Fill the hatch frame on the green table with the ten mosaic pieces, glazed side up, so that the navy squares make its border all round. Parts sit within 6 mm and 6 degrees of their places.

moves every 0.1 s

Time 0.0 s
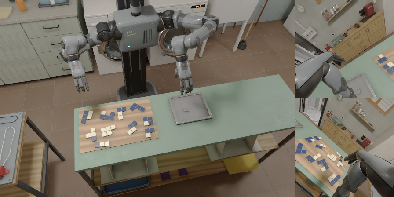C555 R413730445500600501529501404096t517487622i529606624m506607625r482607621e370746519 L547722433499600499471500596096t517513622i529394623m506393625r482393621e598692524

hold
R500497500 L500498500
R500491500e500491500 L500491500e500491500
R500483500e500483501 L500483500e500482500
R500477501e500478500 L500476501e500477500
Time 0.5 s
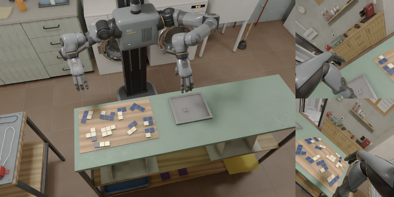C555 R413724445500600501529501404096t517487622i529606624m506607625r482607621e370742518 L547716433499600500471500596096t517513622i529394623m506393625r482393621e598688524

R500473501e500476497 L500473501e499477500
R500474500e500476497 L500474500e499478500
R500478500e500478499 L500478500e500479500
R500481500e500480501 L500481500e500480500
R500481500e500480501 L500480500e500480500
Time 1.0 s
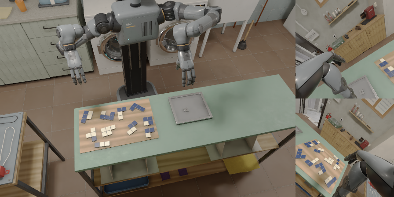C555 R413712445500600501529501404096t517487622i529606624m506607625r482607621e370730518 L547704433499600500471500596096t517513622i529394623m506393625r482393621e598676524

R500482500e500481501 L500482500e500480500
R500486500e501484504 L500487501e501482501
L500494501
hold
hold
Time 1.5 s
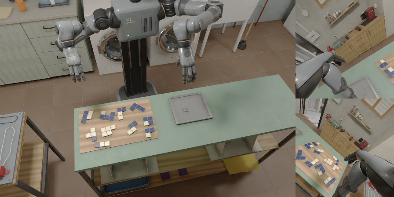C555 R413707445500600501529501404096t517487622i529606623m506607625r482607621e370724519 L547699433499600500471500596096t517513622i529394623m506393625r482393621e598669524

R500499500
hold
hold
B500500495
B499500487
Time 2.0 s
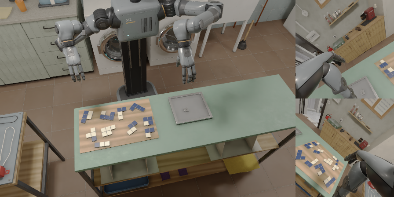C555 R413707445500600501528501404096t517487622i529606623m506607625r482607621e370724519 L546699433499600499472500596096t517513622i529394623m506393625r482393621e598669523

B499500477
L498500500 B499500469
R498500501 B499500461
B498500454
L499499500 B498500447
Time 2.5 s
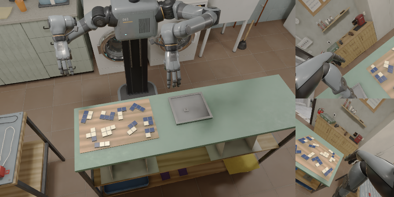C555 R396707457500600501515501401096t517487622i529606623m506607625r482607621e365724534 L526699426499600500485500599096t517513622i529394623m506393625r482393621e591669510

R499499501 L499499500 B498500441
B498500436
B497500431
B497500426
R500500501 B497500421
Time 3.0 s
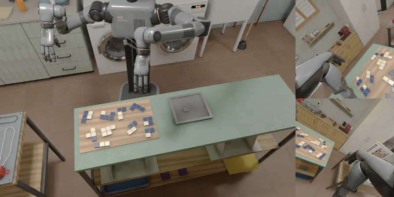C555 R370707484500600501490501401096t517487622i529606623m506607625r482607621e359724564 L488699420499600500511500599096t517513622i529394623m506393625r482393621e573669487

B497500418
B496500417
B496500417
L500499501 B497500416
B497500417
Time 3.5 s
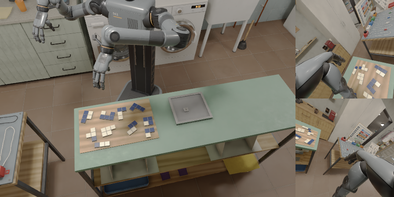C555 R348707524501600501460501408096t517487622i529606623m506607625r482607621e363724604 L442699428499600500541500591096t517513622i529394623m506393625r482393621e543669464

L500500500 B497500418
B497500421
B497500425
B497500430
B497500435
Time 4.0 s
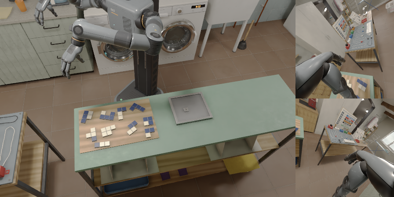C555 R341707565501600500436501423096t517487622i529606623m506607625r482607621e378724638 L403699446499600500564500577096t517513622i529394623m506393625r482393621e510669453

B498500440
L501500499 B498500447
B498500454
L501500499 B498500462
R501499499 B499500470
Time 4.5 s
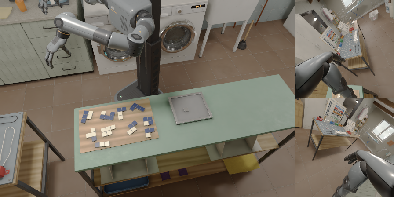C555 R342707591501600500423501436096t517487622i529606623m506607625r482607621e392724657 L382699463499600500577500564096t517513622i529394623m506393625r482393621e487669451

B499500478
R500500498 L501500499 B499500486
R500500498 L501500498
hold
L501500499
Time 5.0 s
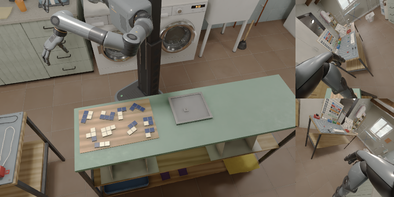C555 R343707595501600500421501439096t517487622i529606623m506607625r482607621e396723662 L379699466499600500579500561096t517513622i529394623m506393625r482393621e482669451

hold
hold
hold
hold
Lr500502500
Lr502520501
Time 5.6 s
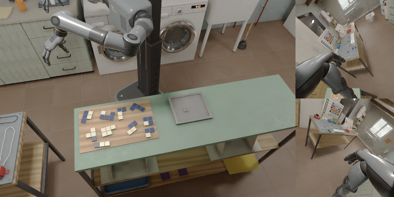C555 R343707595501600500421501439096t517487622i529606623m506607625r482607621e396723662 L379699466499600500579500561096t517513622i529394623m506393625r482394621e482669451

Lr504551488
Lr505563459
Lr503545449
hold
hold
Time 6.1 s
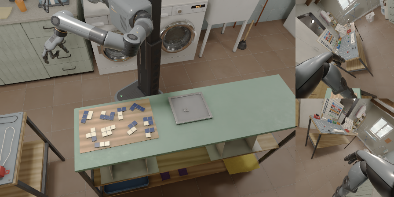C555 R343707595501600500421501439096t517487622i529606623m506607625r482607621e396723662 L379699466499600500579500561096t517513622i529394623m506393625r487460572e482669451

Lr500500494
Lr500499496
L499500501501500501500
L496501504503500502500
L493503509506500504500
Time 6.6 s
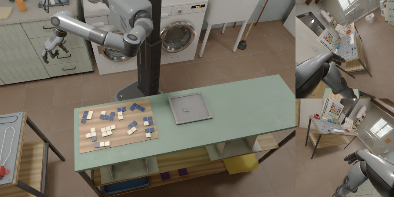C555 R343707595501600500421501439096t517487622i529606623m506607625r482607621e396723662 L378699467497600503579500561096t517513622i529394623m506393625r487459567e482670451

L489504514509500506500
L485503518513500509500
L482503522517499511500e499511498
L479502527520498512500e496511499
L477499530524497514500e497516498
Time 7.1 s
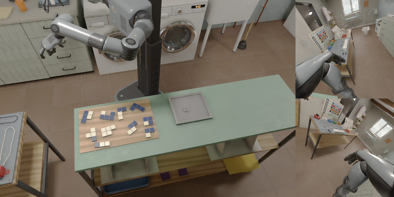C555 R343707595501600500421501439096t517487622i529606623m506607625r482607621e396724662 L368700480479592532578496562096t517513622i529394623m506393625r487459567e480675450

L476494531529497515500e497519498
L476489531534495516500e498522498
L476482528538493516500e497523499
L478476524542492516500e498526499
L479470516546490516500e499531500
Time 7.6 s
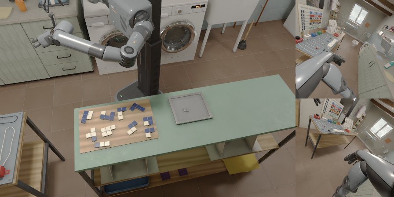C555 R342707595501600500421501439096t517487622i529606623m506607625r482607621e396724662 L354689497452543577575474561096t517513622i529394623m506393625r487459567e478687450

L481466505551489516500e500533501
L484464490555487516500e502533502
L488464474558486515500e503534503
L494467457560485515500e503535505
L499476439563484515500e507536506
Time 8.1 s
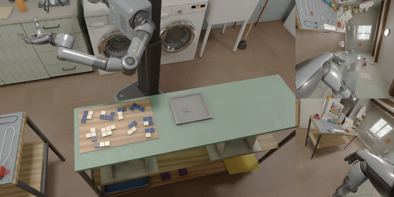C555 R342707595501600500421501439096t517487622i529606623m506607625r482607621e396724662 L347668483435449556574442533096t517513622i529394623m506393625r487459567e479704451

L506488424564483516500
L514506412565481517500
L524524404565479518500e510540513
L534543400564477520500e511538514
L546557398564475523500e512534515
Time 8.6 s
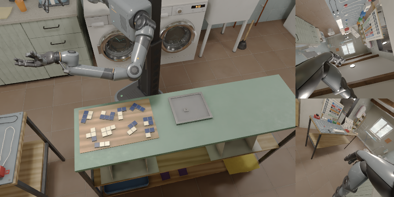C555 R342707595501600500421501439096t517487622i529606623m506607625r482607621e396724662 L357675436453422458587450496096t517513622i529394623m506393625r487459567e484723456

L559560396565473528500e511528514
L569555399564472535500e507521512
L573553411560471540500e505515509
L573556427554470542500e504512508
L570561444548469541500e503511507
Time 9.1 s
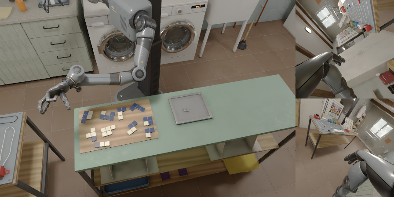C555 R343707595501600500421501439096t517487622i529606623m506607625r482607621e396723662 L399712381524517404595517527096t517513622i529394623m506393625r487459567e489734462

L563562459542469540500e502510507
L553559473536470538500e500509507
L543555482531471534500e499507507
L536551490528472531500e498506506
L530547495524473528500e498506505
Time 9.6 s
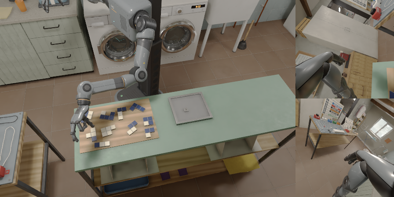C555 R343707595501600500421501439096t517487622i529606623m506607625r482607621e396723662 L424745372528584454546530584096t517513622i529394623m506393625r487459567e489738465

L526543499521474525500e498506505
L523538501518476521500e498505505
L519533503516478517500e499504504
L516529505514481514500e499503503
L512523505511484511500e499503503
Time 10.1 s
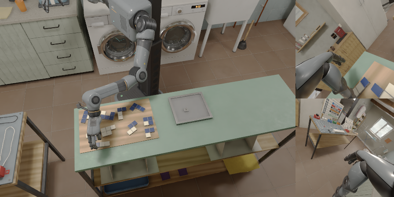C555 R343707595501600500421501439096t517487622i529606623m506607625r482607621e396724662 L433765374507599491500509600096t517513622i529394623m506393625r487459567e489741468

L509518504508487508500e499502503
L507513503506491506500e500502502
L505508503504494504500e500501501
hold
hold
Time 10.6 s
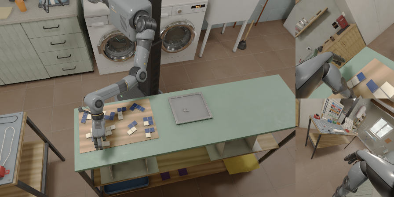C555 R343707595501600500421501439096t517487622i529606623m506607625r482607621e396723662 L436770376500600500487500599096t517513622i529394623m506393625r487459567e489742469

L500502500t500499500m500501500
L500511500t500494502i499506501m500506500
L500522500t500489502i499511501m500512500
L500527500t500486502i499511501m500512500
L500525500t500489500i499512500m500512500
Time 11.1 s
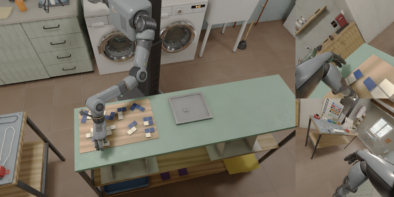C555 R343707595501600500421501439096t517487622i529606623m506607625r482607621e396723662 L436779376500600500487500599079t517501624i528405625m506405625r487459567e489743470

L499515500t500491499i499512500m500512500
Lt500491499i499511500m500512500
L500500500t500488500i499511500m500512500
Lt500498500i500501500m500501500
L501500500501500500500t500491500i500503500m500503500r500500498
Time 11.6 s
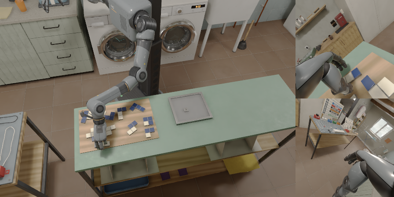C555 R343707595501600500421501439096t517487622i529606623m506607625r482607621e396723662 L436782376500600500487500599054t517489624i527419625m506418625r487459567e489744471

Lt499500500i500502500m500502500r500500499
Lt500496500i500505500m500505500
Lt500496500i500505500m500505500r500500501
Lt501490499i500504499m500504499r500500499
Lt500499500i500502500m500502500r500500501
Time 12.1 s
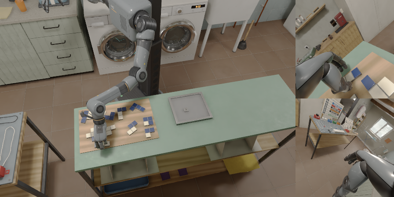C555 R343707595501600500421501439096t517487622i529606623m506607625r482607621e396723662 L436782376500600501487499599039t517480623i526425624m506424624r487459566e489744471

Lt500497500i500503500m500503500
Lt499502500i500499500m500500501
hold
Lm500499500
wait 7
L500501500
L501503500
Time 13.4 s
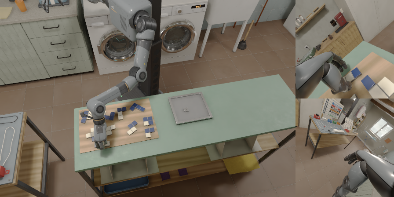C555 R343707595501600500421501439096t517487622i529606623m506607625r482607621e396723662 L436782376500600501487499599041t517482623i526424624m506425625r487459567e489744471

L502504500
L503505499
L503505499
L502505499
L501506500
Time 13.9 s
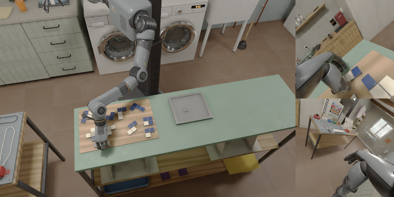C555 R343707595501600500421501439096t517487622i529606623m506607625r482607621e396723662 L437785376500600501487499599041t517482623i526424624m506425625r487459567e489744471

L500506500
L500506500
L500505500
L500505501
L500506500
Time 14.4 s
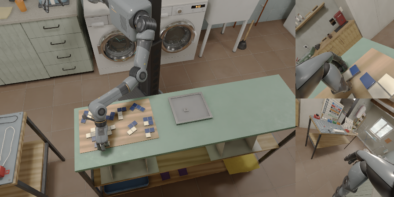C555 R343707595501600500421501439096t517487622i529606623m506607625r482607621e396723662 L437788376500600501487499599041t517482623i526424624m506425625r487459567e489745472

L500506500
L500500500
hold
hold
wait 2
Lt501500501
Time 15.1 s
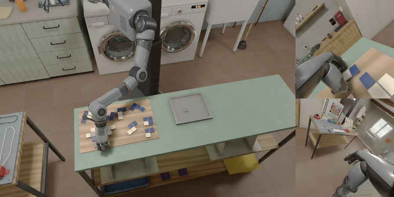C555 R343707595501600500421501439096t517487622i529606623m506607625r482607621e396723662 L437788376500600501487499599041t516482624i526424624m506425625r487459567e489745472

hold
L500500500
L500500500t501498500m500501500
Lt500494500i499506500m500507500
L500500500499500500500i499511500m500505500
Lt500494500m500505500
L500500500t500495500i500504500m500505500
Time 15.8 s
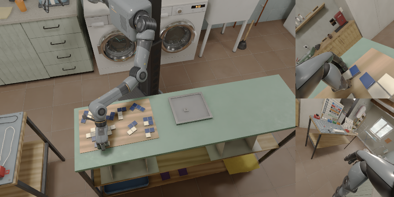C555 R343707595501600500421501439096t517487622i529606623m506607625r482607621e396723662 L437788376500600500487500599028t517476624i525433625m506431625r487459567e489745472

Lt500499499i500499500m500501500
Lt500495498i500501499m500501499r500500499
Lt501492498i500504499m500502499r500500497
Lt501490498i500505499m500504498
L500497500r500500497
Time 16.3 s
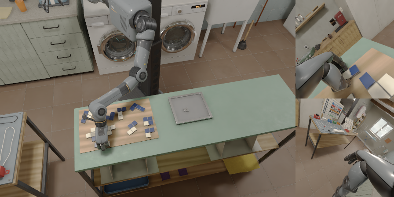C555 R343707595501600500421501439096t517487622i529606623m506607625r482607621e396723662 L437788376500600500487500599025t517474623i525433624m506432624r487459564e489745472

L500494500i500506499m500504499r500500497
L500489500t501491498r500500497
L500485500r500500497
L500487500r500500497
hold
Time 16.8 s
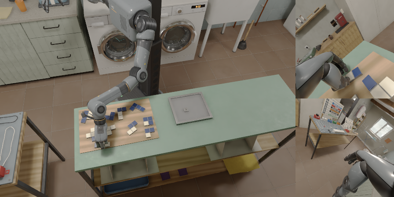C555 R343707595501600500421501439096t517487622i529606623m506607625r482607621e396723662 L437782376500600500487500599016t517468622i525437624m506435623r487459560e489744471

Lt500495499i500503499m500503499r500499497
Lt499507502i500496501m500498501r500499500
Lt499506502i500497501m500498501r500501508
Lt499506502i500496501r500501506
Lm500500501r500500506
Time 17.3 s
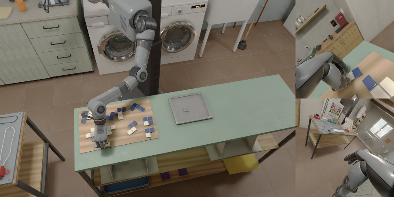C555 R343707595501600500421501439096t517487622i529606623m506607625r482607621e396723662 L437782376500600500487500599020t517471623i525436624m506435624r487460565e489744471

Lt500507501i501493501m500494501r500500503
Lt500509500i501491500m500492500r500500502
hold
Lm500496500
Li500499500
hold
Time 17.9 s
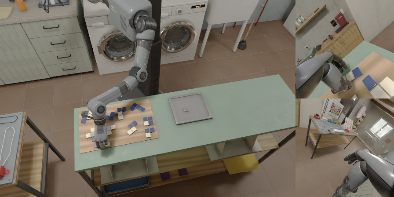C555 R343707595501600500421501439096t517487622i529606623m506607625r482607621e396723662 L437782376500600500487500599037t517480623i526426624m506427625r487460567e489744471

L500501500500501500500
L500503500500503500500
L501505499500504500500
L501506499500503500500
L500506500
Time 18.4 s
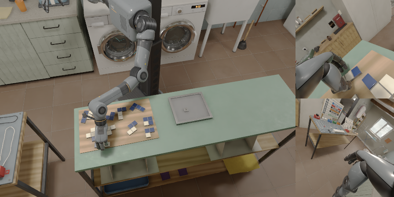C555 R343707595501600500421501439096t517487622i529606623m506607625r482607621e396723662 L437784375500600500491500600037t517480623i526427624m506426625r487460567e490745471

L500505500
L500505500
L500505500
L500506500
L500506500
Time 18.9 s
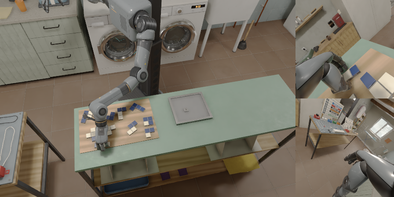C555 R343707595501600500421501439096t517487622i529606623m506607625r482607621e396723662 L437787375500600500491500600037t517480623i526427624m506426625r487460567e490745472

L500506500
L500505500
L500500500
L500500500
hold
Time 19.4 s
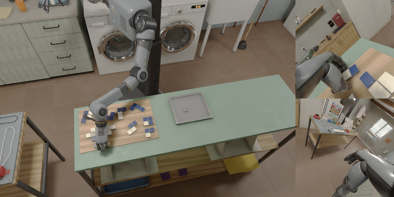C555 R343707595501600500421501439096t517487622i529606623m506607625r482607621e396724662 L437788375500600500491500600037t517480623i526427624m506426625r487460567e490745472

hold
hold
hold
L500499500
Lt500497500i500502500m500503500
Lt500495500i500504500m500505500
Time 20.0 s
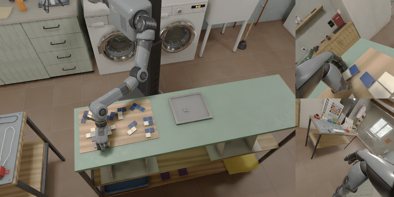C555 R343707595501600500421501439096t517487622i529606623m506607625r482607621e396723662 L437788375500600500491500600035t517479623i526428624m506428625r487460567e490745472

Lm500505500
Lt500496500i500504500m500505500
Lt500497500i500504500m500504500
Lt500497500i500504500
Lt500499500i500499500m500501499
Lt501495499i500501500m500503499r500500498
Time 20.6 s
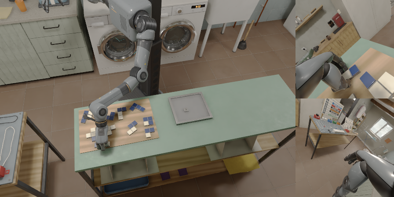C555 R343707595501600500421501439096t517487622i529606623m506607625r482607621e396723662 L437788375500600500491500600027t517475624i525432625m506433625r487460567e490745472

Lt501491498i500502499m500505498r500500497
Lt501490498i500504499
Lt501490498i500505499m500506498r500500497
Lr500500497
Lt500491498
Lr500500497
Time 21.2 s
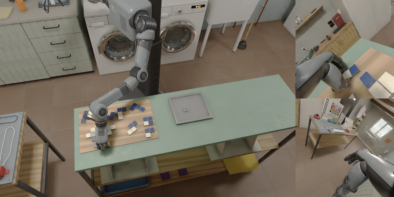C555 R343707595501600500421501439096t517487622i529606623m506607625r482607621e396723662 L437788375500600500491500600024t517474623i525433624m506433625r487460561e490745472

hold
L500499500
L500496500r500499497
L500492500
L500488500
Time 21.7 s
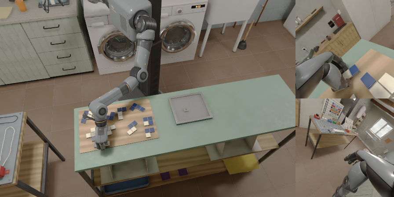C555 R343707595501600500421501439096t517487622i529606623m506607625r482607621e396723662 L437786375500600500491500600024t517474623i525433624m506433625r487459557e490745472

L500486500
L500489500r500499499
hold
hold
hold
L505491503500502500500
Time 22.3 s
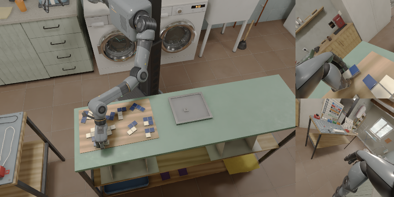C555 R343707595501600500421501439096t517487622i529606623m506607625r482607621e396723662 L437782375500600500491500600024t517474623i525433624m506433625r486458556e490744471

L511482507500504500500
L525480514500508500500
L538483522501513500500
L548488527501516500500
L552493529501517500500
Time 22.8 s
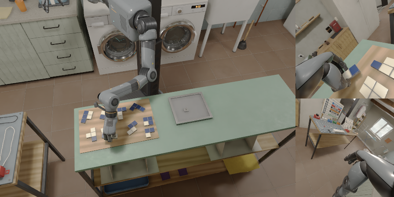C555 R342707595501600500421501439096t517487622i529606623m506607625r482607621e396723662 L452774384500600500510500600024t517474623i525433624m506433625r486458556e507751478

L552497530501518500500
L552499531501518500500e555503530
L552500531501518499500
L552500530500518499500
L553500530501518500500
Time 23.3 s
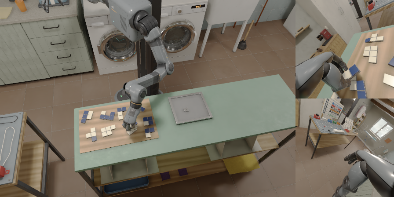C555 R343707595501600500421501439096t517487622i529606623m506607625r482607621e396723662 L477773398500600499539500592024t517474623i525433624m506433625r486458556e536752495

L553500531501518500500
L552500531501517500500
L552500530501517500500
L553500530501518500500
L553500530501518500500
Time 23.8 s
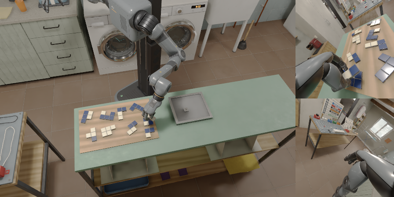C555 R343707595501600500421501439096t517487622i529606623m506607625r482607621e396723662 L508773416500600499569500572024t517474623i525433624m506433625r486458556e555744514

L553501530501517500500e519483530
L553501531501517500500e514484527
L553501531502518500500e513484523
L553501530502518500500
L553502530501518500500
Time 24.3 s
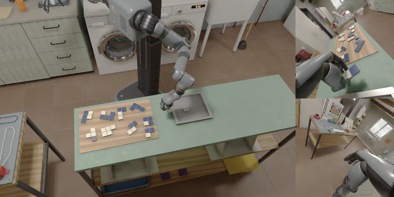C555 R343707595501600500421501439096t517487622i529606623m506607625r482607621e396724662 L536773433501600500589500546024t517474623i525433624m506433625r486458556e564735529

L552505530501517500500
L550509529501516500500
L545513527501515500500
L532516519501510500500
L519517510501506500500
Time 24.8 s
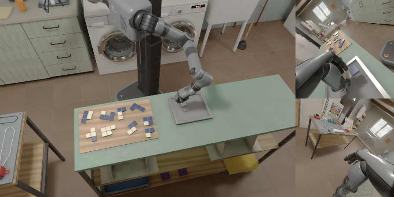C555 R343707595501600500421501439096t517487622i529606623m506607625r482607621e396723662 L559777446500600499598500521024t517474623i525433624m506433625r486458556e567730534

L508512504
hold
hold
hold
hold
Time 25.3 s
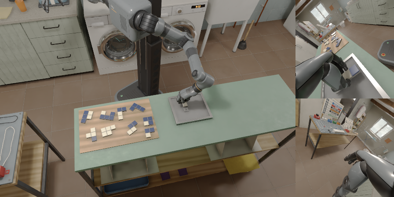C555 R343707595501600500421501439096t517487622i529606623m506607625r482607621e396723662 L562781448500600500598500518024t517474623i525433624m506433625r486458556e567730534

hold
hold
L500501501
L501502502
L502504503500501500500
L502504502
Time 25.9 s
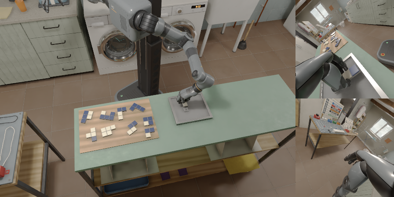C555 R343707595501600500421501439096t517487622i529606623m506607625r482607621e396723662 L563782448500600500599500517024t517474623i525433624m506433625r486458556e567730534

L501504501
L500504500
L499505500
L499505500
L500504500
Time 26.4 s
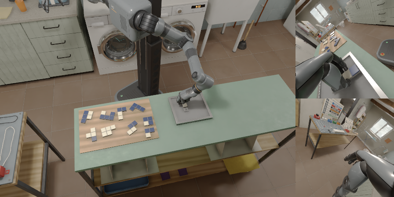C555 R343707595501600500421501439096t517487622i529606623m506607625r482607621e396723662 L563785449500600500599500517024t517474623i525433624m506433625r486458556e566731534

L500504500
L500504500
hold
L500501500
hold
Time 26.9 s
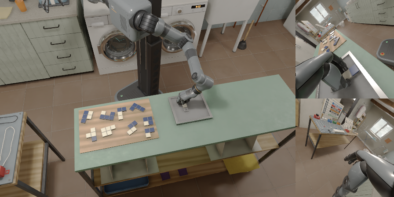C555 R343707595501600500421501439096t517487622i529606623m506607625r482607621e396723662 L563786449500600500599500517024t517474623i525433624m506433625r486458556e566731534

Lt500493498i500503499m500504499
Lt500498500i500501500m500501500
Lt500501500i500499500m500499500
Lt500501500i500498500m500499500
Lt500502500i500498500m500498500
Li500498500m500498500
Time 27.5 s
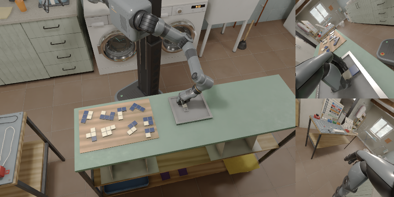C555 R343707595501600500421501439096t517487622i529606623m506607625r482607621e396723662 L563786449500600500599500517029t516476624i526430624m506431625r486458556e566731534

hold
Lm500498500r500501502
Lr500501505
Lr500502506
Li500499500r500502506
Lr500501505
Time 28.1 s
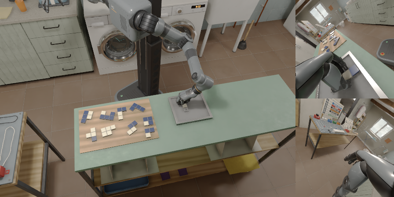C555 R343707595501600500421501439096t517487622i529606623m506607625r482607621e396723662 L563786449500600500599500517031t516477624i526429624m506429625r487460562e566731534

Lr500500504
hold
hold
L500494500
L500487499t500503500i500498500m500497500
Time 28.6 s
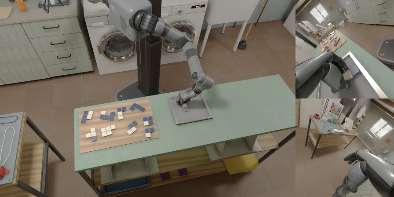C555 R343707595501600500421501439096t517487622i529606623m506607625r482607621e396723662 L563784448500600500599500517032t516477624i526429624m506429625r487460566e566731534

L497482496t500509500i501492500m500492500
L491480491t500514500i501487500m500487500
L478480479t500517500i502484500m500484500
L466482467i501488500m500487499
L457488461
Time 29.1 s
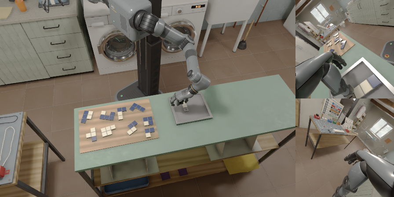C555 R343707595501600500421501439096t517487622i529606623m506607625r482607621e396723662 L552774438500600500599500517068t516495624i527411625m506411625r487460566e568730527

L453493461
L449497464
L447499468
L445501472
L444504475499500501500
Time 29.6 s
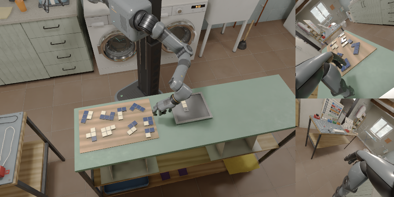C555 R343707595501600500421501439096t517487622i529606623m506607625r482607621e396723662 L523774420501600501599499517071t516497624i528410625m506409624r487460566e563734508

L444509480
L449514485
L464518491
L480520496
L492513499
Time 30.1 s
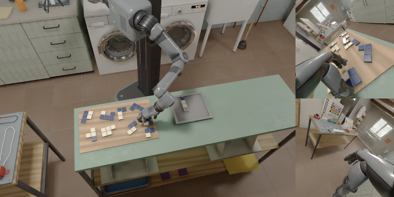C555 R342707595501600500421501439096t517487622i529606623m506607625r482607621e396723662 L503782414500600500599500517071t516497624i528410625m506409624r487460566e556738498

hold
hold
hold
hold
L501502500
L502504500
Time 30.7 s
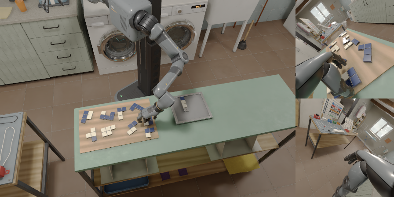C555 R343707595501600500421501439096t517487622i529606623m506607625r482607621e396723662 L503782414500600500599500517071t516497624i528410625m506409624r487460566e556739499

L502505500
L501505500
L501506500
L500506500
L500505500
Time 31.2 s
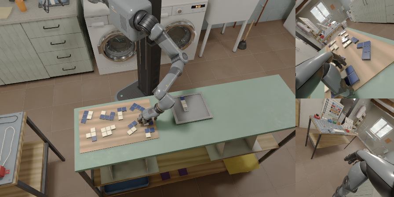C555 R343707595501600500421501439096t517487622i529606623m506607625r482607621e396723662 L504785414500600500599500517071t516497624i528410625m506409624r487460566e555739499

L500505500
L500505500
L500506500
L500506500
L500505500
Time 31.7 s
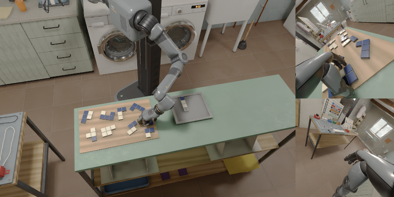C555 R343707595501600500421501439096t517487622i529606623m506607625r482607621e396723662 L504788414500600500599500517071t516497624i528410625m506409624r487460566e555740499

L500500500m500500501
hold
hold
hold
hold
hold
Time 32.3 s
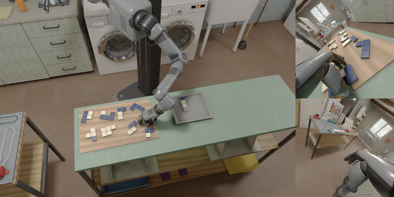C555 R343707595501600500421501439096t517487622i529606623m506607625r482607621e396723662 L504788414500600500599500517071t516497624i528410625m506409625r487460566e555740499

L500500500
Lt501497500i500503500m500503500
Lt501495500i499505500m500508500
Li499505500m500511500
Lt500495500i499505500m500505500
Lt500495500i499505500m500504500
Li500505500m500499500
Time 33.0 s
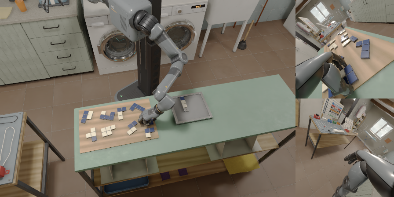C555 R343707595501600500421501439096t517487622i529606623m506607625r482607621e396723662 L504788414500600500599500517057t517491624i527417625m506417625r487460566e555740499

Lt500498500i500501500m500502500
Lt500495500i500502500m500504499r500500499
Lt500491500i500503500m500506499r500500497
Lt500490500i500504500
L500499500t500489499i500506500m500506499r500500497
L500496500m500507499r500500497
L500492500t501489499
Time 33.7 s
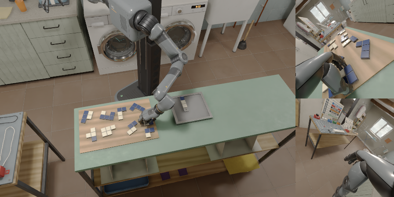C555 R343707595501600500421501439096t517487622i529606623m506607625r482607621e396723662 L504787414500600500599500517054t516489624i527419625m506419624r487460562e555740499

L500488500r500500497
L500486500
L500489500m500506499r500499497
hold
hold
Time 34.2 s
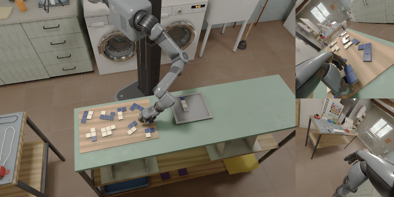C555 R343707595501600500421501439096t517487622i529606623m506607625r482607621e396723662 L504782414500600500599500517054t517489624i527419625m506419624r487459558e556739499

Lr500499498
L501499501
L505490502501496500500
L511481505501490500500
L523479511502479500500
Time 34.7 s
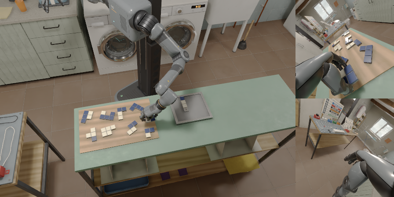C555 R342707595501600500421501439096t517487622i529606623m506607625r482607621e396723662 L507777415500600501596500527054t517489624i527419625m506419624r487458556e557738501

L534483517503469500500
L540488522503463500500
L542493524503462499500
L541497526504461498500
L540499528505461498500
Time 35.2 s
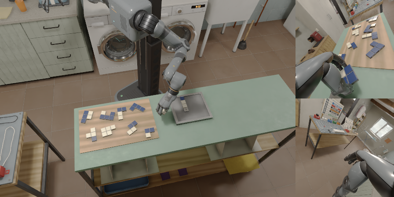C555 R343707595501600500421501439096t517487622i529606623m506607625r482607621e396723662 L529773428499600507556495583054t517489624i527419625m506419624r487458556e561738527

L538501531505461498500
L538503534504462497500e482505545
L536507536504463496500
L533512535504465496500
L523516526504474497500
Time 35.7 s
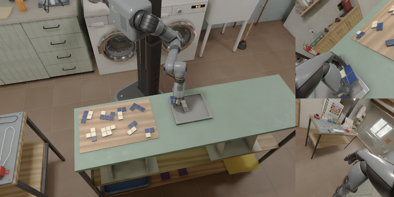C555 R343707595501600500421501439096t517487622i529606623m506607625r482607621e396723662 L549776447497599513490487599054t517489624i527419625m506419624r487458556e552740551

L514518516503485498500
L506513507502493498500
L501506502501498499500
hold
hold
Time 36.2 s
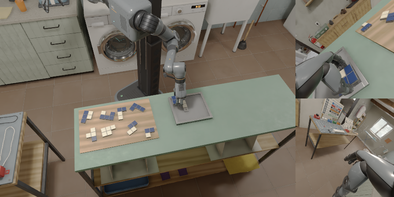C555 R343707595501600500421501439096t517487622i529606623m506607625r482607621e396723662 L551780449497599515481485597054t517489624i527419625m506419624r487458556e548742555

hold
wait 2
L501501500
L502503501
L502504501
L501504501
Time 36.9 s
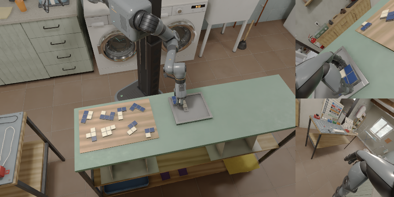C555 R343707595501600500421501439096t517487622i529606623m506607625r482607621e396723662 L551782450497599515481485597054t517489624i527419625m506419624r487458556e547742555

L500504500
L499505500
L499505500
L500504500
L501504500
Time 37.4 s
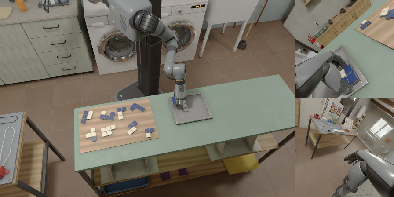C555 R343707595501600500421501439096t517487622i529606623m506607625r482607621e396723662 L551784450497599515481485597054t517489624i527419625m506419624r487458556e547742555

L500504500
L500504500
hold
hold
L500500500
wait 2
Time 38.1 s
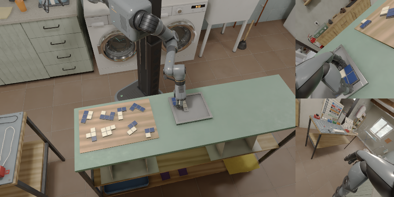C555 R343707595501600500421501439096t517487622i529606623m506607625r482607621e396723662 L551785450497599515481485597054t517489624i527419625m506419624r487458556e546743556

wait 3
Lt501494500i500502500m500503500
Lt500499500i500500501m500501500
Lt500501500i500499500m500499500
Lt500502500i500498500m500498500
Lt500502500i500497500m500497500
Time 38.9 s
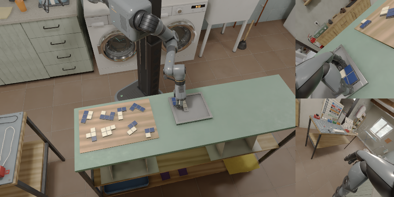C555 R343707595501600500421501439096t517487622i529606623m506607625r482607621e396723662 L551785450497599515481485597058t517492624i527418625m506417625r487458556e546743556

Lt500502500i500496500m500497500
hold
Li500495500
hold
hold
Li500496499
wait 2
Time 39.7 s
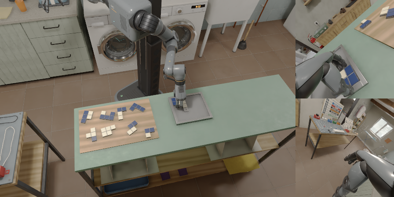C555 R343707595501600500421501439096t517487622i529606623m506607625r482607621e396723662 L551785450497599515481485597063t517493624i527414625m506415625r487458556e546743556

hold
L500494500
L499487499t500497500i500503500m500503500r500502510
L495483496t500491500i499510500m500505500
L489482491499501500500t500489500i499512500m500505500
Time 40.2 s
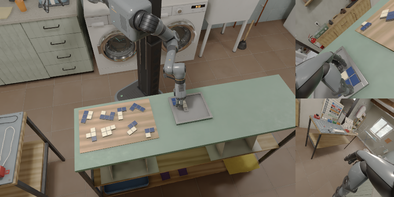C555 R343707595501600500421501439096t517487622i529606623m506607625r482607621e396723662 L550781449497599515481485597058t517491624i527416624m506417625r487460564e547742555

L476483481499502500500t500496500i499506500m500505500
L463485472499503500500t500497500i500504500m500505500
L454489466499504500500t500501500i500500501m500501500e507511459
L450494466498504500500t500495499i500503500m500502499r500500499e506509457
L448497468498504501500t500497500i500501500m500502500r500500501
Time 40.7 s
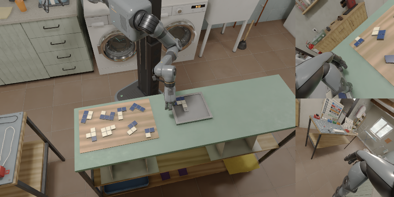C555 R343707595501600500421501439096t517487622i529606623m506607625r482607621e396723662 L531774434498599512487487598045t517484624i526423625m506422625r487460566e551747537

L447498471498505501500t500497500i500502500m500503500r500499500
L446499473497505500500t500500501i500499500m500501500r500500501
L444500475497505500500i500499500
L443500479497505500500i500499500
L442500482497505500500i500501500
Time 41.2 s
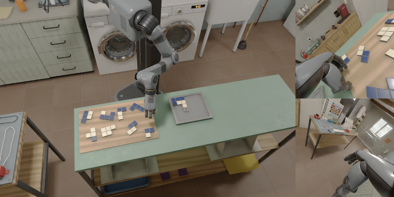C555 R343707595501600500421501439096t517487622i529606623m506607625r482607621e396723662 L501774420499600508496492600042t517482624i526424625m506424624r487460567e543754515

L441500486497505500500i500501500
L440500489497505500500t500500499e477505471
L439500494497505501500e475504474
L439500498497505501500
L439502503497506500500
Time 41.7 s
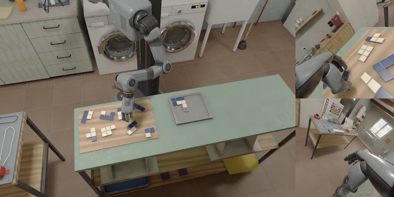C555 R343707595501600500421501439096t517487622i529606623m506607625r482607621e396723662 L471774415500600504504496600041t517482623i526425625m506424624r487460567e528757499

L440504507498506500500
L444508510499505501500
L450512512499504501500
L465516510499503500500
L480518507499502500500
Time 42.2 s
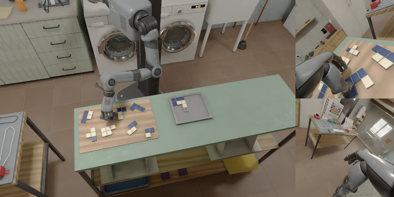C555 R342707595501600500421501439096t517487622i529606623m506607625r482607621e396723662 L440779420501600501513499599041t517482623i526425625m506424624r487460567e514759494

L492512503
hold
hold
hold
hold
L500501500
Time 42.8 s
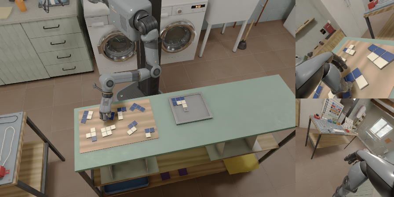C555 R342707595501600500421501439096t517487622i529606623m506607625r482607621e396723662 L438782421500600500514500599041t517482623i526425625m506424624r487460567e513759495

L500504501
L499506501500501500500
L499506501
L499505500
L500505500
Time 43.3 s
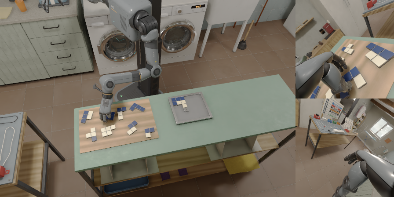C555 R343707595501600500421501439096t517487622i529606623m506607625r482607621e396723662 L438785421500600500515500599041t517482623i526425625m506424624r487460567e513760496

L500505500
L500506500
L500506500
L500506500
L500505500e504499499
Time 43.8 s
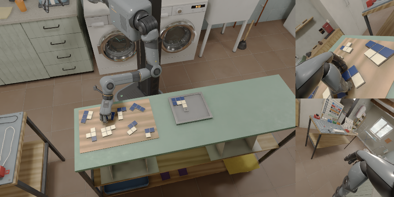C555 R343707595501600500421501439096t517487622i529606623m506607625r482607621e396723662 L438788421500600500515500599041t517482623i526425625m506424624r487460567e514760496

L500505500
L501506500
L500500500
Lt500500501
L500500499
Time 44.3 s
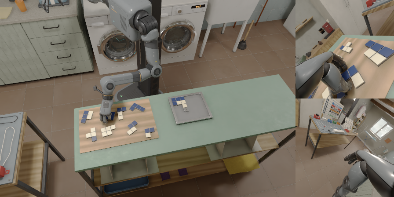C555 R342707595501600500421501439096t517487622i529606623m506607625r482607621e396723662 L438788421500600500515500599042t517483624i526425625m506424624r487460567e514759496

hold
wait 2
L500500500
Lt500496499i500503500m500502500
Lt500494499i499508500m500508500
Lt500494500i500505500m500510500
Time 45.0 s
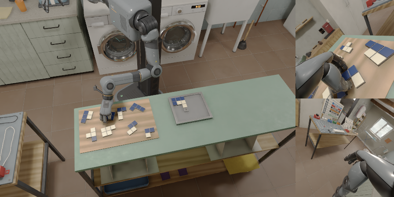C555 R343707595501600500421501439096t517487622i529606623m506607625r482607621e396723662 L438788421500600500515500599036t517479623i526428625m506427624r487460567e514759496

L500499500i500505500m500504500
Lt500497500i500504500m500504500
Lt500496500m500499500
Lt500498500i500501500m500501500
Lt500495499i500502499m500502499r500500498
Lt501491498i500504499m500504499r500500497
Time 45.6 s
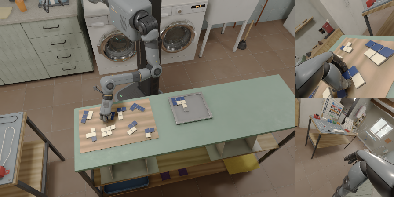C555 R343707595501600500421501439096t517487622i529606623m506607625r482607621e396723662 L438788421500600500515500599026t517475624i525433625m506433624r487460566e514759496

Lt501490498m500505499
Lt501490498i500506499m500506499r500500497
L500497500t501490498r500500497
L500493500r500500497
L500487500m500505498r500500497
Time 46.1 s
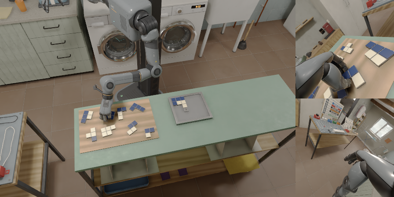C555 R343707595501600500421501439096t517487622i529606623m506607625r482607621e396723662 L438786421500600500515500599024t517474624i525434625m506434625r487460561e514759496

L500485500
L501489500r500499497
hold
hold
L500500500t501489497r500499498
L501498500
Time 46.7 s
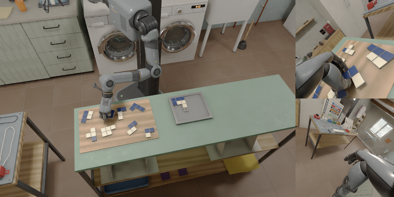C555 R343707595501600500421501439096t517487622i529606623m506607625r482607621e396723662 L438782421500600500515500599024t517474624i525434625m506434624r487459558e514759495

L505490499
L513482497500499500500
L530480494499498500500
L547483491499497500500
L557488490499497500500
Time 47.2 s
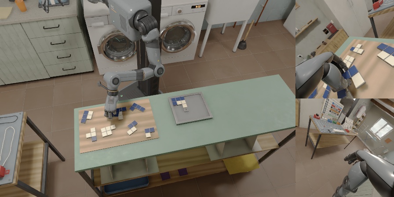C555 R342707595501600500421501439096t517487622i529606623m506607625r482607621e396723662 L447775419500600499513501599024t517474623i525434625m506434624r487458557e520758496

L562492490499496500500
L563496491499496500500
L562498492498496499500e535491521
L562500494498496499500
L563500495498496499500
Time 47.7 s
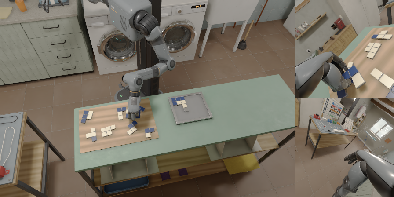C555 R342707595501600500421501439096t517487622i529606623m506607625r482607621e396723662 L480772414500600497506503600024t517474623i525434625m506434624r487458556e539754507

L563500497498496499500
L563500499498496499500
L563499500498496499500
L563499501497496500500
L563500503497496500500
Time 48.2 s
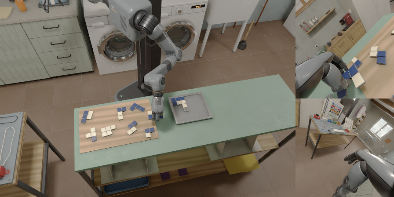C555 R343707595501600500421501439096t517487622i529606623m506607625r482607621e396723662 L515772413501600493498507600024t517474623i525434625m506434624r487458556e551749522

L563500504498496499500e517485525
L563500506498496499500e516484523
L562500507498496500500e513485522
L562500509498495500500e511485521
L562500511498495500500e511485519
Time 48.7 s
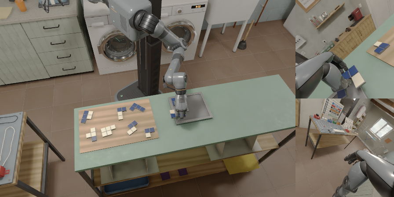C555 R343707595501600500421501439096t517487622i529606623m506607625r482607621e396723662 L552773416502599489490512599024t517474623i525434625m506434624r487458556e558740534

L562501512498496500500e510485517
L562503513498496500500e507488514
L559507514499496499500e498498509
L553512515499497499500e497501506
L537516511499498500500e498501503
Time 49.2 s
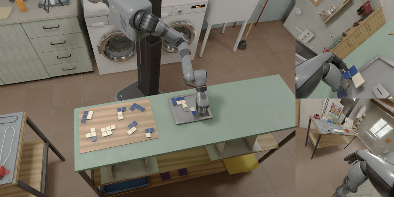C555 R343707595501600500421501439096t517487622i529606623m506607625r482607621e396723662 L584776423503599486483514598024t517474623i525434625m506434624r487458556e561736541

L522517507500498500500
L509511503
L502504501
hold
hold
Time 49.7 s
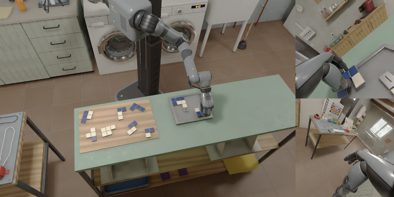C555 R343707595501600500421501439096t517487622i529606623m506607625r482607621e396723662 L590781425503599486482514597024t517474623i525434625m506434624r487458556e560736541

hold
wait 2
L500500500
L500501500
L500503500
L499504500
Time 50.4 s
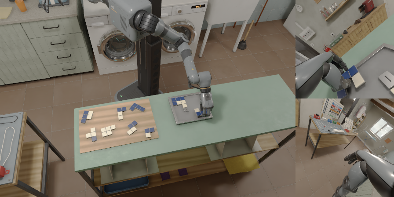C555 R343707595501600500421501439096t517487622i529606623m506607625r482607621e396723662 L590782425503599486482514597024t517474623i525434625m506434624r487458556e560737541

L499505500
L500505500
L500505500
L500505500
L500504500
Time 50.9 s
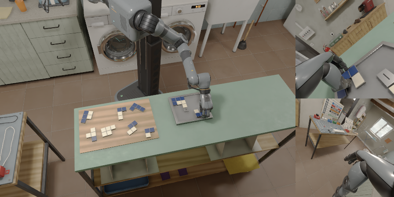C555 R343707595501600500421501439096t517487622i529606623m506607625r482607621e396723662 L590785424503599486482514597024t517474623i525434625m506434624r487458556e559738540

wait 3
L500500500t500495499i500503499m500503499r500499500
Lt499500500i500501500m500501500r500500501
Lt500501500i500499500m500499500r500501500
Lt500501500i500498500m500498500r500501500
Lt500502500i500497500m500497500
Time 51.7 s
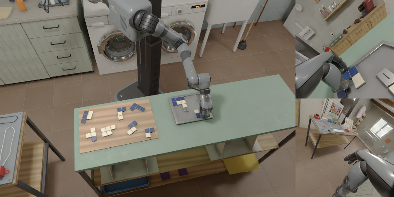C555 R343707595501600500421501439096t517487622i529606623m506607625r482607621e396723662 L590785424503599486482514597028t517476624i525432625m506432625r487459557e559738540

Li500497500m500497500
Li500497500m500497500r500501504
Lr500501505
Lr500501508
hold
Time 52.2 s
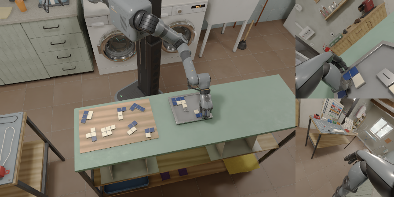C555 R343707595501600500421501439096t517487622i529606623m506607625r482607621e396723662 L590785424503599486482514597032t516478624i526429625m506429625r487460562e559738540

Lr500500504
Lr500500502
hold
Lr500500501
hold
L500496500
L500490500
L497485499499501500500t500504500i500496500m500495500
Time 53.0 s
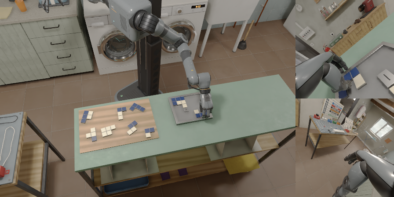C555 R343707595501600500421501439096t517487622i529606623m506607625r482607621e396723662 L590783424503599486482515597033t516478624i526429625m506429625r487460566e560737541

L492482497500503500500
L480482494501508499500m500496500
L464484489501514498500
L450488486502518498500e499505489
L444492486502520498500e497509486
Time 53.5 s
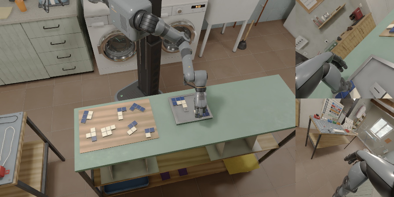C555 R343707595501600500421501439096t517487622i529606623m506607625r482607621e396723662 L576774420503599486501514599041t516481624i526425625m506424625r487460566e562735539

L441496487502521498500e501503485
L440499490503521498500
L440500492503521499500
L440500494503521499500
L439499496503521499500
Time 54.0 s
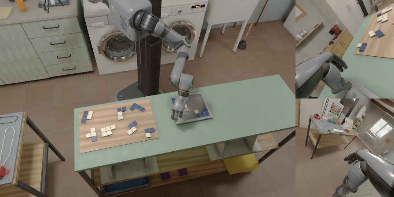C555 R343707595501600500421501439096t517487622i529606623m506607625r482607621e396723662 L546773415502599490536509593041t516481624i526425625m506424625r487460566e563736530

L439500499503521499500
L440500501502521499500
L440500503502521499500
L440499505503520500500
L440500507503520500500
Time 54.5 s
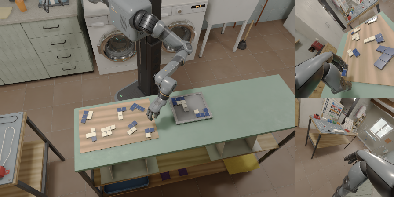C555 R343707595501600500421501439096t517487622i529606623m506607625r482607621e396723662 L510773416501600494572503570041t516481624i526425625m506424625r487460566e564735516

L440500509502520500500
L440500511502519500500
L441501512502519501500
L442503514502519501500
L444507515502518500500
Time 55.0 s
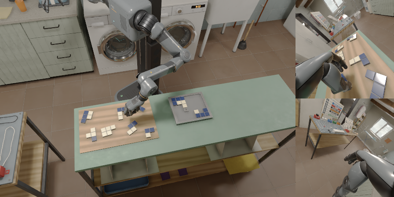C555 R343707595501600500421501439096t517487622i529606623m506607625r482607621e396723662 L478774423500600498592501539041t516482624i526425625m506424625r487460566e558736499

L447512515502516500500
L458516513501513501500
L474518508501508501500
L488514504500504501500
L496507502
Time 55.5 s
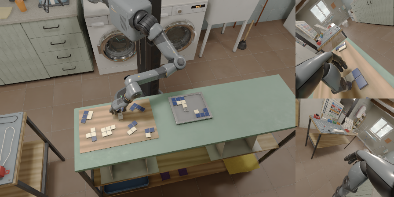C555 R342707595501600500421501439096t517487622i529606623m506607625r482607621e396723662 L459782428500600500598500519041t516482624i526425625m506424625r487460566e550738489

hold
hold
hold
hold
L501501500
L501503500501500500500
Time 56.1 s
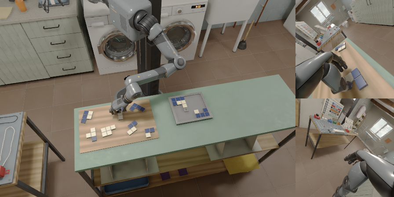C555 R343707595501600500421501439096t517487622i529606623m506607625r482607621e396723662 L459782429500600499598500519041t516482624i526425625m506424625r487460566e550739490

L502505499
L501506499
L500506500
L500505501
L500505500
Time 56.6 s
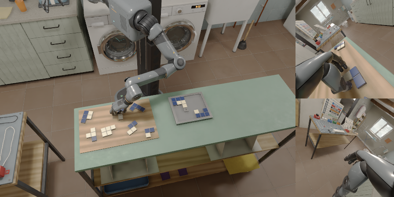C555 R343707595501600500421501439096t517487622i529606623m506607625r482607621e396723662 L459785428500600500598500519041t516482624i526425625m506424625r487460566e550739490

L500506500
L500506500
L500505500
L500505500
L500500500
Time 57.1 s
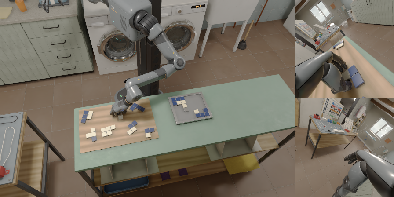C555 R343707595501600500421501439096t517487622i529606623m506607625r482607621e396723662 L459788428500600500598500519041t516482624i526425625m506424625r487460566e549740490

Li500499500
Lt501500500
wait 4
L500499500
Lt500497500i500503500m500503500
Lt500492500i499508500m500509500
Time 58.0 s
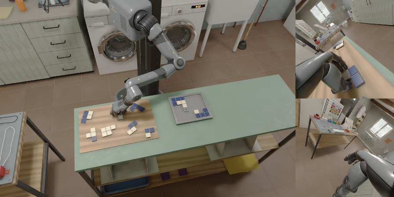C555 R343707595501600500421501439096t517487622i529606623m506607625r482607621e396723662 L459788429500600500598500519040t517482624i526425625m506425625r487460566e549740490

Lt500498500i500501500m500501500
Lt500494499i500503499m500503499r500500499
Lt500498500i500504500m500504500r500500501
Lt500497500i500505500m500505500
Lt500497500m500504500r500500501
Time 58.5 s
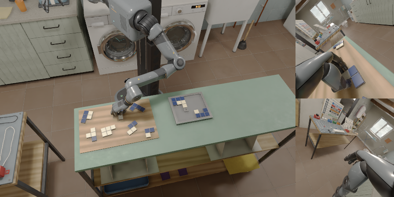C555 R343707595501600500421501439096t517487622i529606623m506607625r482607621e396723662 L459788429500600500598500519027t517475623i525432625m506432625r487460567e549740490

Lt499500500i500500499m500501500
Lt500496499i500501499m500502499r500500499
Lt501492498i500503499m500504498r500500497
L500499500t501490498i500505500
L500496500r500500497
L500492500m500505499r500500497
L500488500t501491498i500505499r500500497
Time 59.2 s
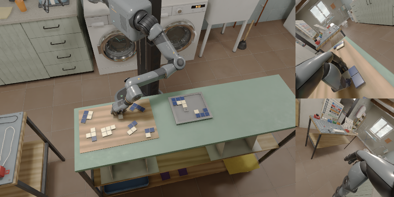C555 R343707595501600500421501439096t517487622i529606623m506607625r482607621e396723662 L459786429500600500598500519025t517474623i525433625m506433624r487460563e550739490

L500486500r500500497
L500490500
Lr500500497
hold
hold
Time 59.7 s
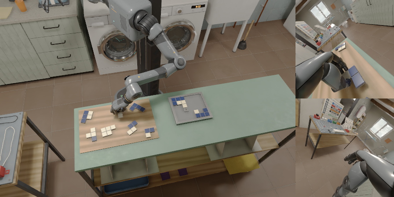C555 R343707595501600500421501439096t517487622i529606623m506607625r482607621e396723662 L459782428500600500598500519024t517474623i525433625m506433625r487460559e550738489

L505491498500497500500r500499498
L511482495500492500500
L525479490500482499500
L538481485500473499500r500498499
L547486482500467499500
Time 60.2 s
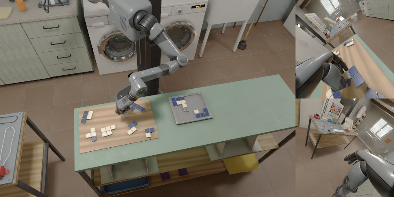C555 R342707595501600500421501439096t517487622i529606623m506607625r482607621e396723662 L467775425501600500593499538024t517474623i525433625m506433625r487459557e555737495

L549491482500464498500
L550495484499463497500
L549497486499463497500
L549499488499463497500
L549500490498463497500
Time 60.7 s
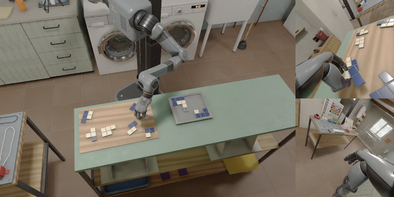C555 R343707595501600500421501439096t517487622i529606623m506607625r482607621e396723662 L496771416504600501542497591024t517474623i525433625m506433625r486457556e557740508

L548500493498463496500
L548500495498463496500
L547500497498463496500
L546501499497463496500
L546500501497463495500
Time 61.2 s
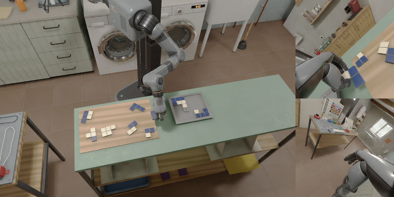C555 R343707595501600500421501439096t517487622i529606623m506607625r482607621e396723662 L522771413508600502475501597024t517474623i525433625m506433625r486457556e553746514

L546500503497463496500
L545500505497463496500e490507497
L545501508496463496500e491506496
L545501510496463496500e490507495
L545502512496463496500e490507494
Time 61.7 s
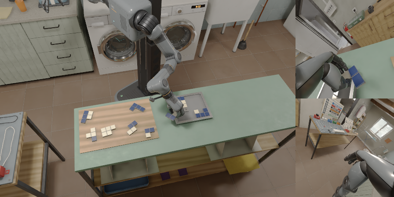C555 R343707595501600500421501439096t517487622i529606623m506607625r482607621e396723662 L547771417513599503419509558024t517474623i525433625m506433625r486457556e547750513

L544503514495464496500e490506493
L543505516495464496500e490506493
L541508517495465497500e490505493
L537512518495467497500e490504494
L527516514497476498500
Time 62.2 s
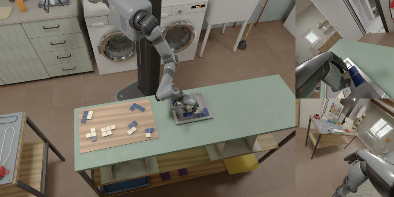C555 R343707595501600500421501439096t517487622i529606623m506607625r482607621e396723662 L570775425517599503402517495024t517474623i525433625m506433625r486457556e542753511

L516517509498486498500
L507511504499493499500
hold
L500500500
hold
hold
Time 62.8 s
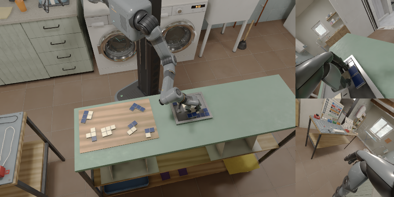C555 R343707595501600500421501439096t517487622i529606623m506607625r482607621e396723662 L574780428518598503403518481024t517474623i525433625m506433625r486457556e540754510

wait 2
L499501500
L498503500
L498505500
L499505500
L499505500
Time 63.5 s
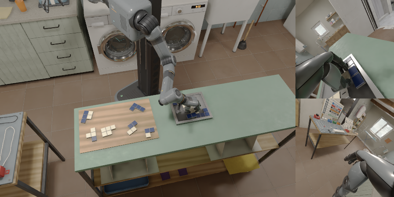C555 R343707595501600500421501439096t517487622i529606623m506607625r482607621e396723662 L574781428518598504403518482024t517474623i525433625m506433625r486457556e540755510

L500505500
L500505500
L500504500
L500504500
hold
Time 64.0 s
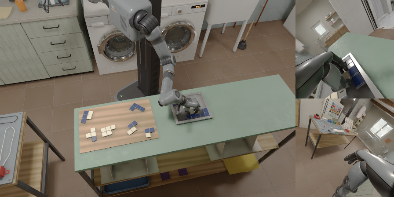C555 R343707595501600500421501439096t517487622i529606623m506607625r482607621e396723662 L574784428517598504403518482024t517474623i525433625m506433625r486457556e539755511

hold
hold
L500500500t500495499i500503499m500502499
Lt500499500i500501500m500501500
Lt500501500i500499500m500499500
Lt500502500i500498500m500498500
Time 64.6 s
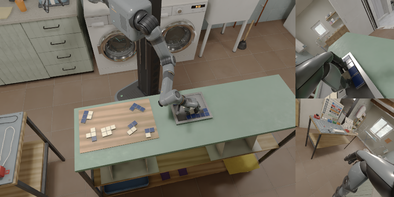C555 R343707595501600500421501439096t517487622i529606623m506607625r482607621e396723662 L574784428518598503403518482026t517475623i525432625m506433625r486457556e539755511

Lt500502500i500497500m500497500
hold
Li500498500m500498500r500501504
Lr500503506
Lt500501500r500502507
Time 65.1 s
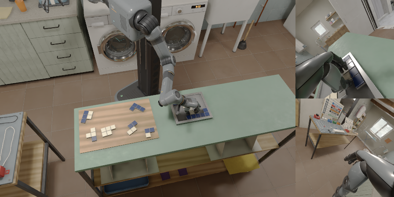C555 R343707595501600500421501439096t517487622i529606623m506607625r482607621e396723662 L574784428517598503403518482031t517477623i526429625m506429625r487459560e539755511

Lr500501506
Lr500500504
Lr500500503
hold
hold
L500493500
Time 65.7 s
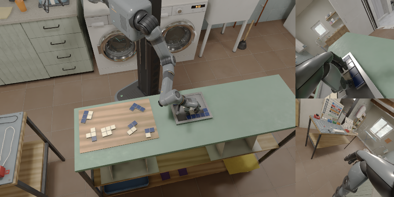C555 R343707595501600500421501439096t517487622i529606623m506607625r482607621e396723662 L574784428517598503403518482032t517477623i526429625m506429625r487460566e539755511

L499487500500501500500t500503500i500497500m500497500
L494483499501504500500t500508500i501492500m500491500
L486483497502508500500t500514500i501487500m500486500
L471484493503516501500t500517500i502484500m500483500e505498502
L456487489504524502500i501488500e505498504
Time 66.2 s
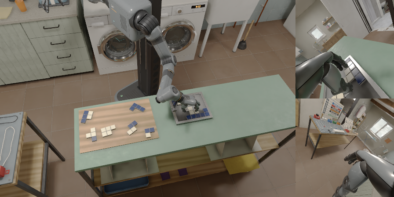C555 R343707595501600500421501439096t517487622i529606623m506607625r482607621e396723662 L567776426517598503402518495057t517490624i527416625m506416625r487460567e540754511

L446491488505530502500e503499504
L442495487506532502500e502499502
L442498486506533503500e502499499
L442500485505533504500e502498496
L441501486504533504500e502498494
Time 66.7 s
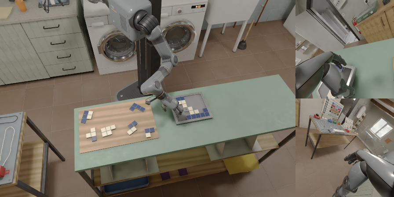C555 R343707595501600500421501439096t517487622i529606623m506607625r482607621e396723662 L537773419516599503416512552071t517497623i528410625m506409625r487460567e542753511

L441501486504533504500e501498491
L441500486504534504500e500497488
L441500486504534504500e499497485
L441500485503533504500e498497483
L442500485503533504500e496496480
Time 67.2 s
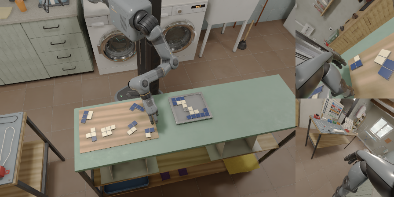C555 R343707595501600500421501439096t517487622i529606623m506607625r482607621e396723662 L505774412512599502462502592071t517497623i528410625m506409625r487460567e542752503

L442500485503534505500e495495478
L441501486502534504500
L441500486502533504500
L442500485502533504500
L441500484501534504500
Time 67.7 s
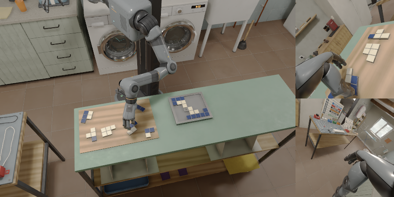C555 R343707595501600500421501439096t517487622i529606623m506607625r482607621e396723662 L473774404507600502524497597071t517497623i528410625m506409625r487460567e536749490

L441500485501534504500
L442500485501533504500
L442500485501533503500
L441502485500533503500
L442504484500533503500
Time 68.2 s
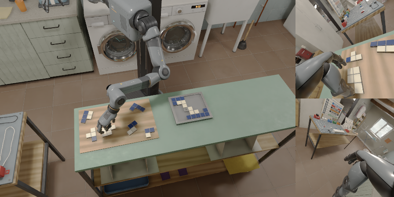C555 R343707595501600500421501439096t517487622i529606623m506607625r482607621e396723662 L441774397503600501576497564071t517497623i528410625m506409625r487460567e522742472

L445508485500531503500
L451512486500528503500
L465517491500520502500
L480517495500511502500
L492511498
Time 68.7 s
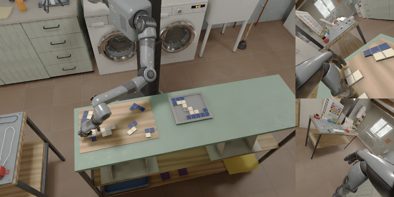C555 R342707595501600500421501439096t517487622i529606623m506607625r482607621e396723662 L419782391501600501597499526071t517497623i528410625m506409625r487460567e502735462

L498503499499501501500
L501500499499500500500
L501500500
L500500500
hold
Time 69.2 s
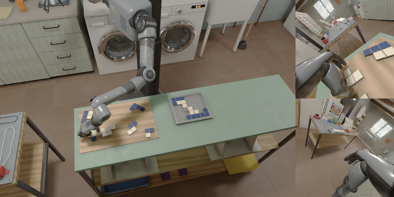C555 R342707595501600500421501439096t517487622i529606623m506607625r482607621e396723662 L418782391500600500597500525071t517497623i528410625m506409625r487460567e501735462

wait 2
L499501500
L498503500
L497504500
L498505500
L500506500
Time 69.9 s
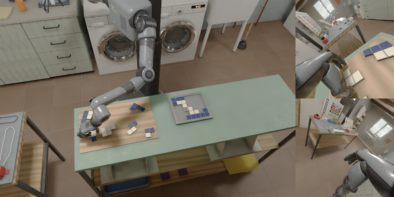C555 R342707595501600500421501439096t517487622i529606623m506607625r482607621e396723662 L417784391500600500597500525071t517497623i528410625m506409625r487460567e500735462

L501506500
L500505500
L500505500
L500505500
L500506500
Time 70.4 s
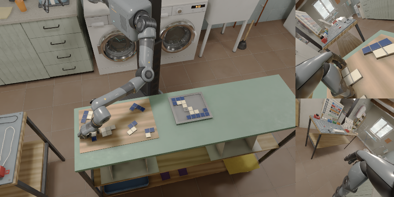C555 R343707595501600500421501439096t517487622i529606623m506607625r482607621e396723662 L418787391500600500597500525071t517497623i528410625m506409625r487460567e499736462

L500506500
L500500500
hold
hold
hold
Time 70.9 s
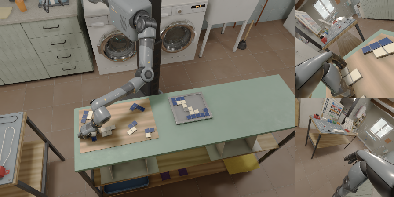C555 R343707595501600500421501439096t517487622i529606623m506607625r482607621e396723662 L417788391500600500597500525071t517497623i528410625m506409625r487460567e499736462

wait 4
L500499501t500496500i500502500m500503500
Lt500493500i499507500m500508500
Li499510500m500510500
Lt500495500i500504500m500505500
Lt500495500i500504500m500504500
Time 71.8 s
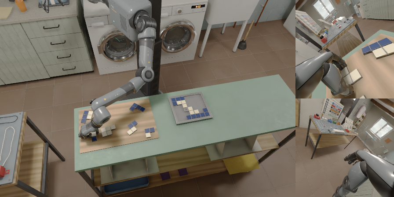C555 R343707595501600500421501439096t517487622i529606623m506607625r482607621e396723662 L417787391500600500597500525058t517491623i527417625m506417625r487460567e499736462

Lt500497500i500501500m500501500
Lt500493500i500503500m500503499r500500498
Lt501490500i500504500m500504499r500500497
L500499500
L500496500t501489499i500506499m500506499r500500497
L500493500r500500497
L500488500t500489499
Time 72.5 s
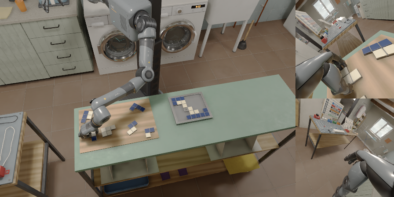C555 R343707595501600500421501439096t517487622i529606623m506607625r482607621e396723662 L417786391500600500597500525054t517489624i527418625m506418624r487460563e500736462

L500485500r500500497
L501489500
hold
Lt501489499r500499497
hold
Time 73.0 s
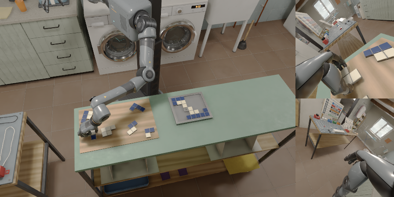C555 R343707595501600500421501439096t517487622i529606623m506607625r482607621e396723662 L418782391500600500597500525054t516489624i527418624m506418624r487459558e501735462

L500498500
L504490501500499500500
L512482503500497500500r500498499
L529480507500493500500
L545482510499489500500
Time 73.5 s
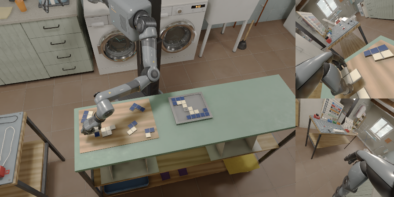C555 R342707595501600500421501439096t517487622i529606623m506607625r482607621e396723662 L426775393500600499594500533054t516489623i527418624m506418624r486457556e508736463

L555487513499486500500
L559493514499485500500
L560497515499485500500
L559499515499485500500
L559500515499485500500
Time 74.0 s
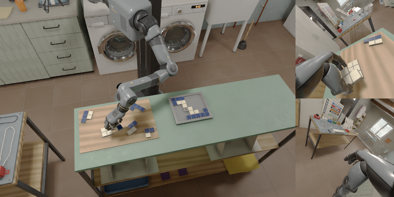C555 R342707595501600500421501439096t517487622i529606623m506607625r482607621e396723662 L458772400500600496582502558054t516489623i527419624m506418624r486457556e536740477

L560500515499484500500
L560500516499484500500
L560501516498485500500e527504546
L560501516498485500500
L560501516498484500500
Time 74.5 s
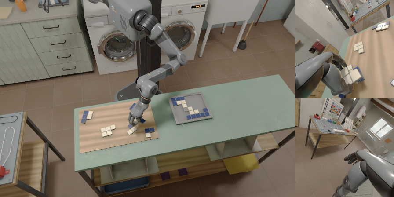C555 R343707595501600500421501439096t517487622i529606623m506607625r482607621e396723662 L487772408500600493564505577054t516489623i527419624m506418624r486457556e554741501

L560501516498484500500
L560500516498485500500
L560500516498485500500
L560501516498485500500
L559501517498485501500
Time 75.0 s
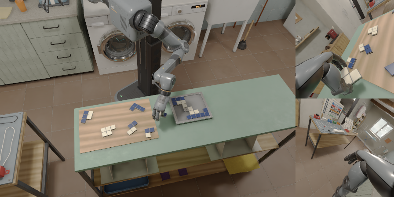C555 R343707595501600500421501439096t517487622i529606623m506607625r482607621e396723662 L520772416502599489539509591054t516489623i527419624m506418624r486457556e560739526

L559500517497485501500
L559500517497485501500
L559500517498485501500
L559500517498485501500
L559501517498485501500
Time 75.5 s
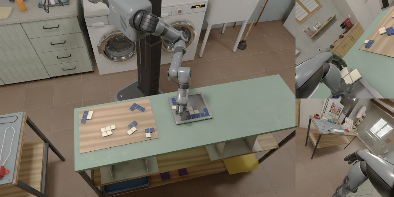C555 R343707595501600500421501439096t517487622i529606623m506607625r482607621e396723662 L555772426503599484509515598054t516489623i527419624m506418624r486457556e559736545

L558502518498485502500
L558504518499485502500
L555508517499486502500
L550512515499487501500
L536516511499490501500
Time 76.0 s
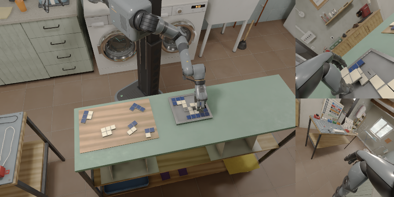C555 R343707595501600500421501439096t517487622i529606623m506607625r482607621e396723662 L584777435503598483483517597054t516489623i527419624m506418624r486457556e557734553

L520517506499495500500
L508511503500498500500
hold
hold
L499500500t502489499
hold
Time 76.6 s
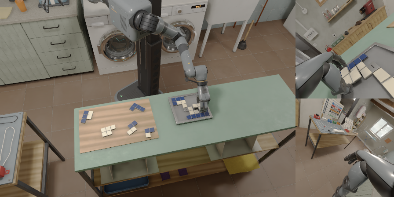C555 R343707595501600500421501439096t517487622i529606623m506607625r482607621e396723662 L587780436503598483480518596054t516489623i527419624m506418624r486457556e556735553

hold
hold
L501500500
L502502499
L502504499499501499500
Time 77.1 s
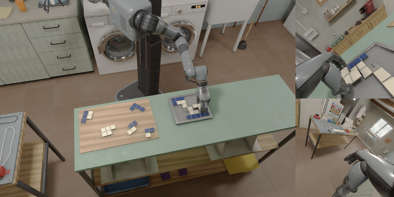C555 R343707595501600500421501439096t517487622i529606623m506607625r482607621e396723662 L588781436503598482480518596054t517489623i527418624m506418624r486457556e556735553

L501505499
L501505500500500500500
L500505500
L500505500
L500505500
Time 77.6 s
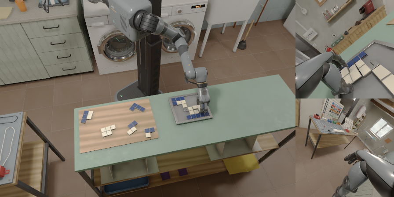C555 R343707595501600500421501439096t517487622i529606623m506607625r482607621e396723662 L588784436504598482481518596054t517489623i527418624m506418624r486457556e556736553

L500504500
L500503500
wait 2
Lt500494500i500503500m500503500
Lt500499500i500501500m500501500
Lt500501500i500499500m500499500
Lt500502500i500499500m500498500
Lt500503500i500498500m500498500
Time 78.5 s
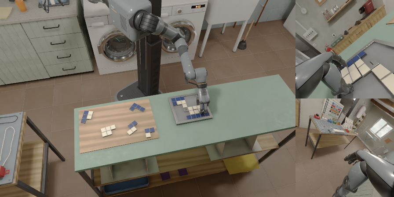C555 R343707595501600500421501439096t517487622i529606623m506607625r482607621e396723662 L588785435504598482481518596056t517489623i527417624m506417625r486457556e555736552

Lt500504500i500497500m500498500
Lt500505500m500498500
hold
Lt500506500
L500500500t500506500
Lt500507500
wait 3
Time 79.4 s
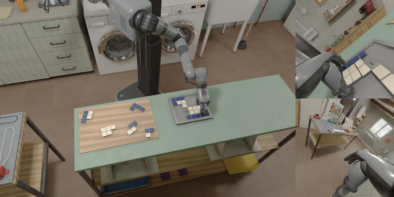C555 R343707595501600500421501439096t517487622i529606623m506607625r482607621e396723662 L588785435504598482481518596064t517494624i527414624m506414625r486457556e555736552

hold
L500494500
L499488500t500507499i500497500m500496500r500501502
L495483497500503499500t500503500i500496500m500495500r500501505
L488482494501507499500t500501500r500501505
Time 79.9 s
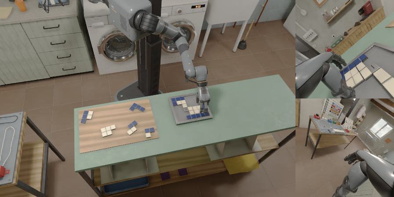C555 R343707595501600500421501439096t517487622i529606623m506607625r482607621e396723662 L587780435504598482484518597072t517499623i527411624m506411625r487458559e557734553

L475483488502514498500t500498500i500498500r500501505
L461485481503521497500r500501505e509499484
L452490476504525497500r500501504e498517473
L448494474504528497500r500501504e497520466
L447497473504529497500e507507464
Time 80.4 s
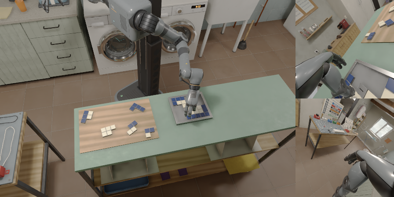C555 R342707595501600500421501439096t517487622i529606623m506607625r482607621e396723662 L563774424503599487527512595071t517497623i528410624m506409625r487459566e559737543

L447499474504529497500e514496461
L448499474505529498500e514492456
L448500474505529499500
L447500474505529499500
L447501474504529499500
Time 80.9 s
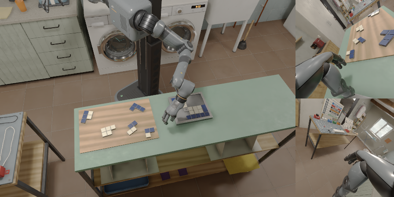C555 R343707595501600500421501439096t517487622i529606623m506607625r482607621e396723662 L534774410502600495574503567071t517497623i528410624m506409625r487460567e565733518

L447502474504528499500
L448504475503528500500
L451508476503527501500
L456513478502524500500
L470515485501517500500
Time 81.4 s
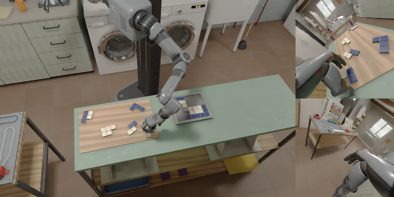C555 R343707595501600500421501439096t517487622i529606623m506607625r482607621e396723662 L508778398501600500597500524071t517497623i528410624m506409625r487460567e556730488

L484516492501509500500
L494510497500503501500
L498503500
hold
L500500500500500500500
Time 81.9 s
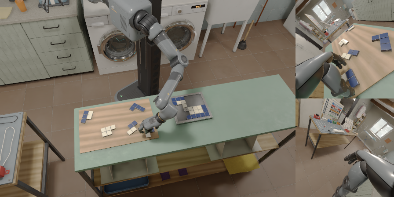C555 R343707595501600500421501439096t517487622i529606623m506607625r482607621e396723662 L506782396500600500598500519071t517497623i528410624m506409625r487460567e552731483

L500500500
hold
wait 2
L501501500
L501504499
L502505499
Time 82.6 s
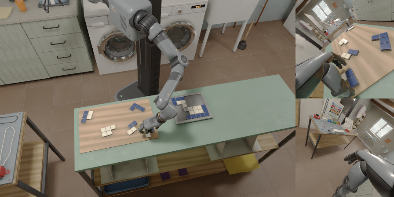C555 R343707595501600500421501439096t517487622i529606623m506607625r482607621e396723662 L506783396500600500598500519071t517497623i528410624m506409625r487460567e552731483

L502505499
L501505500
L500506500
L500506500
L500505500
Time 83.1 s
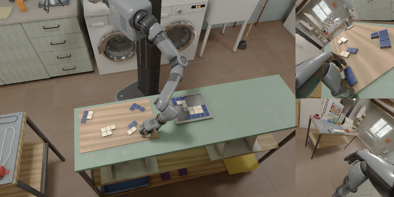C555 R343707595501600500421501439096t517487622i529606623m506607625r482607621e396723662 L506785396500600500598500519071t517497623i528410624m506409625r487460567e551732483

L500505500
L500506500
L500506500
L500505500
L500500500
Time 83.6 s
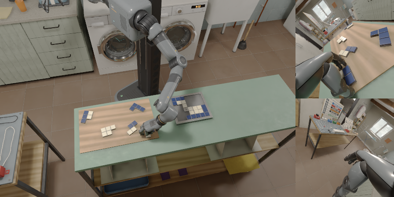C555 R343707595501600500421501439096t517487622i529606623m506607625r482607621e396723662 L506788396499600500598501519071t517497623i528410624m506410624r487460567e550733483

hold
hold
hold
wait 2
L501499500
Lt499496500i500504500m500503500
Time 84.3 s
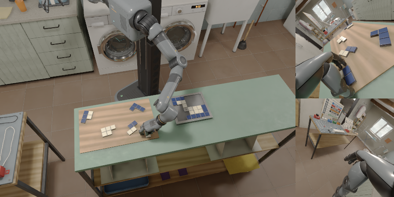C555 R343707595501600500421501439096t517487622i529606623m506607625r482607621e396723662 L506788396500600500598500519071t517497623i528410624m506409624r487460567e551733483

L500499500t499493500i499506500m500508500
Lm500510500
Lt500494500i499506500m500505500
Lt500499500i500501500m500501500
Lt500496500i500502500m500501499r500500499
Lt501492500i500503500m500503499r500500497
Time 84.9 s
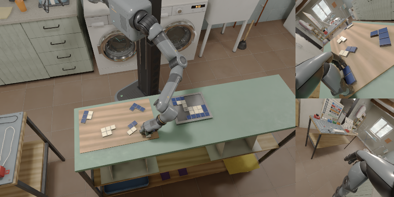C555 R343707595501600500421501439096t517487622i529606623m506607625r482607621e396723662 L506788396500600500598500519057t517490623i527417625m506417624r487460566e551733483

Lt501489500i500505500m500504499
Lm500504500r500500497
L500497500t500489500i500506500m500506500r500500497
L500493500r500500497
L500487500t500490499r500500497
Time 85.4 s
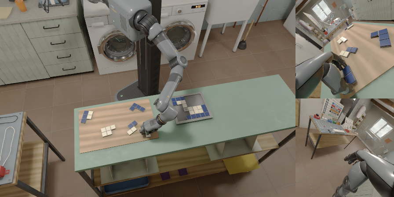C555 R343707595501600500421501439096t517487622i529606623m506607625r482607621e396723662 L506786396500600500598500519054t516488624i527418625m506418625r487460561e551732483

L500485500t501489499m500506499r500500497
L500490500
Lr500499497
hold
L500500500
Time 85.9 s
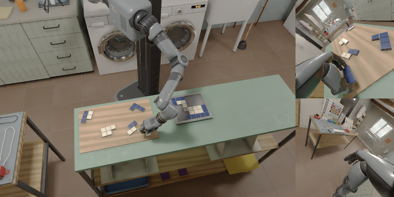C555 R343707595501600500421501439096t517487622i529606623m506607625r482607621e396723662 L506782396500600500598500519054t516488624i527418625m506418625r487459558e552731483

L501498501r500499499
L504490502500501500500
L510483505
L524480512500500501500
L537481521500500502500
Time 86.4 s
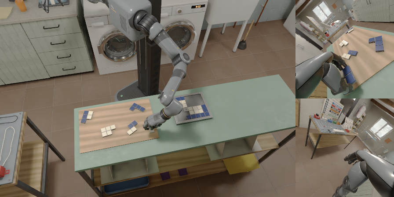C555 R342707595501600500421501439096t517487622i529606623m506607625r482607621e396723662 L511776398499600500598501519054t516488624i527418625m506418625r486458557e556730486

L546486528500500503500
L550492531500500503500
L550497534500500504500
L548499536500500504500
L546500539500500504500
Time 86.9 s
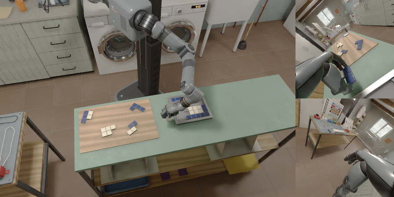C555 R343707595501600500421501439096t517487622i529606623m506607625r482607621e396723662 L540772417492600498598508519054t516488624i527418625m506418625r486458557e565729505

L545501541500500504500e511496538
L543501543500500504500
L542501544500500503500
L540502545500500503500
L538505546500500503500
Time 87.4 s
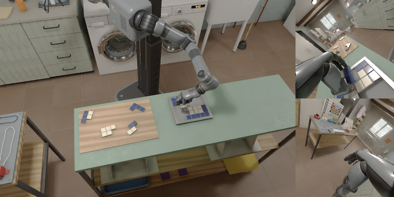C555 R343707595501600500421501439096t517487622i529606623m506607625r482607621e396723662 L562772441486599497597515519054t516488624i527418625m506418625r486458557e569728526

L534509545500500503500
L530512541
L521515530501501502500
L512517517
L504511507
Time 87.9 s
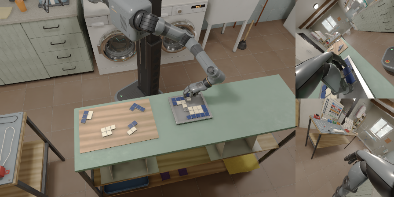C555 R343707595501600500421501439096t517487622i529606623m506607625r482607621e396723662 L574780457482598497597518519054t516488624i527418625m506418625r486458557e568728537

L501504502
hold
hold
hold
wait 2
L499501499499499500500
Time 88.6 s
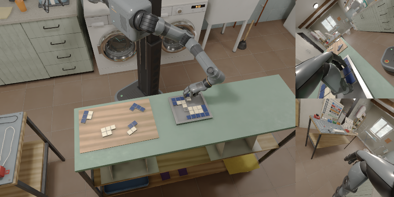C555 R343707595501600500421501439096t517487622i529606623m506607625r482607621e396723662 L574780457482598497597518518054t516488624i527418625m506418625r486458557e568728537

L499503499
L499504499
L500505499
L500505500
L500505500
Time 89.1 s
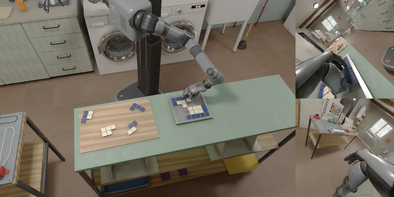C555 R343707595501600500421501439096t517487622i529606623m506607625r482607621e396723662 L573782457482598496596518519054t516488624i527418625m506418625r486458557e567729537

L500505500
L500505500
L500504500
L500503500
hold
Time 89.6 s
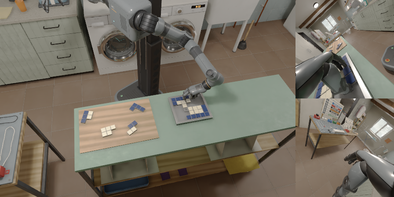C555 R343707595501600500421501439096t517487622i529606623m506607625r482607621e396723662 L573785457482598496596518519054t516488624i527418625m506418625r486458557e566730536

hold
Lt501495500i500503500m500503500
Lt500501500i500501500m500501500
Li500499500m500499500
Lt500501500i500498500m500498500
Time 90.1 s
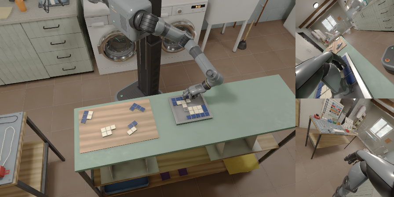C555 R343707595501600500421501439096t517487622i529606623m506607625r482607621e396723662 L573785457482598496596518519057t516491624i527417625m506417625r486458557e566730536

Lt500501500i500497500m500497500
Lt500502500i500497500m500497500
Lr500501503
Li500499500r500501505
Lr500501505
hold
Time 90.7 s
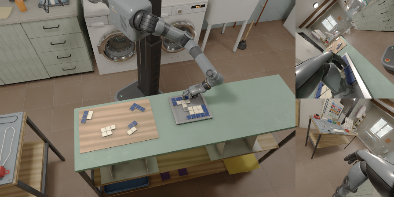C555 R343707595501600500421501439096t517487622i529606623m506607625r482607621e396723662 L573785457482598496596518519062t516492624i527414625m506414625r487459561e566730536

hold
hold
L499494500
L499487499t500504500i500497500m500497500
L496483495500501500500t500505500i500495500m500495500r500501503
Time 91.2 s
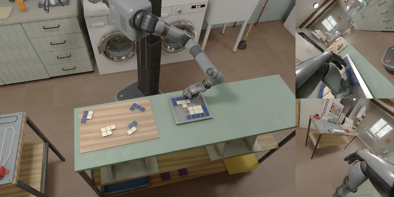C555 R343707595501600500421501439096t517487622i529606623m506607625r482607621e396723662 L573781456482598496596518519065t516494624i527413625m506413625r487459562e567729537

L491482488500503500500
L480483474499508499500i500498500r500501504
L469486462499512498500r500500502e506496468
L462490455499514497500
L458494454498514497500
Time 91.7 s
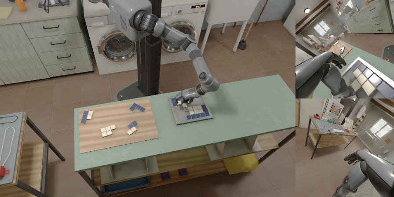C555 R343707595501600500421501439096t517487622i529606623m506607625r482607621e396723662 L559774439485599498599515500071t516497624i528410625m506409625r487460566e569727524

L455497456498515497500
L453499459498516496500
L451499461498516496500
L449499463498517496500
L447500467499517497500
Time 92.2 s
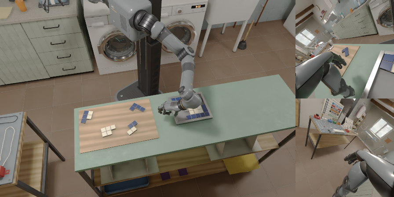C555 R343707595501600500421501439096t517487622i529606623m506607625r482607621e396723662 L532773418491600499595508469071t516497624i528410625m506409625r487460566e563727497

L445500470499517497500e478493453
L443499474499517496500
L442499478499518496500
L440501482499518497500
L440504485499517498500
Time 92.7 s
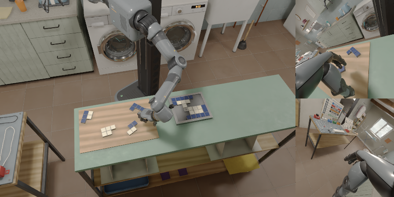C555 R343707595501600500421501439096t517487622i529606623m506607625r482607621e396723662 L501774405498600500580502440071t516497624i528410625m506409625r487460566e547724473

L442509490499516498500
L447513494500515499500
L463517497500510499500
L479518499499506499500
L492512500
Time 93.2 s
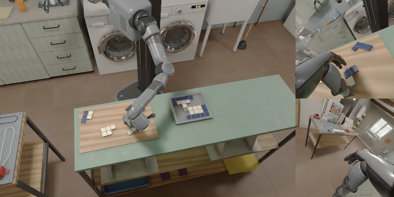C555 R342707595501600500421501439096t517487622i529606623m506607625r482607621e396723662 L480782403501600500566500425071t516497624i528410625m506409625r487460566e529726462

L498504500
hold
hold
hold
L500501501
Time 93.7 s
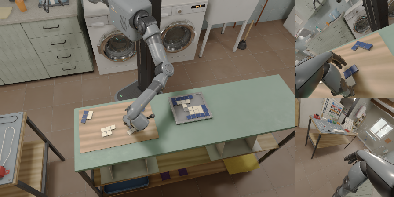C555 R342707595501600500421501439096t517487622i529606623m506607625r482607621e396723662 L480782403500600500566500425071t516497624i528410625m506409625r487460566e528727462

L500503501
L500505501
L500506500
L500506500
L499506500
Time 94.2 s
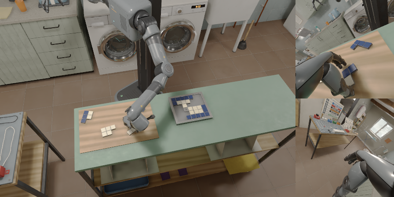C555 R343707595501600500421501439096t517487622i529606623m506607625r482607621e396723662 L480785403500600500566500425071t516497624i528410625m506409625r487460566e528728462

L499505500
L500505500500500501500
L500505500
L500506500
L500505500
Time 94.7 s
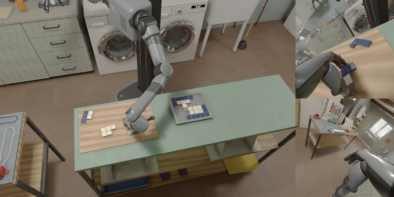C555 R343707595501600500421501439096t517487622i529606623m506607625r482607621e396723662 L480788403499600500566500425071t516497624i528410625m506409624r487460566e527728462

L500500500
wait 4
Lm500501500
hold
hold
L501499500
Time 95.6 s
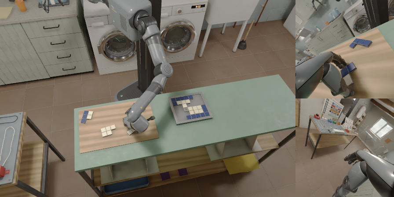C555 R343707595501600500421501439096t517487622i529606623m506607625r482607621e396723662 L480788403500600500566500425071t516497624i528410625m506409625r487460566e527728462

Lt501494500i499506500m500507500
Lt501489500i499510500m500511500
Lt501497500i500501500m500502500
Lt500501500i500500499m500501500
Lt500502500i500504500m500501500
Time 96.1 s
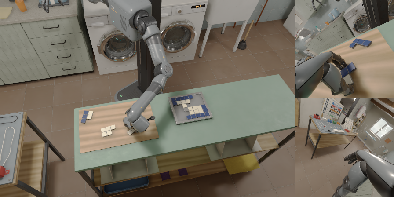C555 R343707595501600500421501439096t517487622i529606623m506607625r482607621e396723662 L480787403500600500566500425061t517492624i527414624m506415625r487460566e527728462

Lt500497500i500503500m500504500
Lt500501500m500501500
Lt500496500i500502500m500503500
Lt500498500i500502500m500502500
Lt500494500i500504500m500504499r500500499
Lt500490500i500505500m500505499r500500497
hold
L500497500t500489499i500505499m500506499r500500497
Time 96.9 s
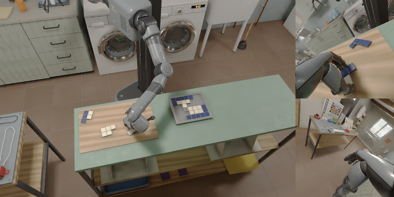C555 R343707595501600500421501439096t517487622i529606623m506607625r482607621e396723662 L480787403500600500566500425055t517490624i527419625m506419625r487460564e527728462

L500494500i500506499r500500497
L500489500
L499485501t501489499r500500497
L500488501
L501495500r500499497
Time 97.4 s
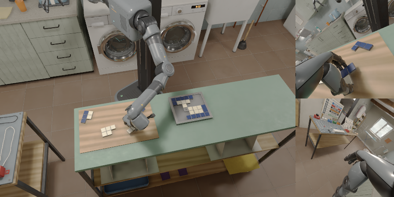C555 R343707595501600500421501439096t517487622i529606623m506607625r482607621e396723662 L480782403500600500566500425054t517490624i527420624m506419625r487460560e528727462

hold
hold
L504491501500496500500r500499499
L510482503500490500500
L521481506500480500500
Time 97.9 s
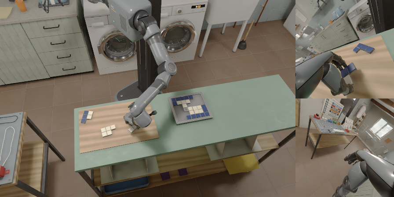C555 R342707595501600500421501439096t517487622i529606623m506607625r482607621e396723662 L483777404500600500574500433054t517490624i527420624m506419625r487458557e532726464

L531485509499471500500r500499499
L537489510498466500500
L538492510498464501500
L538495509498463501500
L538497509498463501500
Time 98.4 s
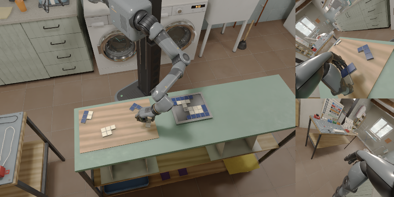C555 R343707595501600500421501439096t517487622i529606623m506607625r482607621e396723662 L501773408500600497599499485054t517490624i527420624m506419625r486457557e555729485

L538498510498463501500
L539499510497464501500
L539500510497464501500
L538500510497463502500
L538500509496463503500
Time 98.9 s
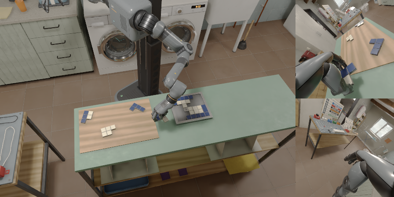C555 R343707595501600500421501439096t517487622i529606623m506607625r482607621e396723662 L524772413501600492581503558054t517490624i527420624m506419625r486457557e564734512

L538500509496464503500
L538501510497464503500
L538502510497464503500
L538503509497464503500t502489499
L538505509497464503500
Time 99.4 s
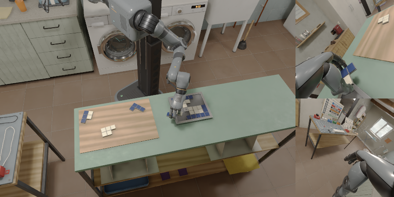C555 R343707595501600500421501439096t517487622i529606623m506607625r482607621e396723662 L546773418502599487526512596054t517490624i527420624m506419625r486457557e558741534

L536508508498465504500
L533512508498467504500
L524516506499475503500
L515518503499485501500
L506512501500493500500
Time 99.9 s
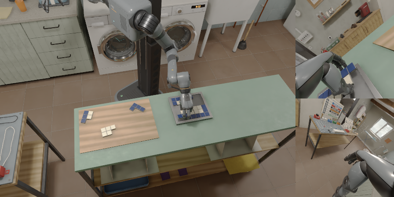C555 R343707595501600500421501439096t517487622i529606623m506607625r482607621e396723662 L559780422503599485480515597054t518490623i527420624m506420625r486457557e545750540

L501505500
hold
hold
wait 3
L500501500
L501503501500501500500
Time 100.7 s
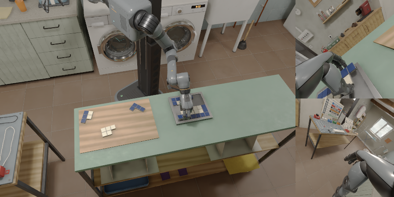C555 R343707595501600500421501439096t517487622i529606623m506607625r482607621e396723662 L559781421503599486480514597054t518490623i527420624m506420625r486457556e544751540

L502504502
L501504501500501500500
L500504500
L500505500
L500505500t500489500i500505500
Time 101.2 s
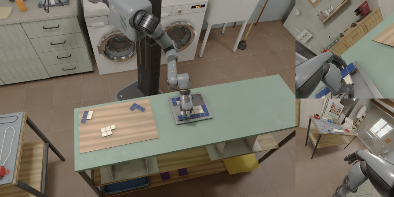C555 R343707595501600500421501439096t517487622i529606623m506607625r482607621e396723662 L560783422503599486481514597054t518490623i527420624m506420625r486457557e543751540

L500504500
L500504500
L500504501
L500504500
hold
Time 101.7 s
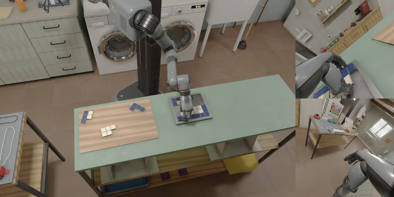C555 R343707595501600500421501439096t517487622i529606623m506607625r482607621e396723662 L560785422503599486481514597054t517490624i527420625m506420625r486457557e543751540

L500501500
hold
Lt500494500i500503500m500503500
Lt500499500i500501500m500501500
Lt500501500i500499500m500499500
L500500500t500502500i500498500m500499500
Lt500503500i500498500m500498500
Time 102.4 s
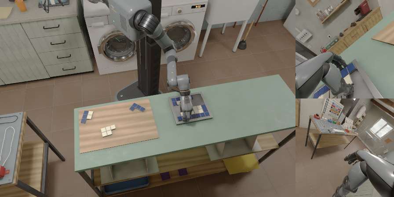C555 R343707595501600500421501439096t517487622i529606623m506607625r482607621e396723662 L560785422503599486481514597057t517491624i527418625m506418625r486457557e543751540

Lt500503500i500498500m500498500
Lt500504500m500498500
hold
Lt500504500
hold
L500496500
L500490500t500504500i500499500m500499500
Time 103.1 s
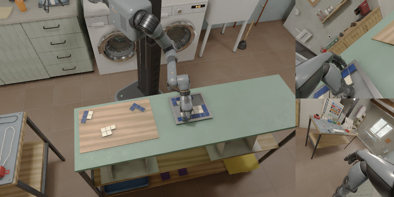C555 R343707595501600500421501439096t517487622i529606623m506607625r482607621e396723662 L560785422503599486481514597063t517495624i527416625m506416625r486457557e543751540

L497484499500501500500t500507500i501492500m500492500r500501504
L492481498500503500500t500511500i501486500m500486500r500502506
L479481496501508499500t500514498i501485500m500482499r500502507e516490497
L462483492501513498500t500509498r500501505e522486493
L449488490502517498500t500504499m500493500r500501504
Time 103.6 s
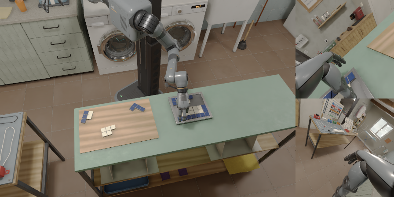C555 R343707595501600500421501439096t517487622i529606623m506607625r482607621e396723662 L551776420503599487492514599094t517510623i528400625m506398624r487459564e549747538

L443493488502520498500i500497499m500498500r500500503
L441496488503521498500
L441498488503521499500
L442500488503521499500i500499500
L442500488503521499500
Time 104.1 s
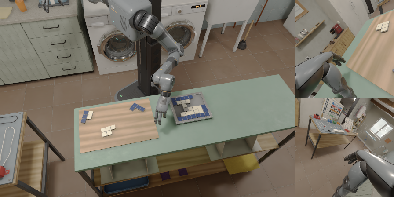C555 R343707595501600500421501439096t517487622i529606623m506607625r482607621e396723662 L519773414503600490530508595096t517511623i529397624m506396624r487460566e553746524

L441500488503521499500
L441500487503521500500
L442500487503520500500
L442500488503520500500
L442500488502521500500
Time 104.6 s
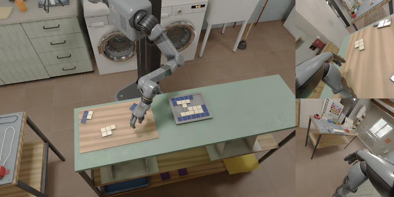C555 R343707595501600500421501439096t517487622i529606623m506607625r482607621e396723662 L487774407502600496565502576096t517511623i529396624m506396624r487459566e549745501

L441500488502521500500
L441501488502520501500
L442503487502520501500
L444508488502520501500
L447513489501519501500
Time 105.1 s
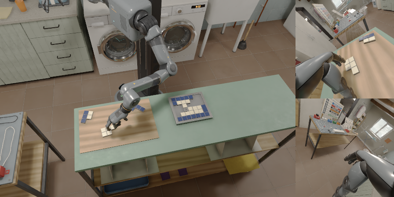C555 R343707595501600500421501439096t517487622i529606623m506607625r482607621e396723662 L456775401501600499589499546096t517511623i529396624m506396624r487459566e534742478

L459516492501514501500
L476518495500508501500
L489515498500504501500
L497507500
hold
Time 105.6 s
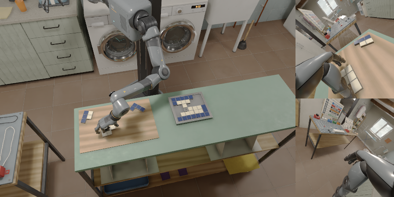C555 R343707595501600500421501439096t517487622i529606623m506607625r482607621e396723662 L443783399500600501595499532096t517511623i529396624m506396624r487459566e524741472

hold
hold
L500501500
L500502501
L500504501
L500505501
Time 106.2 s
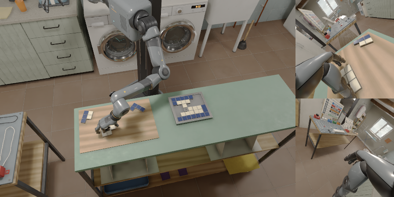C555 R343707595501600500421501439096t517487622i529606623m506607625r482607621e396723662 L443783399500600500595500532096t517511623i529396624m506396624r487459566e524742472

L500505500
L501506500
L500506500
L500505500
L500505500
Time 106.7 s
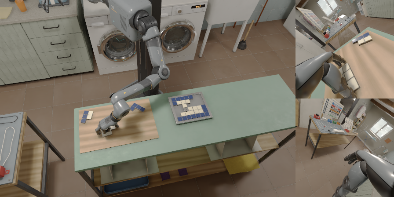C555 R343707595501600500421501439096t517487622i529606623m506607625r482607621e396723662 L443787399500600500595500532096t517511623i529396624m506396624r487459566e524742473

L500505500
L500506500
L500506500
L500500500
hold
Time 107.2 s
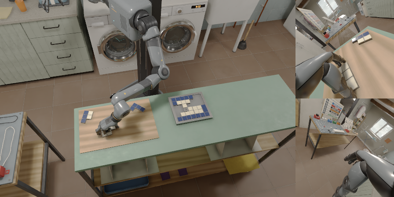C555 R343707595501600500421501439096t517487622i529606623m506607625r482607621e396723662 L443788399500600500595500532096t517511623i529396624m506396624r487459566e524743473

hold
hold
hold
hold
L501500500t500498501i500505501m500503501
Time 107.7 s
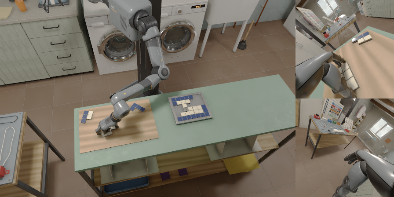C555 R343707595501600500421501439096t517487622i529606623m506607625r482607621e396723662 L443788399500600500595500532096t517511623i529397624m506396624r487459566e524743473

Lt500493501i499507500m500506500
Lt500495501
Lt500496501i500504500m500505500
Lt500502500i500501500m500501500
Lt500498501i500503501m500502501
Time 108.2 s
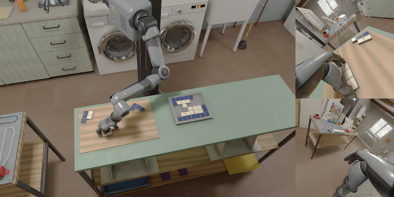C555 R343707595501600500421501439096t517487622i529606623m506607625r482607621e396723662 L443788399500600500595500532089t517507624i528403624m506401624r487459566e524743473

Lt500493502i500505501m500504501r500500497
Lt500490502i500506501m500505500
L500500500m500505500r500500497
L500497500i500506501r500500497
L500493500t501491502i499508501m500505500r500500497
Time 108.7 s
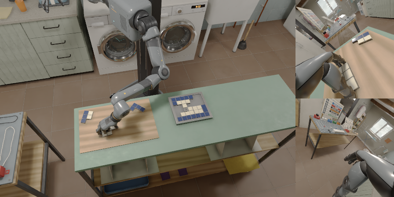C555 R343707595501600500421501439096t517487622i529606623m506607625r482607621e396723662 L443787399500600500595500532085t516505624i528404625m506403625r487459563e524743473

L500487500
L500485500r500500497
L500489500
hold
Li500506500r500499498
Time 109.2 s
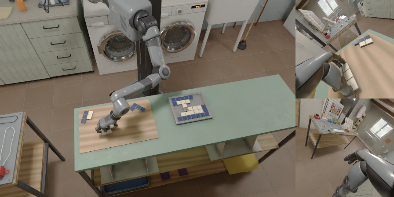C555 R343707595501600500421501439096t517487622i529606623m506607625r482607621e396723662 L443782399500600500595500532085t516506624i528405625m506404625r487459559e525741472

hold
L501498500
L505491501500497500500r500499499
L511483501500493501500
L527479502499483501500
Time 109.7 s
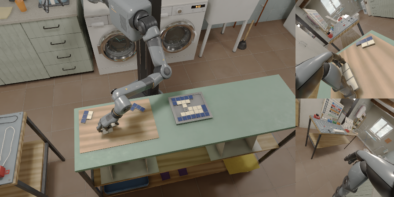C555 R342707595501600500421501439096t517487622i529606623m506607625r482607621e396723662 L447778399499600500592501540085t517506624i528405624m506404625r487458557e527741473

L544480504500473501500
L554486506500467501500
L558492507500464501500
L559497509501463501500
L559499510501463501500e513514543
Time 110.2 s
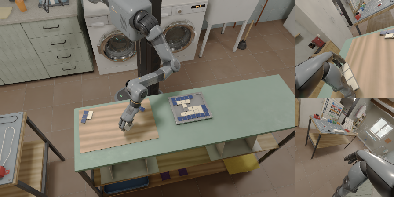C555 R343707595501600500421501439096t517487622i529606623m506607625r482607621e396723662 L477772403497600500550502587085t517506624i528405624m506404625r486458557e542746491

L559500512501463501500
L559500514501463501500
L559501516501463501500
L559501517502463501500
L559501519502463502500
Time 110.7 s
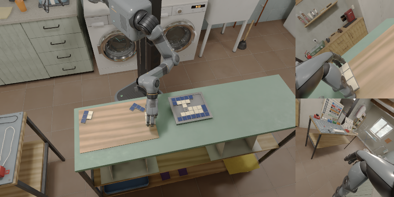C555 R343707595501600500421501439096t517487622i529606623m506607625r482607621e396723662 L505772410494600499490501599085t517506624i528405624m506404625r486458557e544752512

L558501520502463502500
L557501522503463502500e495505520
L557501523503464501500
L556500525503464501500
L555501526504464502500
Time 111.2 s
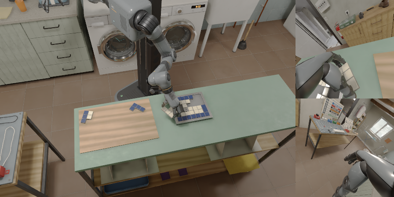C555 R343707595501600500421501439096t517487622i529606623m506607625r482607621e396723662 L539772423491600498425495565085t517506624i528405624m506404625r486458557e541755524

L554501527504465502500e494503506
L553502528504465501500e497502504
L553503530504465501500e497502502
L552505531504466502500e497502499
L549509531504468502500e498501499
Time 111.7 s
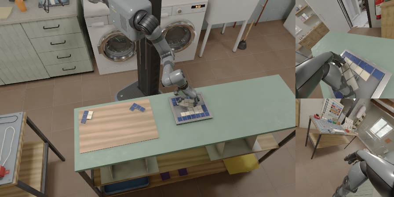C555 R343707595501600500421501439096t517487622i529606623m506607625r482607621e396723662 L568774439488599497401488507085t517506624i528405624m506404624r486458557e539756526

L543514528504471501500e498501499
L530518520503480501500
L517518512502488501500
L507512505
hold
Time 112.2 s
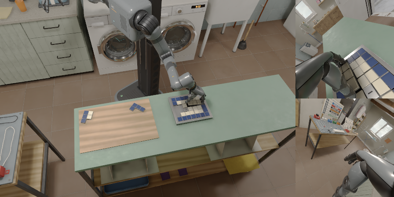C555 R343707595501600500421501439096t517487622i529606623m506607625r482607621e396723662 L579781446487599497403487480085t517506624i528405624m506404625r486458557e537757526

L500501501501500499500
hold
hold
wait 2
L499501500
L498503501500501500500
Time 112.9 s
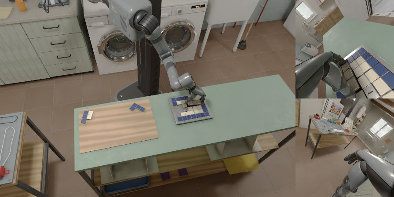C555 R343707595501600500421501439096t517487622i529606623m506607625r482607621e396723662 L579781446488599498403488480085t517506624i528405624m506404624r486458557e537757526

L499504501
L500505500
L500505500
L499505500
L500505500
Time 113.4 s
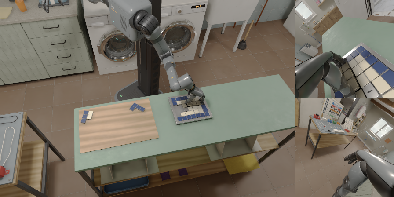C555 R343707595501600500421501439096t517487622i529606623m506607625r482607621e396723662 L579784447488599498403488480085t517506624i528405624m506404625r486458557e536757527

L500505500
L500504500
hold
L500501500
hold
Lt500495501i500503501m500502500
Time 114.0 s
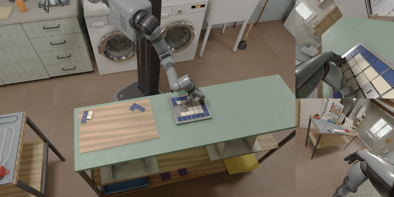C555 R343707595501600500421501439096t517487622i529606623m506607625r482607621e396723662 L579786447488599498403488480085t517506624i528405624m506404624r486458557e536757527

Lt500499500i500500501m500500501
Lt500501500i500499500m500499500
Lt500501500i500498500m500498500
Lt500502500m500497500
Lt500501500
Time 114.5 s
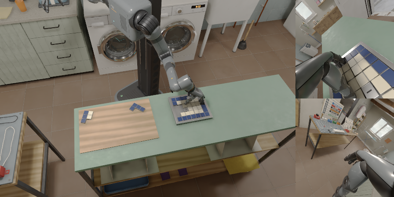C555 R343707595501600500421501439096t517487622i529606623m506607625r482607621e396723662 L579786447488599498403488480088t516508624i528402625m506403625r486458557e536757527

Lt500499500m500497500
Lt500498501
Lt500496501
Lm500498500
Lt500499500
Lm500497500
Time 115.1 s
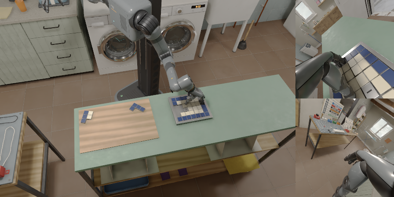C555 R342707595501600500421501439096t517487622i529606623m506607625r482607621e396723662 L579786447488599498403488480086t517504624i528402625m506402625r486458557e536757527

hold
hold
L500494500m500498499
L500488500
L496483497499501500500t500503500i501494500m500496500r500501504
L489480493499503500500t500504499r500501505
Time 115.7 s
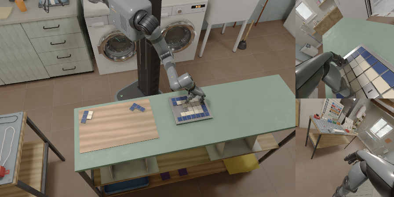C555 R343707595501600500421501439096t517487622i529606623m506607625r482607621e396723662 L578781446488599497403488481089t516505624i528401625m506399624r487458557e537757526

L474481487500508499500t500505499r500501505e501500493
L459484480499512499500r500501505e498501491
L449489478499513498500r500501505e494503491
L444494480499514498500e491504492
L442498485499515498500
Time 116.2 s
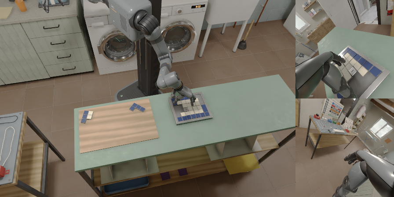C555 R343707595501600500421501439096t517487622i529606623m506607625r482607621e396723662 L560774438491600498400491499096t516510623i529396624m506396625r487460565e535758522

L441499488499515498500
L440500492500515498500
L440500496500514498500
L440501500500514498500
L440501503500514498500e477507500
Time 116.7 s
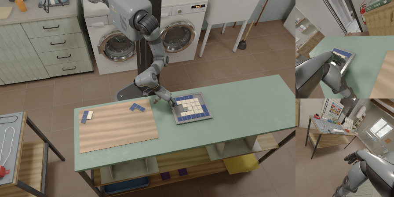C555 R343707595501600500421501439096t517487622i529606623m506607625r482607621e396723662 L524773434496600499404497529096t516510623i529396624m506396625r487460566e527761520

L440503506500513498500e473508502
L441505509500512499500e476506503
L444510511501512499500
L450514511501511499500
L465517509500507500500
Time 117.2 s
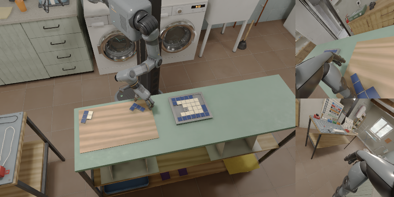C555 R342707595501600500421501439096t517487622i529606623m506607625r482607621e396723662 L493777439500600500413500550096t516510623i529396624m506396625r487460566e516764522

L481516505500504500500
L492511502
hold
hold
hold
hold
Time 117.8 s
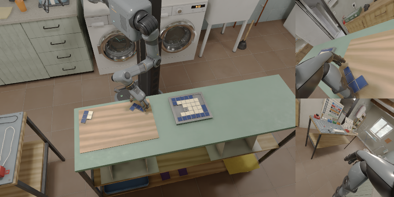C555 R343707595501600500421501439096t517487622i529606623m506607625r482607621e396723662 L488782440500600500415500553096t516510623i529396624m506396625r487460566e515764524

L500501500
L500504500
L501506501
L501506501500501500500
L500505500
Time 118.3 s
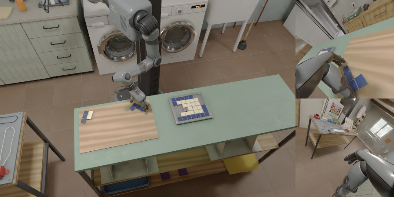C555 R343707595501600500421501439096t517487622i529606623m506607625r482607621e396723662 L488784440500600500416500554096t516510623i529396624m506396625r487460566e515764525

L500505500
L500505500
L500506500
L500506500
L500506500
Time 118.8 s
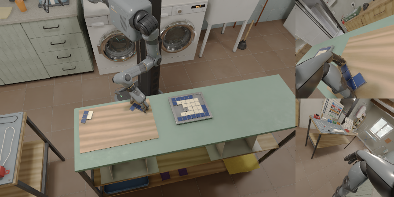C555 R343707595501600500421501439096t517487622i529606623m506607625r482607621e396723662 L488787440500600500416500554096t516510623i529396624m506396625r487460566e516764526

L500505500
L500505500
L500506500
L500500500
hold
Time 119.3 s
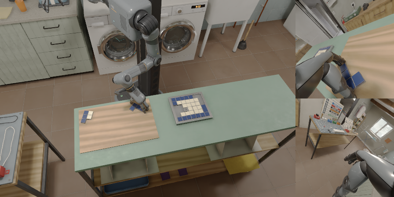C555 R342707595501600500421501439096t517487622i529606623m506607625r482607621e396723662 L488788440500600499416501554096t516510623i529396624m506395624r487460566e516764526

Lm500501500
hold
hold
hold
L500499500
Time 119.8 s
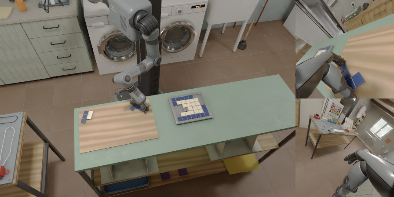C555 R343707595501600500421501439096t517487622i529606623m506607625r482607621e396723662 L488788440500600500416500554096t516510623i529396624m506396624r487460566e515764526

Lt500498501i500505501m500504501
Lt500496501i499507501m500506501
Lt500495501m500505500
Li500504500m500504500
Li500499499m500504499
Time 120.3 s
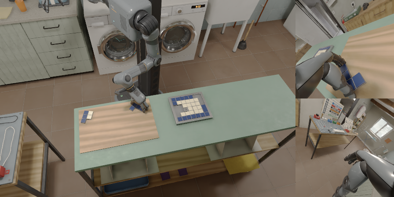C555 R343707595501600500421501439096t517487622i529606623m506607625r482607621e396723662 L488788440500600500416500554088t516507623i528403625m506402625r487460566e515764526

Lt500499501i500500501m500501500
Lt500495502i500502501m500502500r500500498
Lt501491502i500505501m500503500r500500497
L501499500
L501496500t500492501i500505500m500505500r500500497
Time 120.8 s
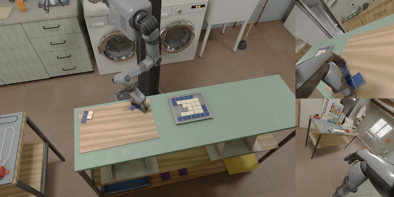C555 R343707595501600500421501439096t517487622i529606623m506607625r482607621e396723662 L488788440500600500416500554085t517505624i528403625m506403624r487460564e515764526

L500493500t500491501i500506500m500506500r500500497
L500488500t500491502
L500485500t500490502i500506501r500500497
L500490500
L500496500
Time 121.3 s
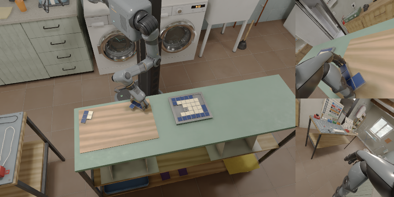C555 R342707595501600500421501439096t517487622i529606623m506607625r482607621e396723662 L488783440500600500416500554085t516505624i528404625m506404624r487460559e515764525

Lr500499498
hold
L501499500
L505491499501501500500r500499499
L512483497501502500500
L528480493500505499500
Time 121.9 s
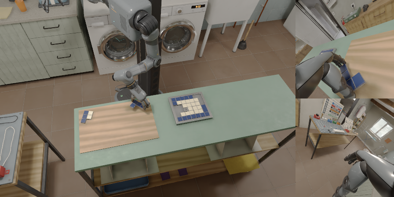C555 R342707595501600500421501439096t517487622i529606623m506607625r482607621e396723662 L491779440500600500416500555085t516505624i528404625m506404624r487458557e515764524

L544482491500508498500e530494501
L554486491501510498500e538490507
L558491492501511498500e538487513
L560495494501512497500e548480517
L560497496501512496500e550475520
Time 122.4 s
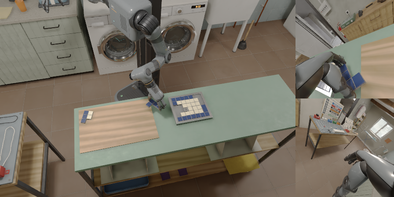C555 R343707595501600500421501439096t517487622i529606623m506607625r482607621e396723662 L516773435503600502427501568085t516505624i528404625m506404624r487458557e535757528

L560498499501513497500e541474526
L560499502501513497500e531475530
L559500506501513497500e525474533
L559500509501513497500e522472533
L559500513501513497500
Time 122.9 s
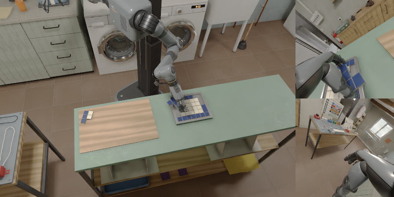C555 R343707595501600500421501439096t517487622i529606623m506607625r482607621e396723662 L552772436510599503448503585085t516505624i528404625m506404624r487458557e553743543

L558500518502514497500e510475533
L557502522502514497500e507473532
L555504525502514497500e502477529
L550507528502513498500e492491524
L544512528502512499500e485504517
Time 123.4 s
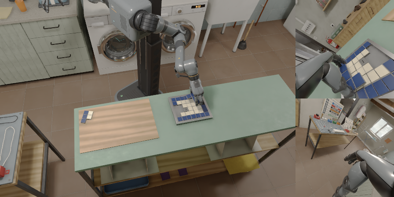C555 R343707595501600500421501439096t517487622i529606623m506607625r482607621e396723662 L582774448515599503472501596085t516505624i528404625m506404624r487458557e555732559

L530516521502508499500e484510509
L516517512501504498500e485513502
L506512505t501491502r500499499e491509500
L502504502e497504499
Le500501499
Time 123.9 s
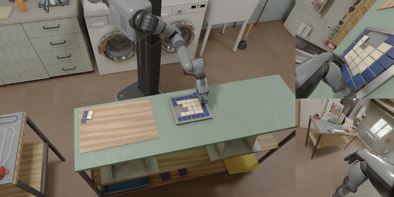C555 R343707595501600500421501439096t517487622i529606623m506607625r482607621e396723662 L591781455517598503480500598085t516505624i528404625m506404624r486457556e550736561

hold
hold
L499500499500501500500
hold
L500500500
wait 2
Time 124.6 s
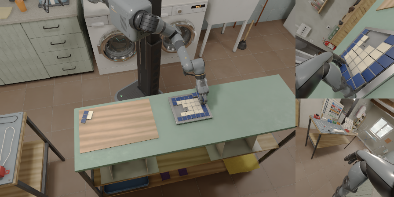C555 R343707595501600500421501439096t517487622i529606623m506607625r482607621e396723662 L591781455517598503481500598085t516505624i528404625m506404624r486457556e550736561

hold
L502501500
L503503499501501501500
L502504499
L501504500500500500500
L500504500
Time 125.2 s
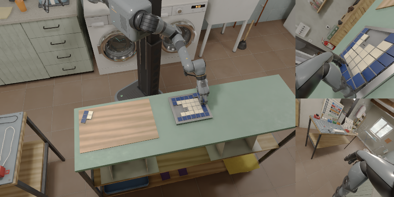C555 R343707595501600500421501439096t517487622i529606623m506607625r482607621e396723662 L592782454517599504481499598085t516505624i528404625m506404624r486457556e550736561

L499504500
L499504500
L500503500
L500502500
L500501500
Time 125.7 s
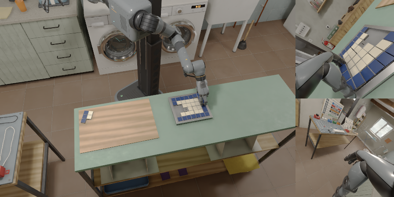C555 R343707595501600500421501439096t517487622i529606623m506607625r482607621e396723662 L591784454517599504481500598085t516505624i528404625m506404624r486457556e550736560

hold
hold
L500501500
hold
L500500500500500500500
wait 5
Lt500494501i500504500m500503500
Lt500499500i500501500m500501500
Lt500501500i500499500m500499500
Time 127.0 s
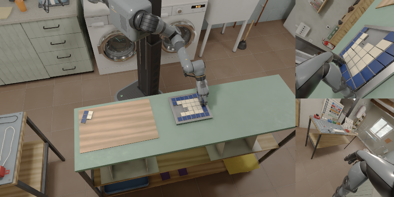C555 R343707595501600500421501439096t517487622i529606623m506607625r482607621e396723662 L591784454517599503481500598086t516506624i528404625m506404624r486457556e549736561

Lt500501500i500498500m500498500
Lt500501500i500498500m500498500
Li500497500m500497500r500500501
Li500497500m500495500r500501505
Li500497500m500496500r500503506
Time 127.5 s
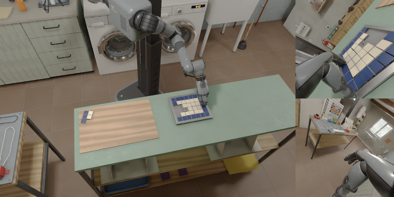C555 R343707595501600500421501439096t517487622i529606623m506607625r482607621e396723662 L591784454517599503481500598091t516508623i528400625m506400624r486457558e550736561

Lr500502507
Lr500501505
Lr500500504
hold
hold
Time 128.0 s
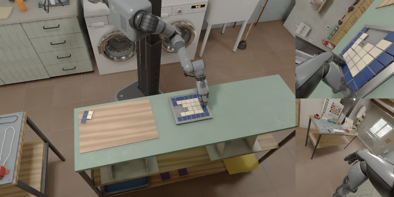C555 R343707595501600500421501439096t517487622i529606623m506607625r482607621e396723662 L591784454517599503481500598093t516508623i529398625m506398624r487459566e550736561

L500494500t501501500r500500501
L499487499t501497500i500503500m500503500
L494484495501502500500t500491500i499509500m500509500
L486483489501504500500t500495501i500504500m500501500
L472485479501508501500t500496501m500502500r500500499
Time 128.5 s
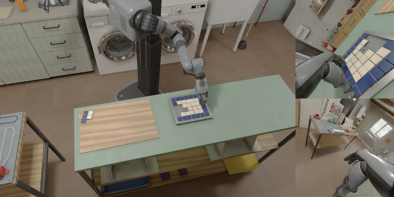C555 R343707595501600500421501439096t517487622i529606623m506607625r482607621e396723662 L587777451517598503485499599082t517502624i528405625m506403624r487459567e552735560

L459488471502512501500t500502500i500502500m500504500r500501500
L451492466502514501500t500497499i500504500m500505500
L448495465502515502500t500498499m500505500r500500501
L447498467502515502500t500498499i500503500m500503500
L446499469502516502500t500497500
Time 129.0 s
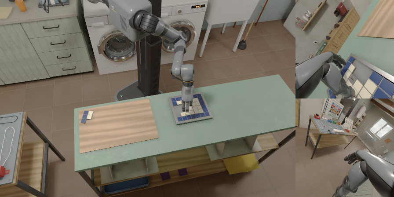C555 R343707595501600500421501439096t517487622i529606623m506607625r482607621e396723662 L560774433515599503512495599075t517500624i528408625m506408624r487460567e558737546

L444500470502516502500m500502500r500500499
L443500471502516503500t500498500m500501500r500500499
L443500473502517503500t500498500i500501500m500502500
L443500476502517503500t500494500i500503500m500504500r500500498
L441500478501517503500t500499500i500501500m500501500r500500501
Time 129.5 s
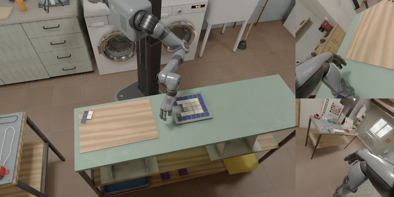C555 R343707595501600500421501439096t517487622i529606623m506607625r482607621e396723662 L529774419512599503543492590067t517495624i527411625m506412624r487460565e560740525

L440500480501518503500t500501500m500499500r500500501
L440500483501518503500i500499500
L439500485501518503500i500499500
L439500488501518503500m500499500
L438499490501518503500
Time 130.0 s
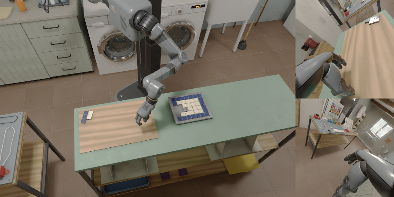C555 R343707595501600500421501439096t517487622i529606623m506607625r482607621e396723662 L495774411508600502571493570070t517497624i528410625m506410624r487460567e555741503

L438499493501518503500
L437500496500518503500
L437500499500518503500
L437500502500518503500
L438500505500518503500e468503472
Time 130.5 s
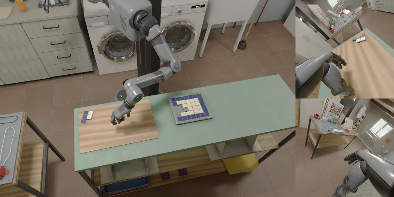C555 R343707595501600500421501439096t517487622i529606623m506607625r482607621e396723662 L461774410504600501591496542071t517497624i528410625m506409624r487460567e542741484

L438500507500519503500e465503474
L438500510500519502500e463501476
L438500513500518502500
L439502516500517502500
L440505518500517502500
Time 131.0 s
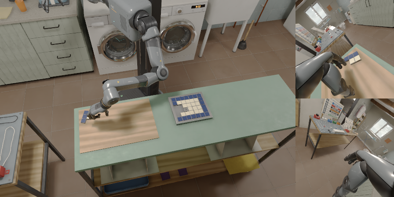C555 R343707595501600500421501439096t517487622i529606623m506607625r482607621e396723662 L427774417502600500600498509071t517497624i528410625m506409624r487460567e522742471

L443510519500517502500
L449514519500515502500
L465518514500510501500
L481519508500505501500
L493513504500502501500
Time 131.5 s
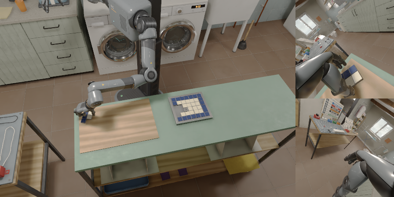C555 R342707595501600500421501439096t517487622i529606623m506607625r482607621e396723662 L407783424501600501599499489071t517497624i528410625m506409624r487460567e505742468

hold
hold
hold
hold
L500501499
L499503498
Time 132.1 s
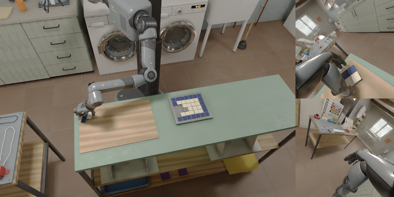C555 R342707595501600500421501439096t517487622i529606623m506607625r482607621e396723662 L407783424500600500599500489071t517497624i528410625m506409624r487460567e504742468

L499504499
L499505499
L500506500
L500505500
L500505500
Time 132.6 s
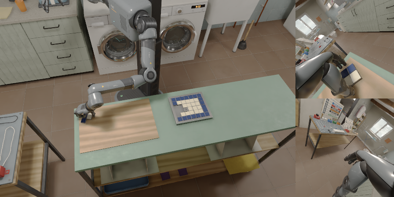C555 R342707595501600500421501439096t517487622i529606623m506607625r482607621e396723662 L407786424500600501599500489071t517497624i528410625m506409624r487460567e504743468

L500506500
L500506500
L500506500
L500506500
L500500500
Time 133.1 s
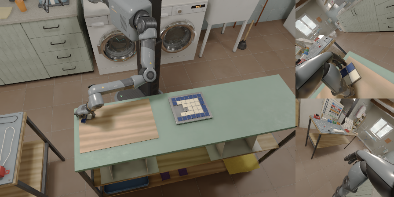C555 R343707595501600500421501439096t517487622i529606623m506607625r482607621e396723662 L407788424499600500599501489070t517497624i528410625m506410624r487460567e503743469

hold
L500500500500500500500
L501500500
hold
hold
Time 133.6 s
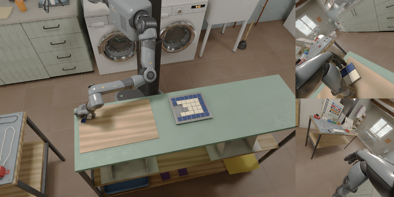C555 R343707595501600500421501439096t517487622i529606623m506607625r482607621e396723662 L407788424500600500599500489071t517497624i528410625m506409624r487460567e503743469

hold
L500499500t500498500i500502500m500503500
Lt500493500i499507500m500508500
Lt500500499i500499500m500501500
Lt500495500i500502500m500502500r500500499
Lt500499500i500501500m500502500r500501500
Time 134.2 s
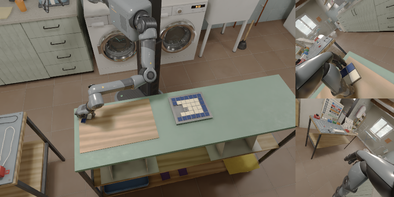C555 R343707595501600500421501439096t517487622i529606623m506607625r482607621e396723662 L407787424500600500599500489064t517494623i527412625m506413624r487460567e504743469

Lt500495500m500505500r500500501
Lt500496500i500504500m500505500r500500501
Lt500496500i500504500m500504500
Lt500501500i500504500m500500501
Lt500499500i500500499m500501500r500500499
Lt500494500i500501500m500503500r500500498
Lt500489500i500502500m500505499r500500497
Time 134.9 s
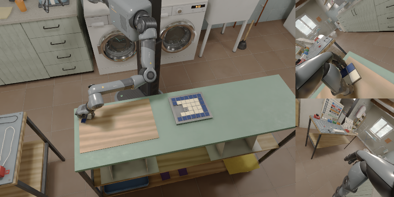C555 R343707595501600500421501439096t517487622i529606623m506607625r482607621e396723662 L407787424500600500599500489057t517490624i527417624m506417625r487460566e504743469

Lt500489499i500504500r500500497
L500497500t500489499i500506500m500506499r500500497
L500493500m500507499r500500497
L500487500t501490499r500500497
L500484500r500500497
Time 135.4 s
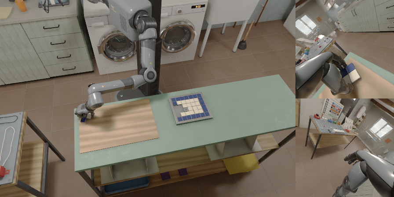C555 R342707595501600500421501439096t517487622i529606623m506607625r482607621e396723662 L407785424500600500599500489054t516488624i527418625m506418625r487460562e504743468

L500489500
Lm500506499r500499497
L500499500
hold
Lr500499498
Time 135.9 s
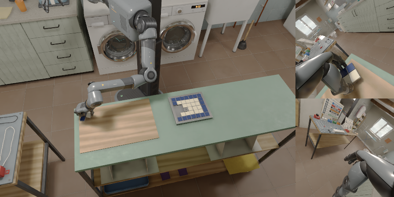C555 R342707595501600500421501439096t517487622i529606623m506607625r482607621e396723662 L407782424500600500599500489054t517489624i527418625m506418625r487459558e504742468

hold
L503495499
L507486498499499500500
L519479494500498500500
L537479489500498500500
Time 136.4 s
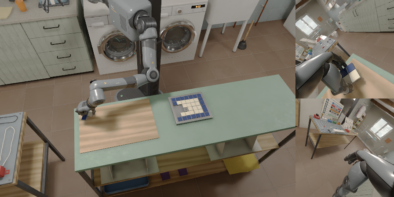C555 R342707595501600500421501439096t517487622i529606623m506607625r482607621e396723662 L411777422500600500600500490054t517488624i527418625m506418625r487458556e507741467

L551483486500497500500
L559490485501496500500
L561495487501496500500
L562498489500496499500
L562499492500496499500
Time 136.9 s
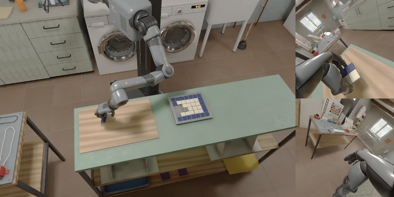C555 R343707595501600500421501439096t517487622i529606623m506607625r482607621e396723662 L441772415500600499600500497054t517488624i527418625m506418625r487458556e530739471

L563500495501496500500
L563500497501496500500
L563500499500497499500e531498526
L563501502500497499500
L563501505501496499500
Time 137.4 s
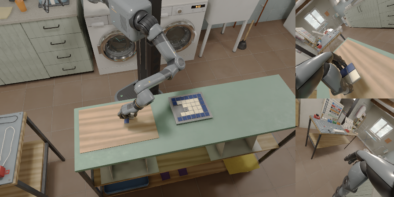C555 R343707595501600500421501439096t517487622i529606623m506607625r482607621e396723662 L479772414499600499600501505054t517488624i527418625m506418625r487458556e548737485

L563500506501496499500
L563500508500496499500
L563501511500496500500
L562501514501496500500
L561500515501497499500
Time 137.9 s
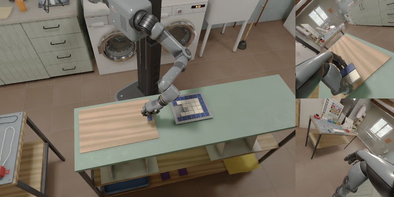C555 R343707595501600500421501439096t517487622i529606623m506607625r482607621e396723662 L512772419499600499599501512054t517488624i527418625m506418625r487458556e560735502

L561501517501497499500
L561502518501496500500
L560504520501496500500
L557508521501497499500
L554513521500497499500
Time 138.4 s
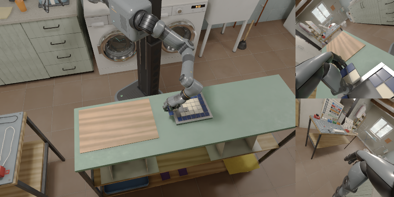C555 R343707595501600500421501439096t517487622i529606623m506607625r482607621e396723662 L544774430500600500598500518054t517488624i527418625m506418625r487458556e566732517

L543517517
L527519511500499500500
L512516505501499500500
L504508502
hold
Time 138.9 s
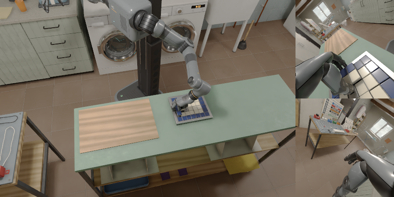C555 R343707595501600500421501439096t517487622i529606623m506607625r482607621e396723662 L555782434499600500598501520054t517488624i527418625m506418625r487458556e566732522

hold
hold
hold
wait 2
L499501499
L499502498
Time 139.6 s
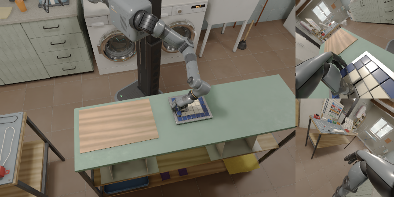C555 R343707595501600500421501439096t517487622i529606623m506607625r482607621e396723662 L554782434500600500598500520054t517488624i527418625m506418625r487458556e566732522

L499503498
L499504498
L500503499
L500503500
L500502501
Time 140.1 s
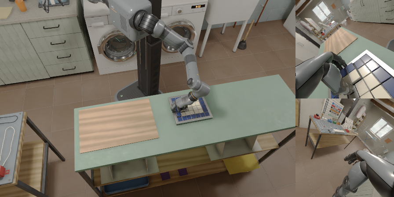C555 R343707595501600500421501439096t517487622i529606623m506607625r482607621e396723662 L554784433500600500598500520054t517488624i527418625m506418625r487458556e566732521

L500502501
hold
L500500500
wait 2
Lt501494500i500502500m500503500
Lt499500500i500501500m500501500
Lt500501500i500499500m500499500
Lt500502500i500498500m500498500
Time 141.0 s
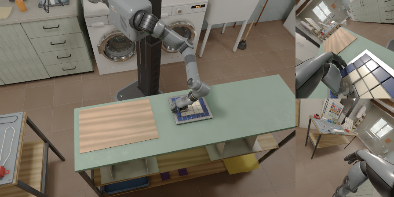C555 R343707595501600500421501439096t517487622i529606623m506607625r482607621e396723662 L554784433500600500598500520057t517490624i527417625m506417625r487458556e566733521

Lt500502500i500497500m500497500
Lt500502500i500497500m500497500
Lt500502500r500501504
Lr500501505
Lr500501505
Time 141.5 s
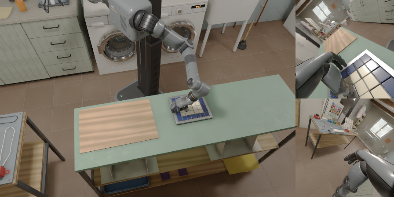C555 R343707595501600500421501439096t517487622i529606623m506607625r482607621e396723662 L554784433500600500598500520062t517492624i527414625m506414625r487459560e566733521

Lr500501506
Lr500501505
Lr500500504
hold
hold
L500494500
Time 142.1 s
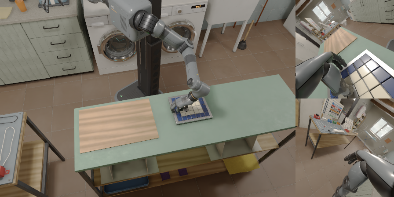C555 R343707595501600500421501439096t517487622i529606623m506607625r482607621e396723662 L554784433500600500598500520062t517493624i527414625m506414625r487460566e566733521

L500487500t500503500i500497500m500497500
L500480500t500508500i501491500m500491500
L500474500t500514500i501487500m500486500
L499463500i501491500
L500452501i501493500
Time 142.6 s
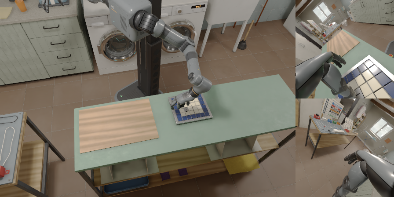C555 R343707595501600500421501439096t517487622i529606623m506607625r482607621e396723662 L554774433500600500598500520084t516503624i528403625m506403625r487460566e568729522

L500447501500500500500t500502500
L500448500
L499459500
L499472500i500501500
L500486500
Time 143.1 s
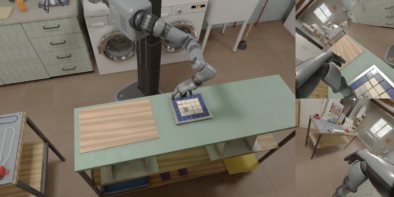C555 R343707595501600500421501439096t517487622i529606623m506607625r482607621e396723662 L554748434500600499598500520092t516507624i529399625m506400625r487460566e572722520

hold
hold
hold
hold
hold
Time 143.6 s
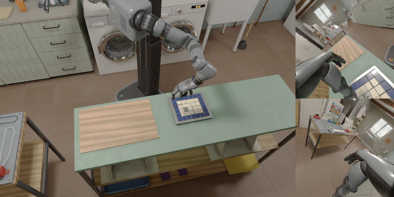C555 R343707595501600500421501439096t517487622i529606623m506607625r482607621e396723662 L554747434500600500598500520091t516507624i528400625m506400625r487460566e572722519

hold
hold
hold
hold
hold
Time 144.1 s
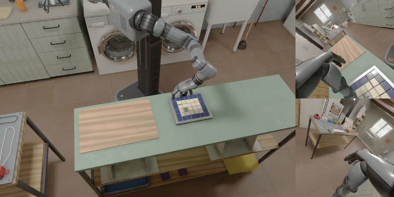C555 R343707595501600500421501439096t517487622i529606623m506607625r482607621e396723662 L554747434500600500598500520091t516507624i528400625m506400625r487460566e572722519

done
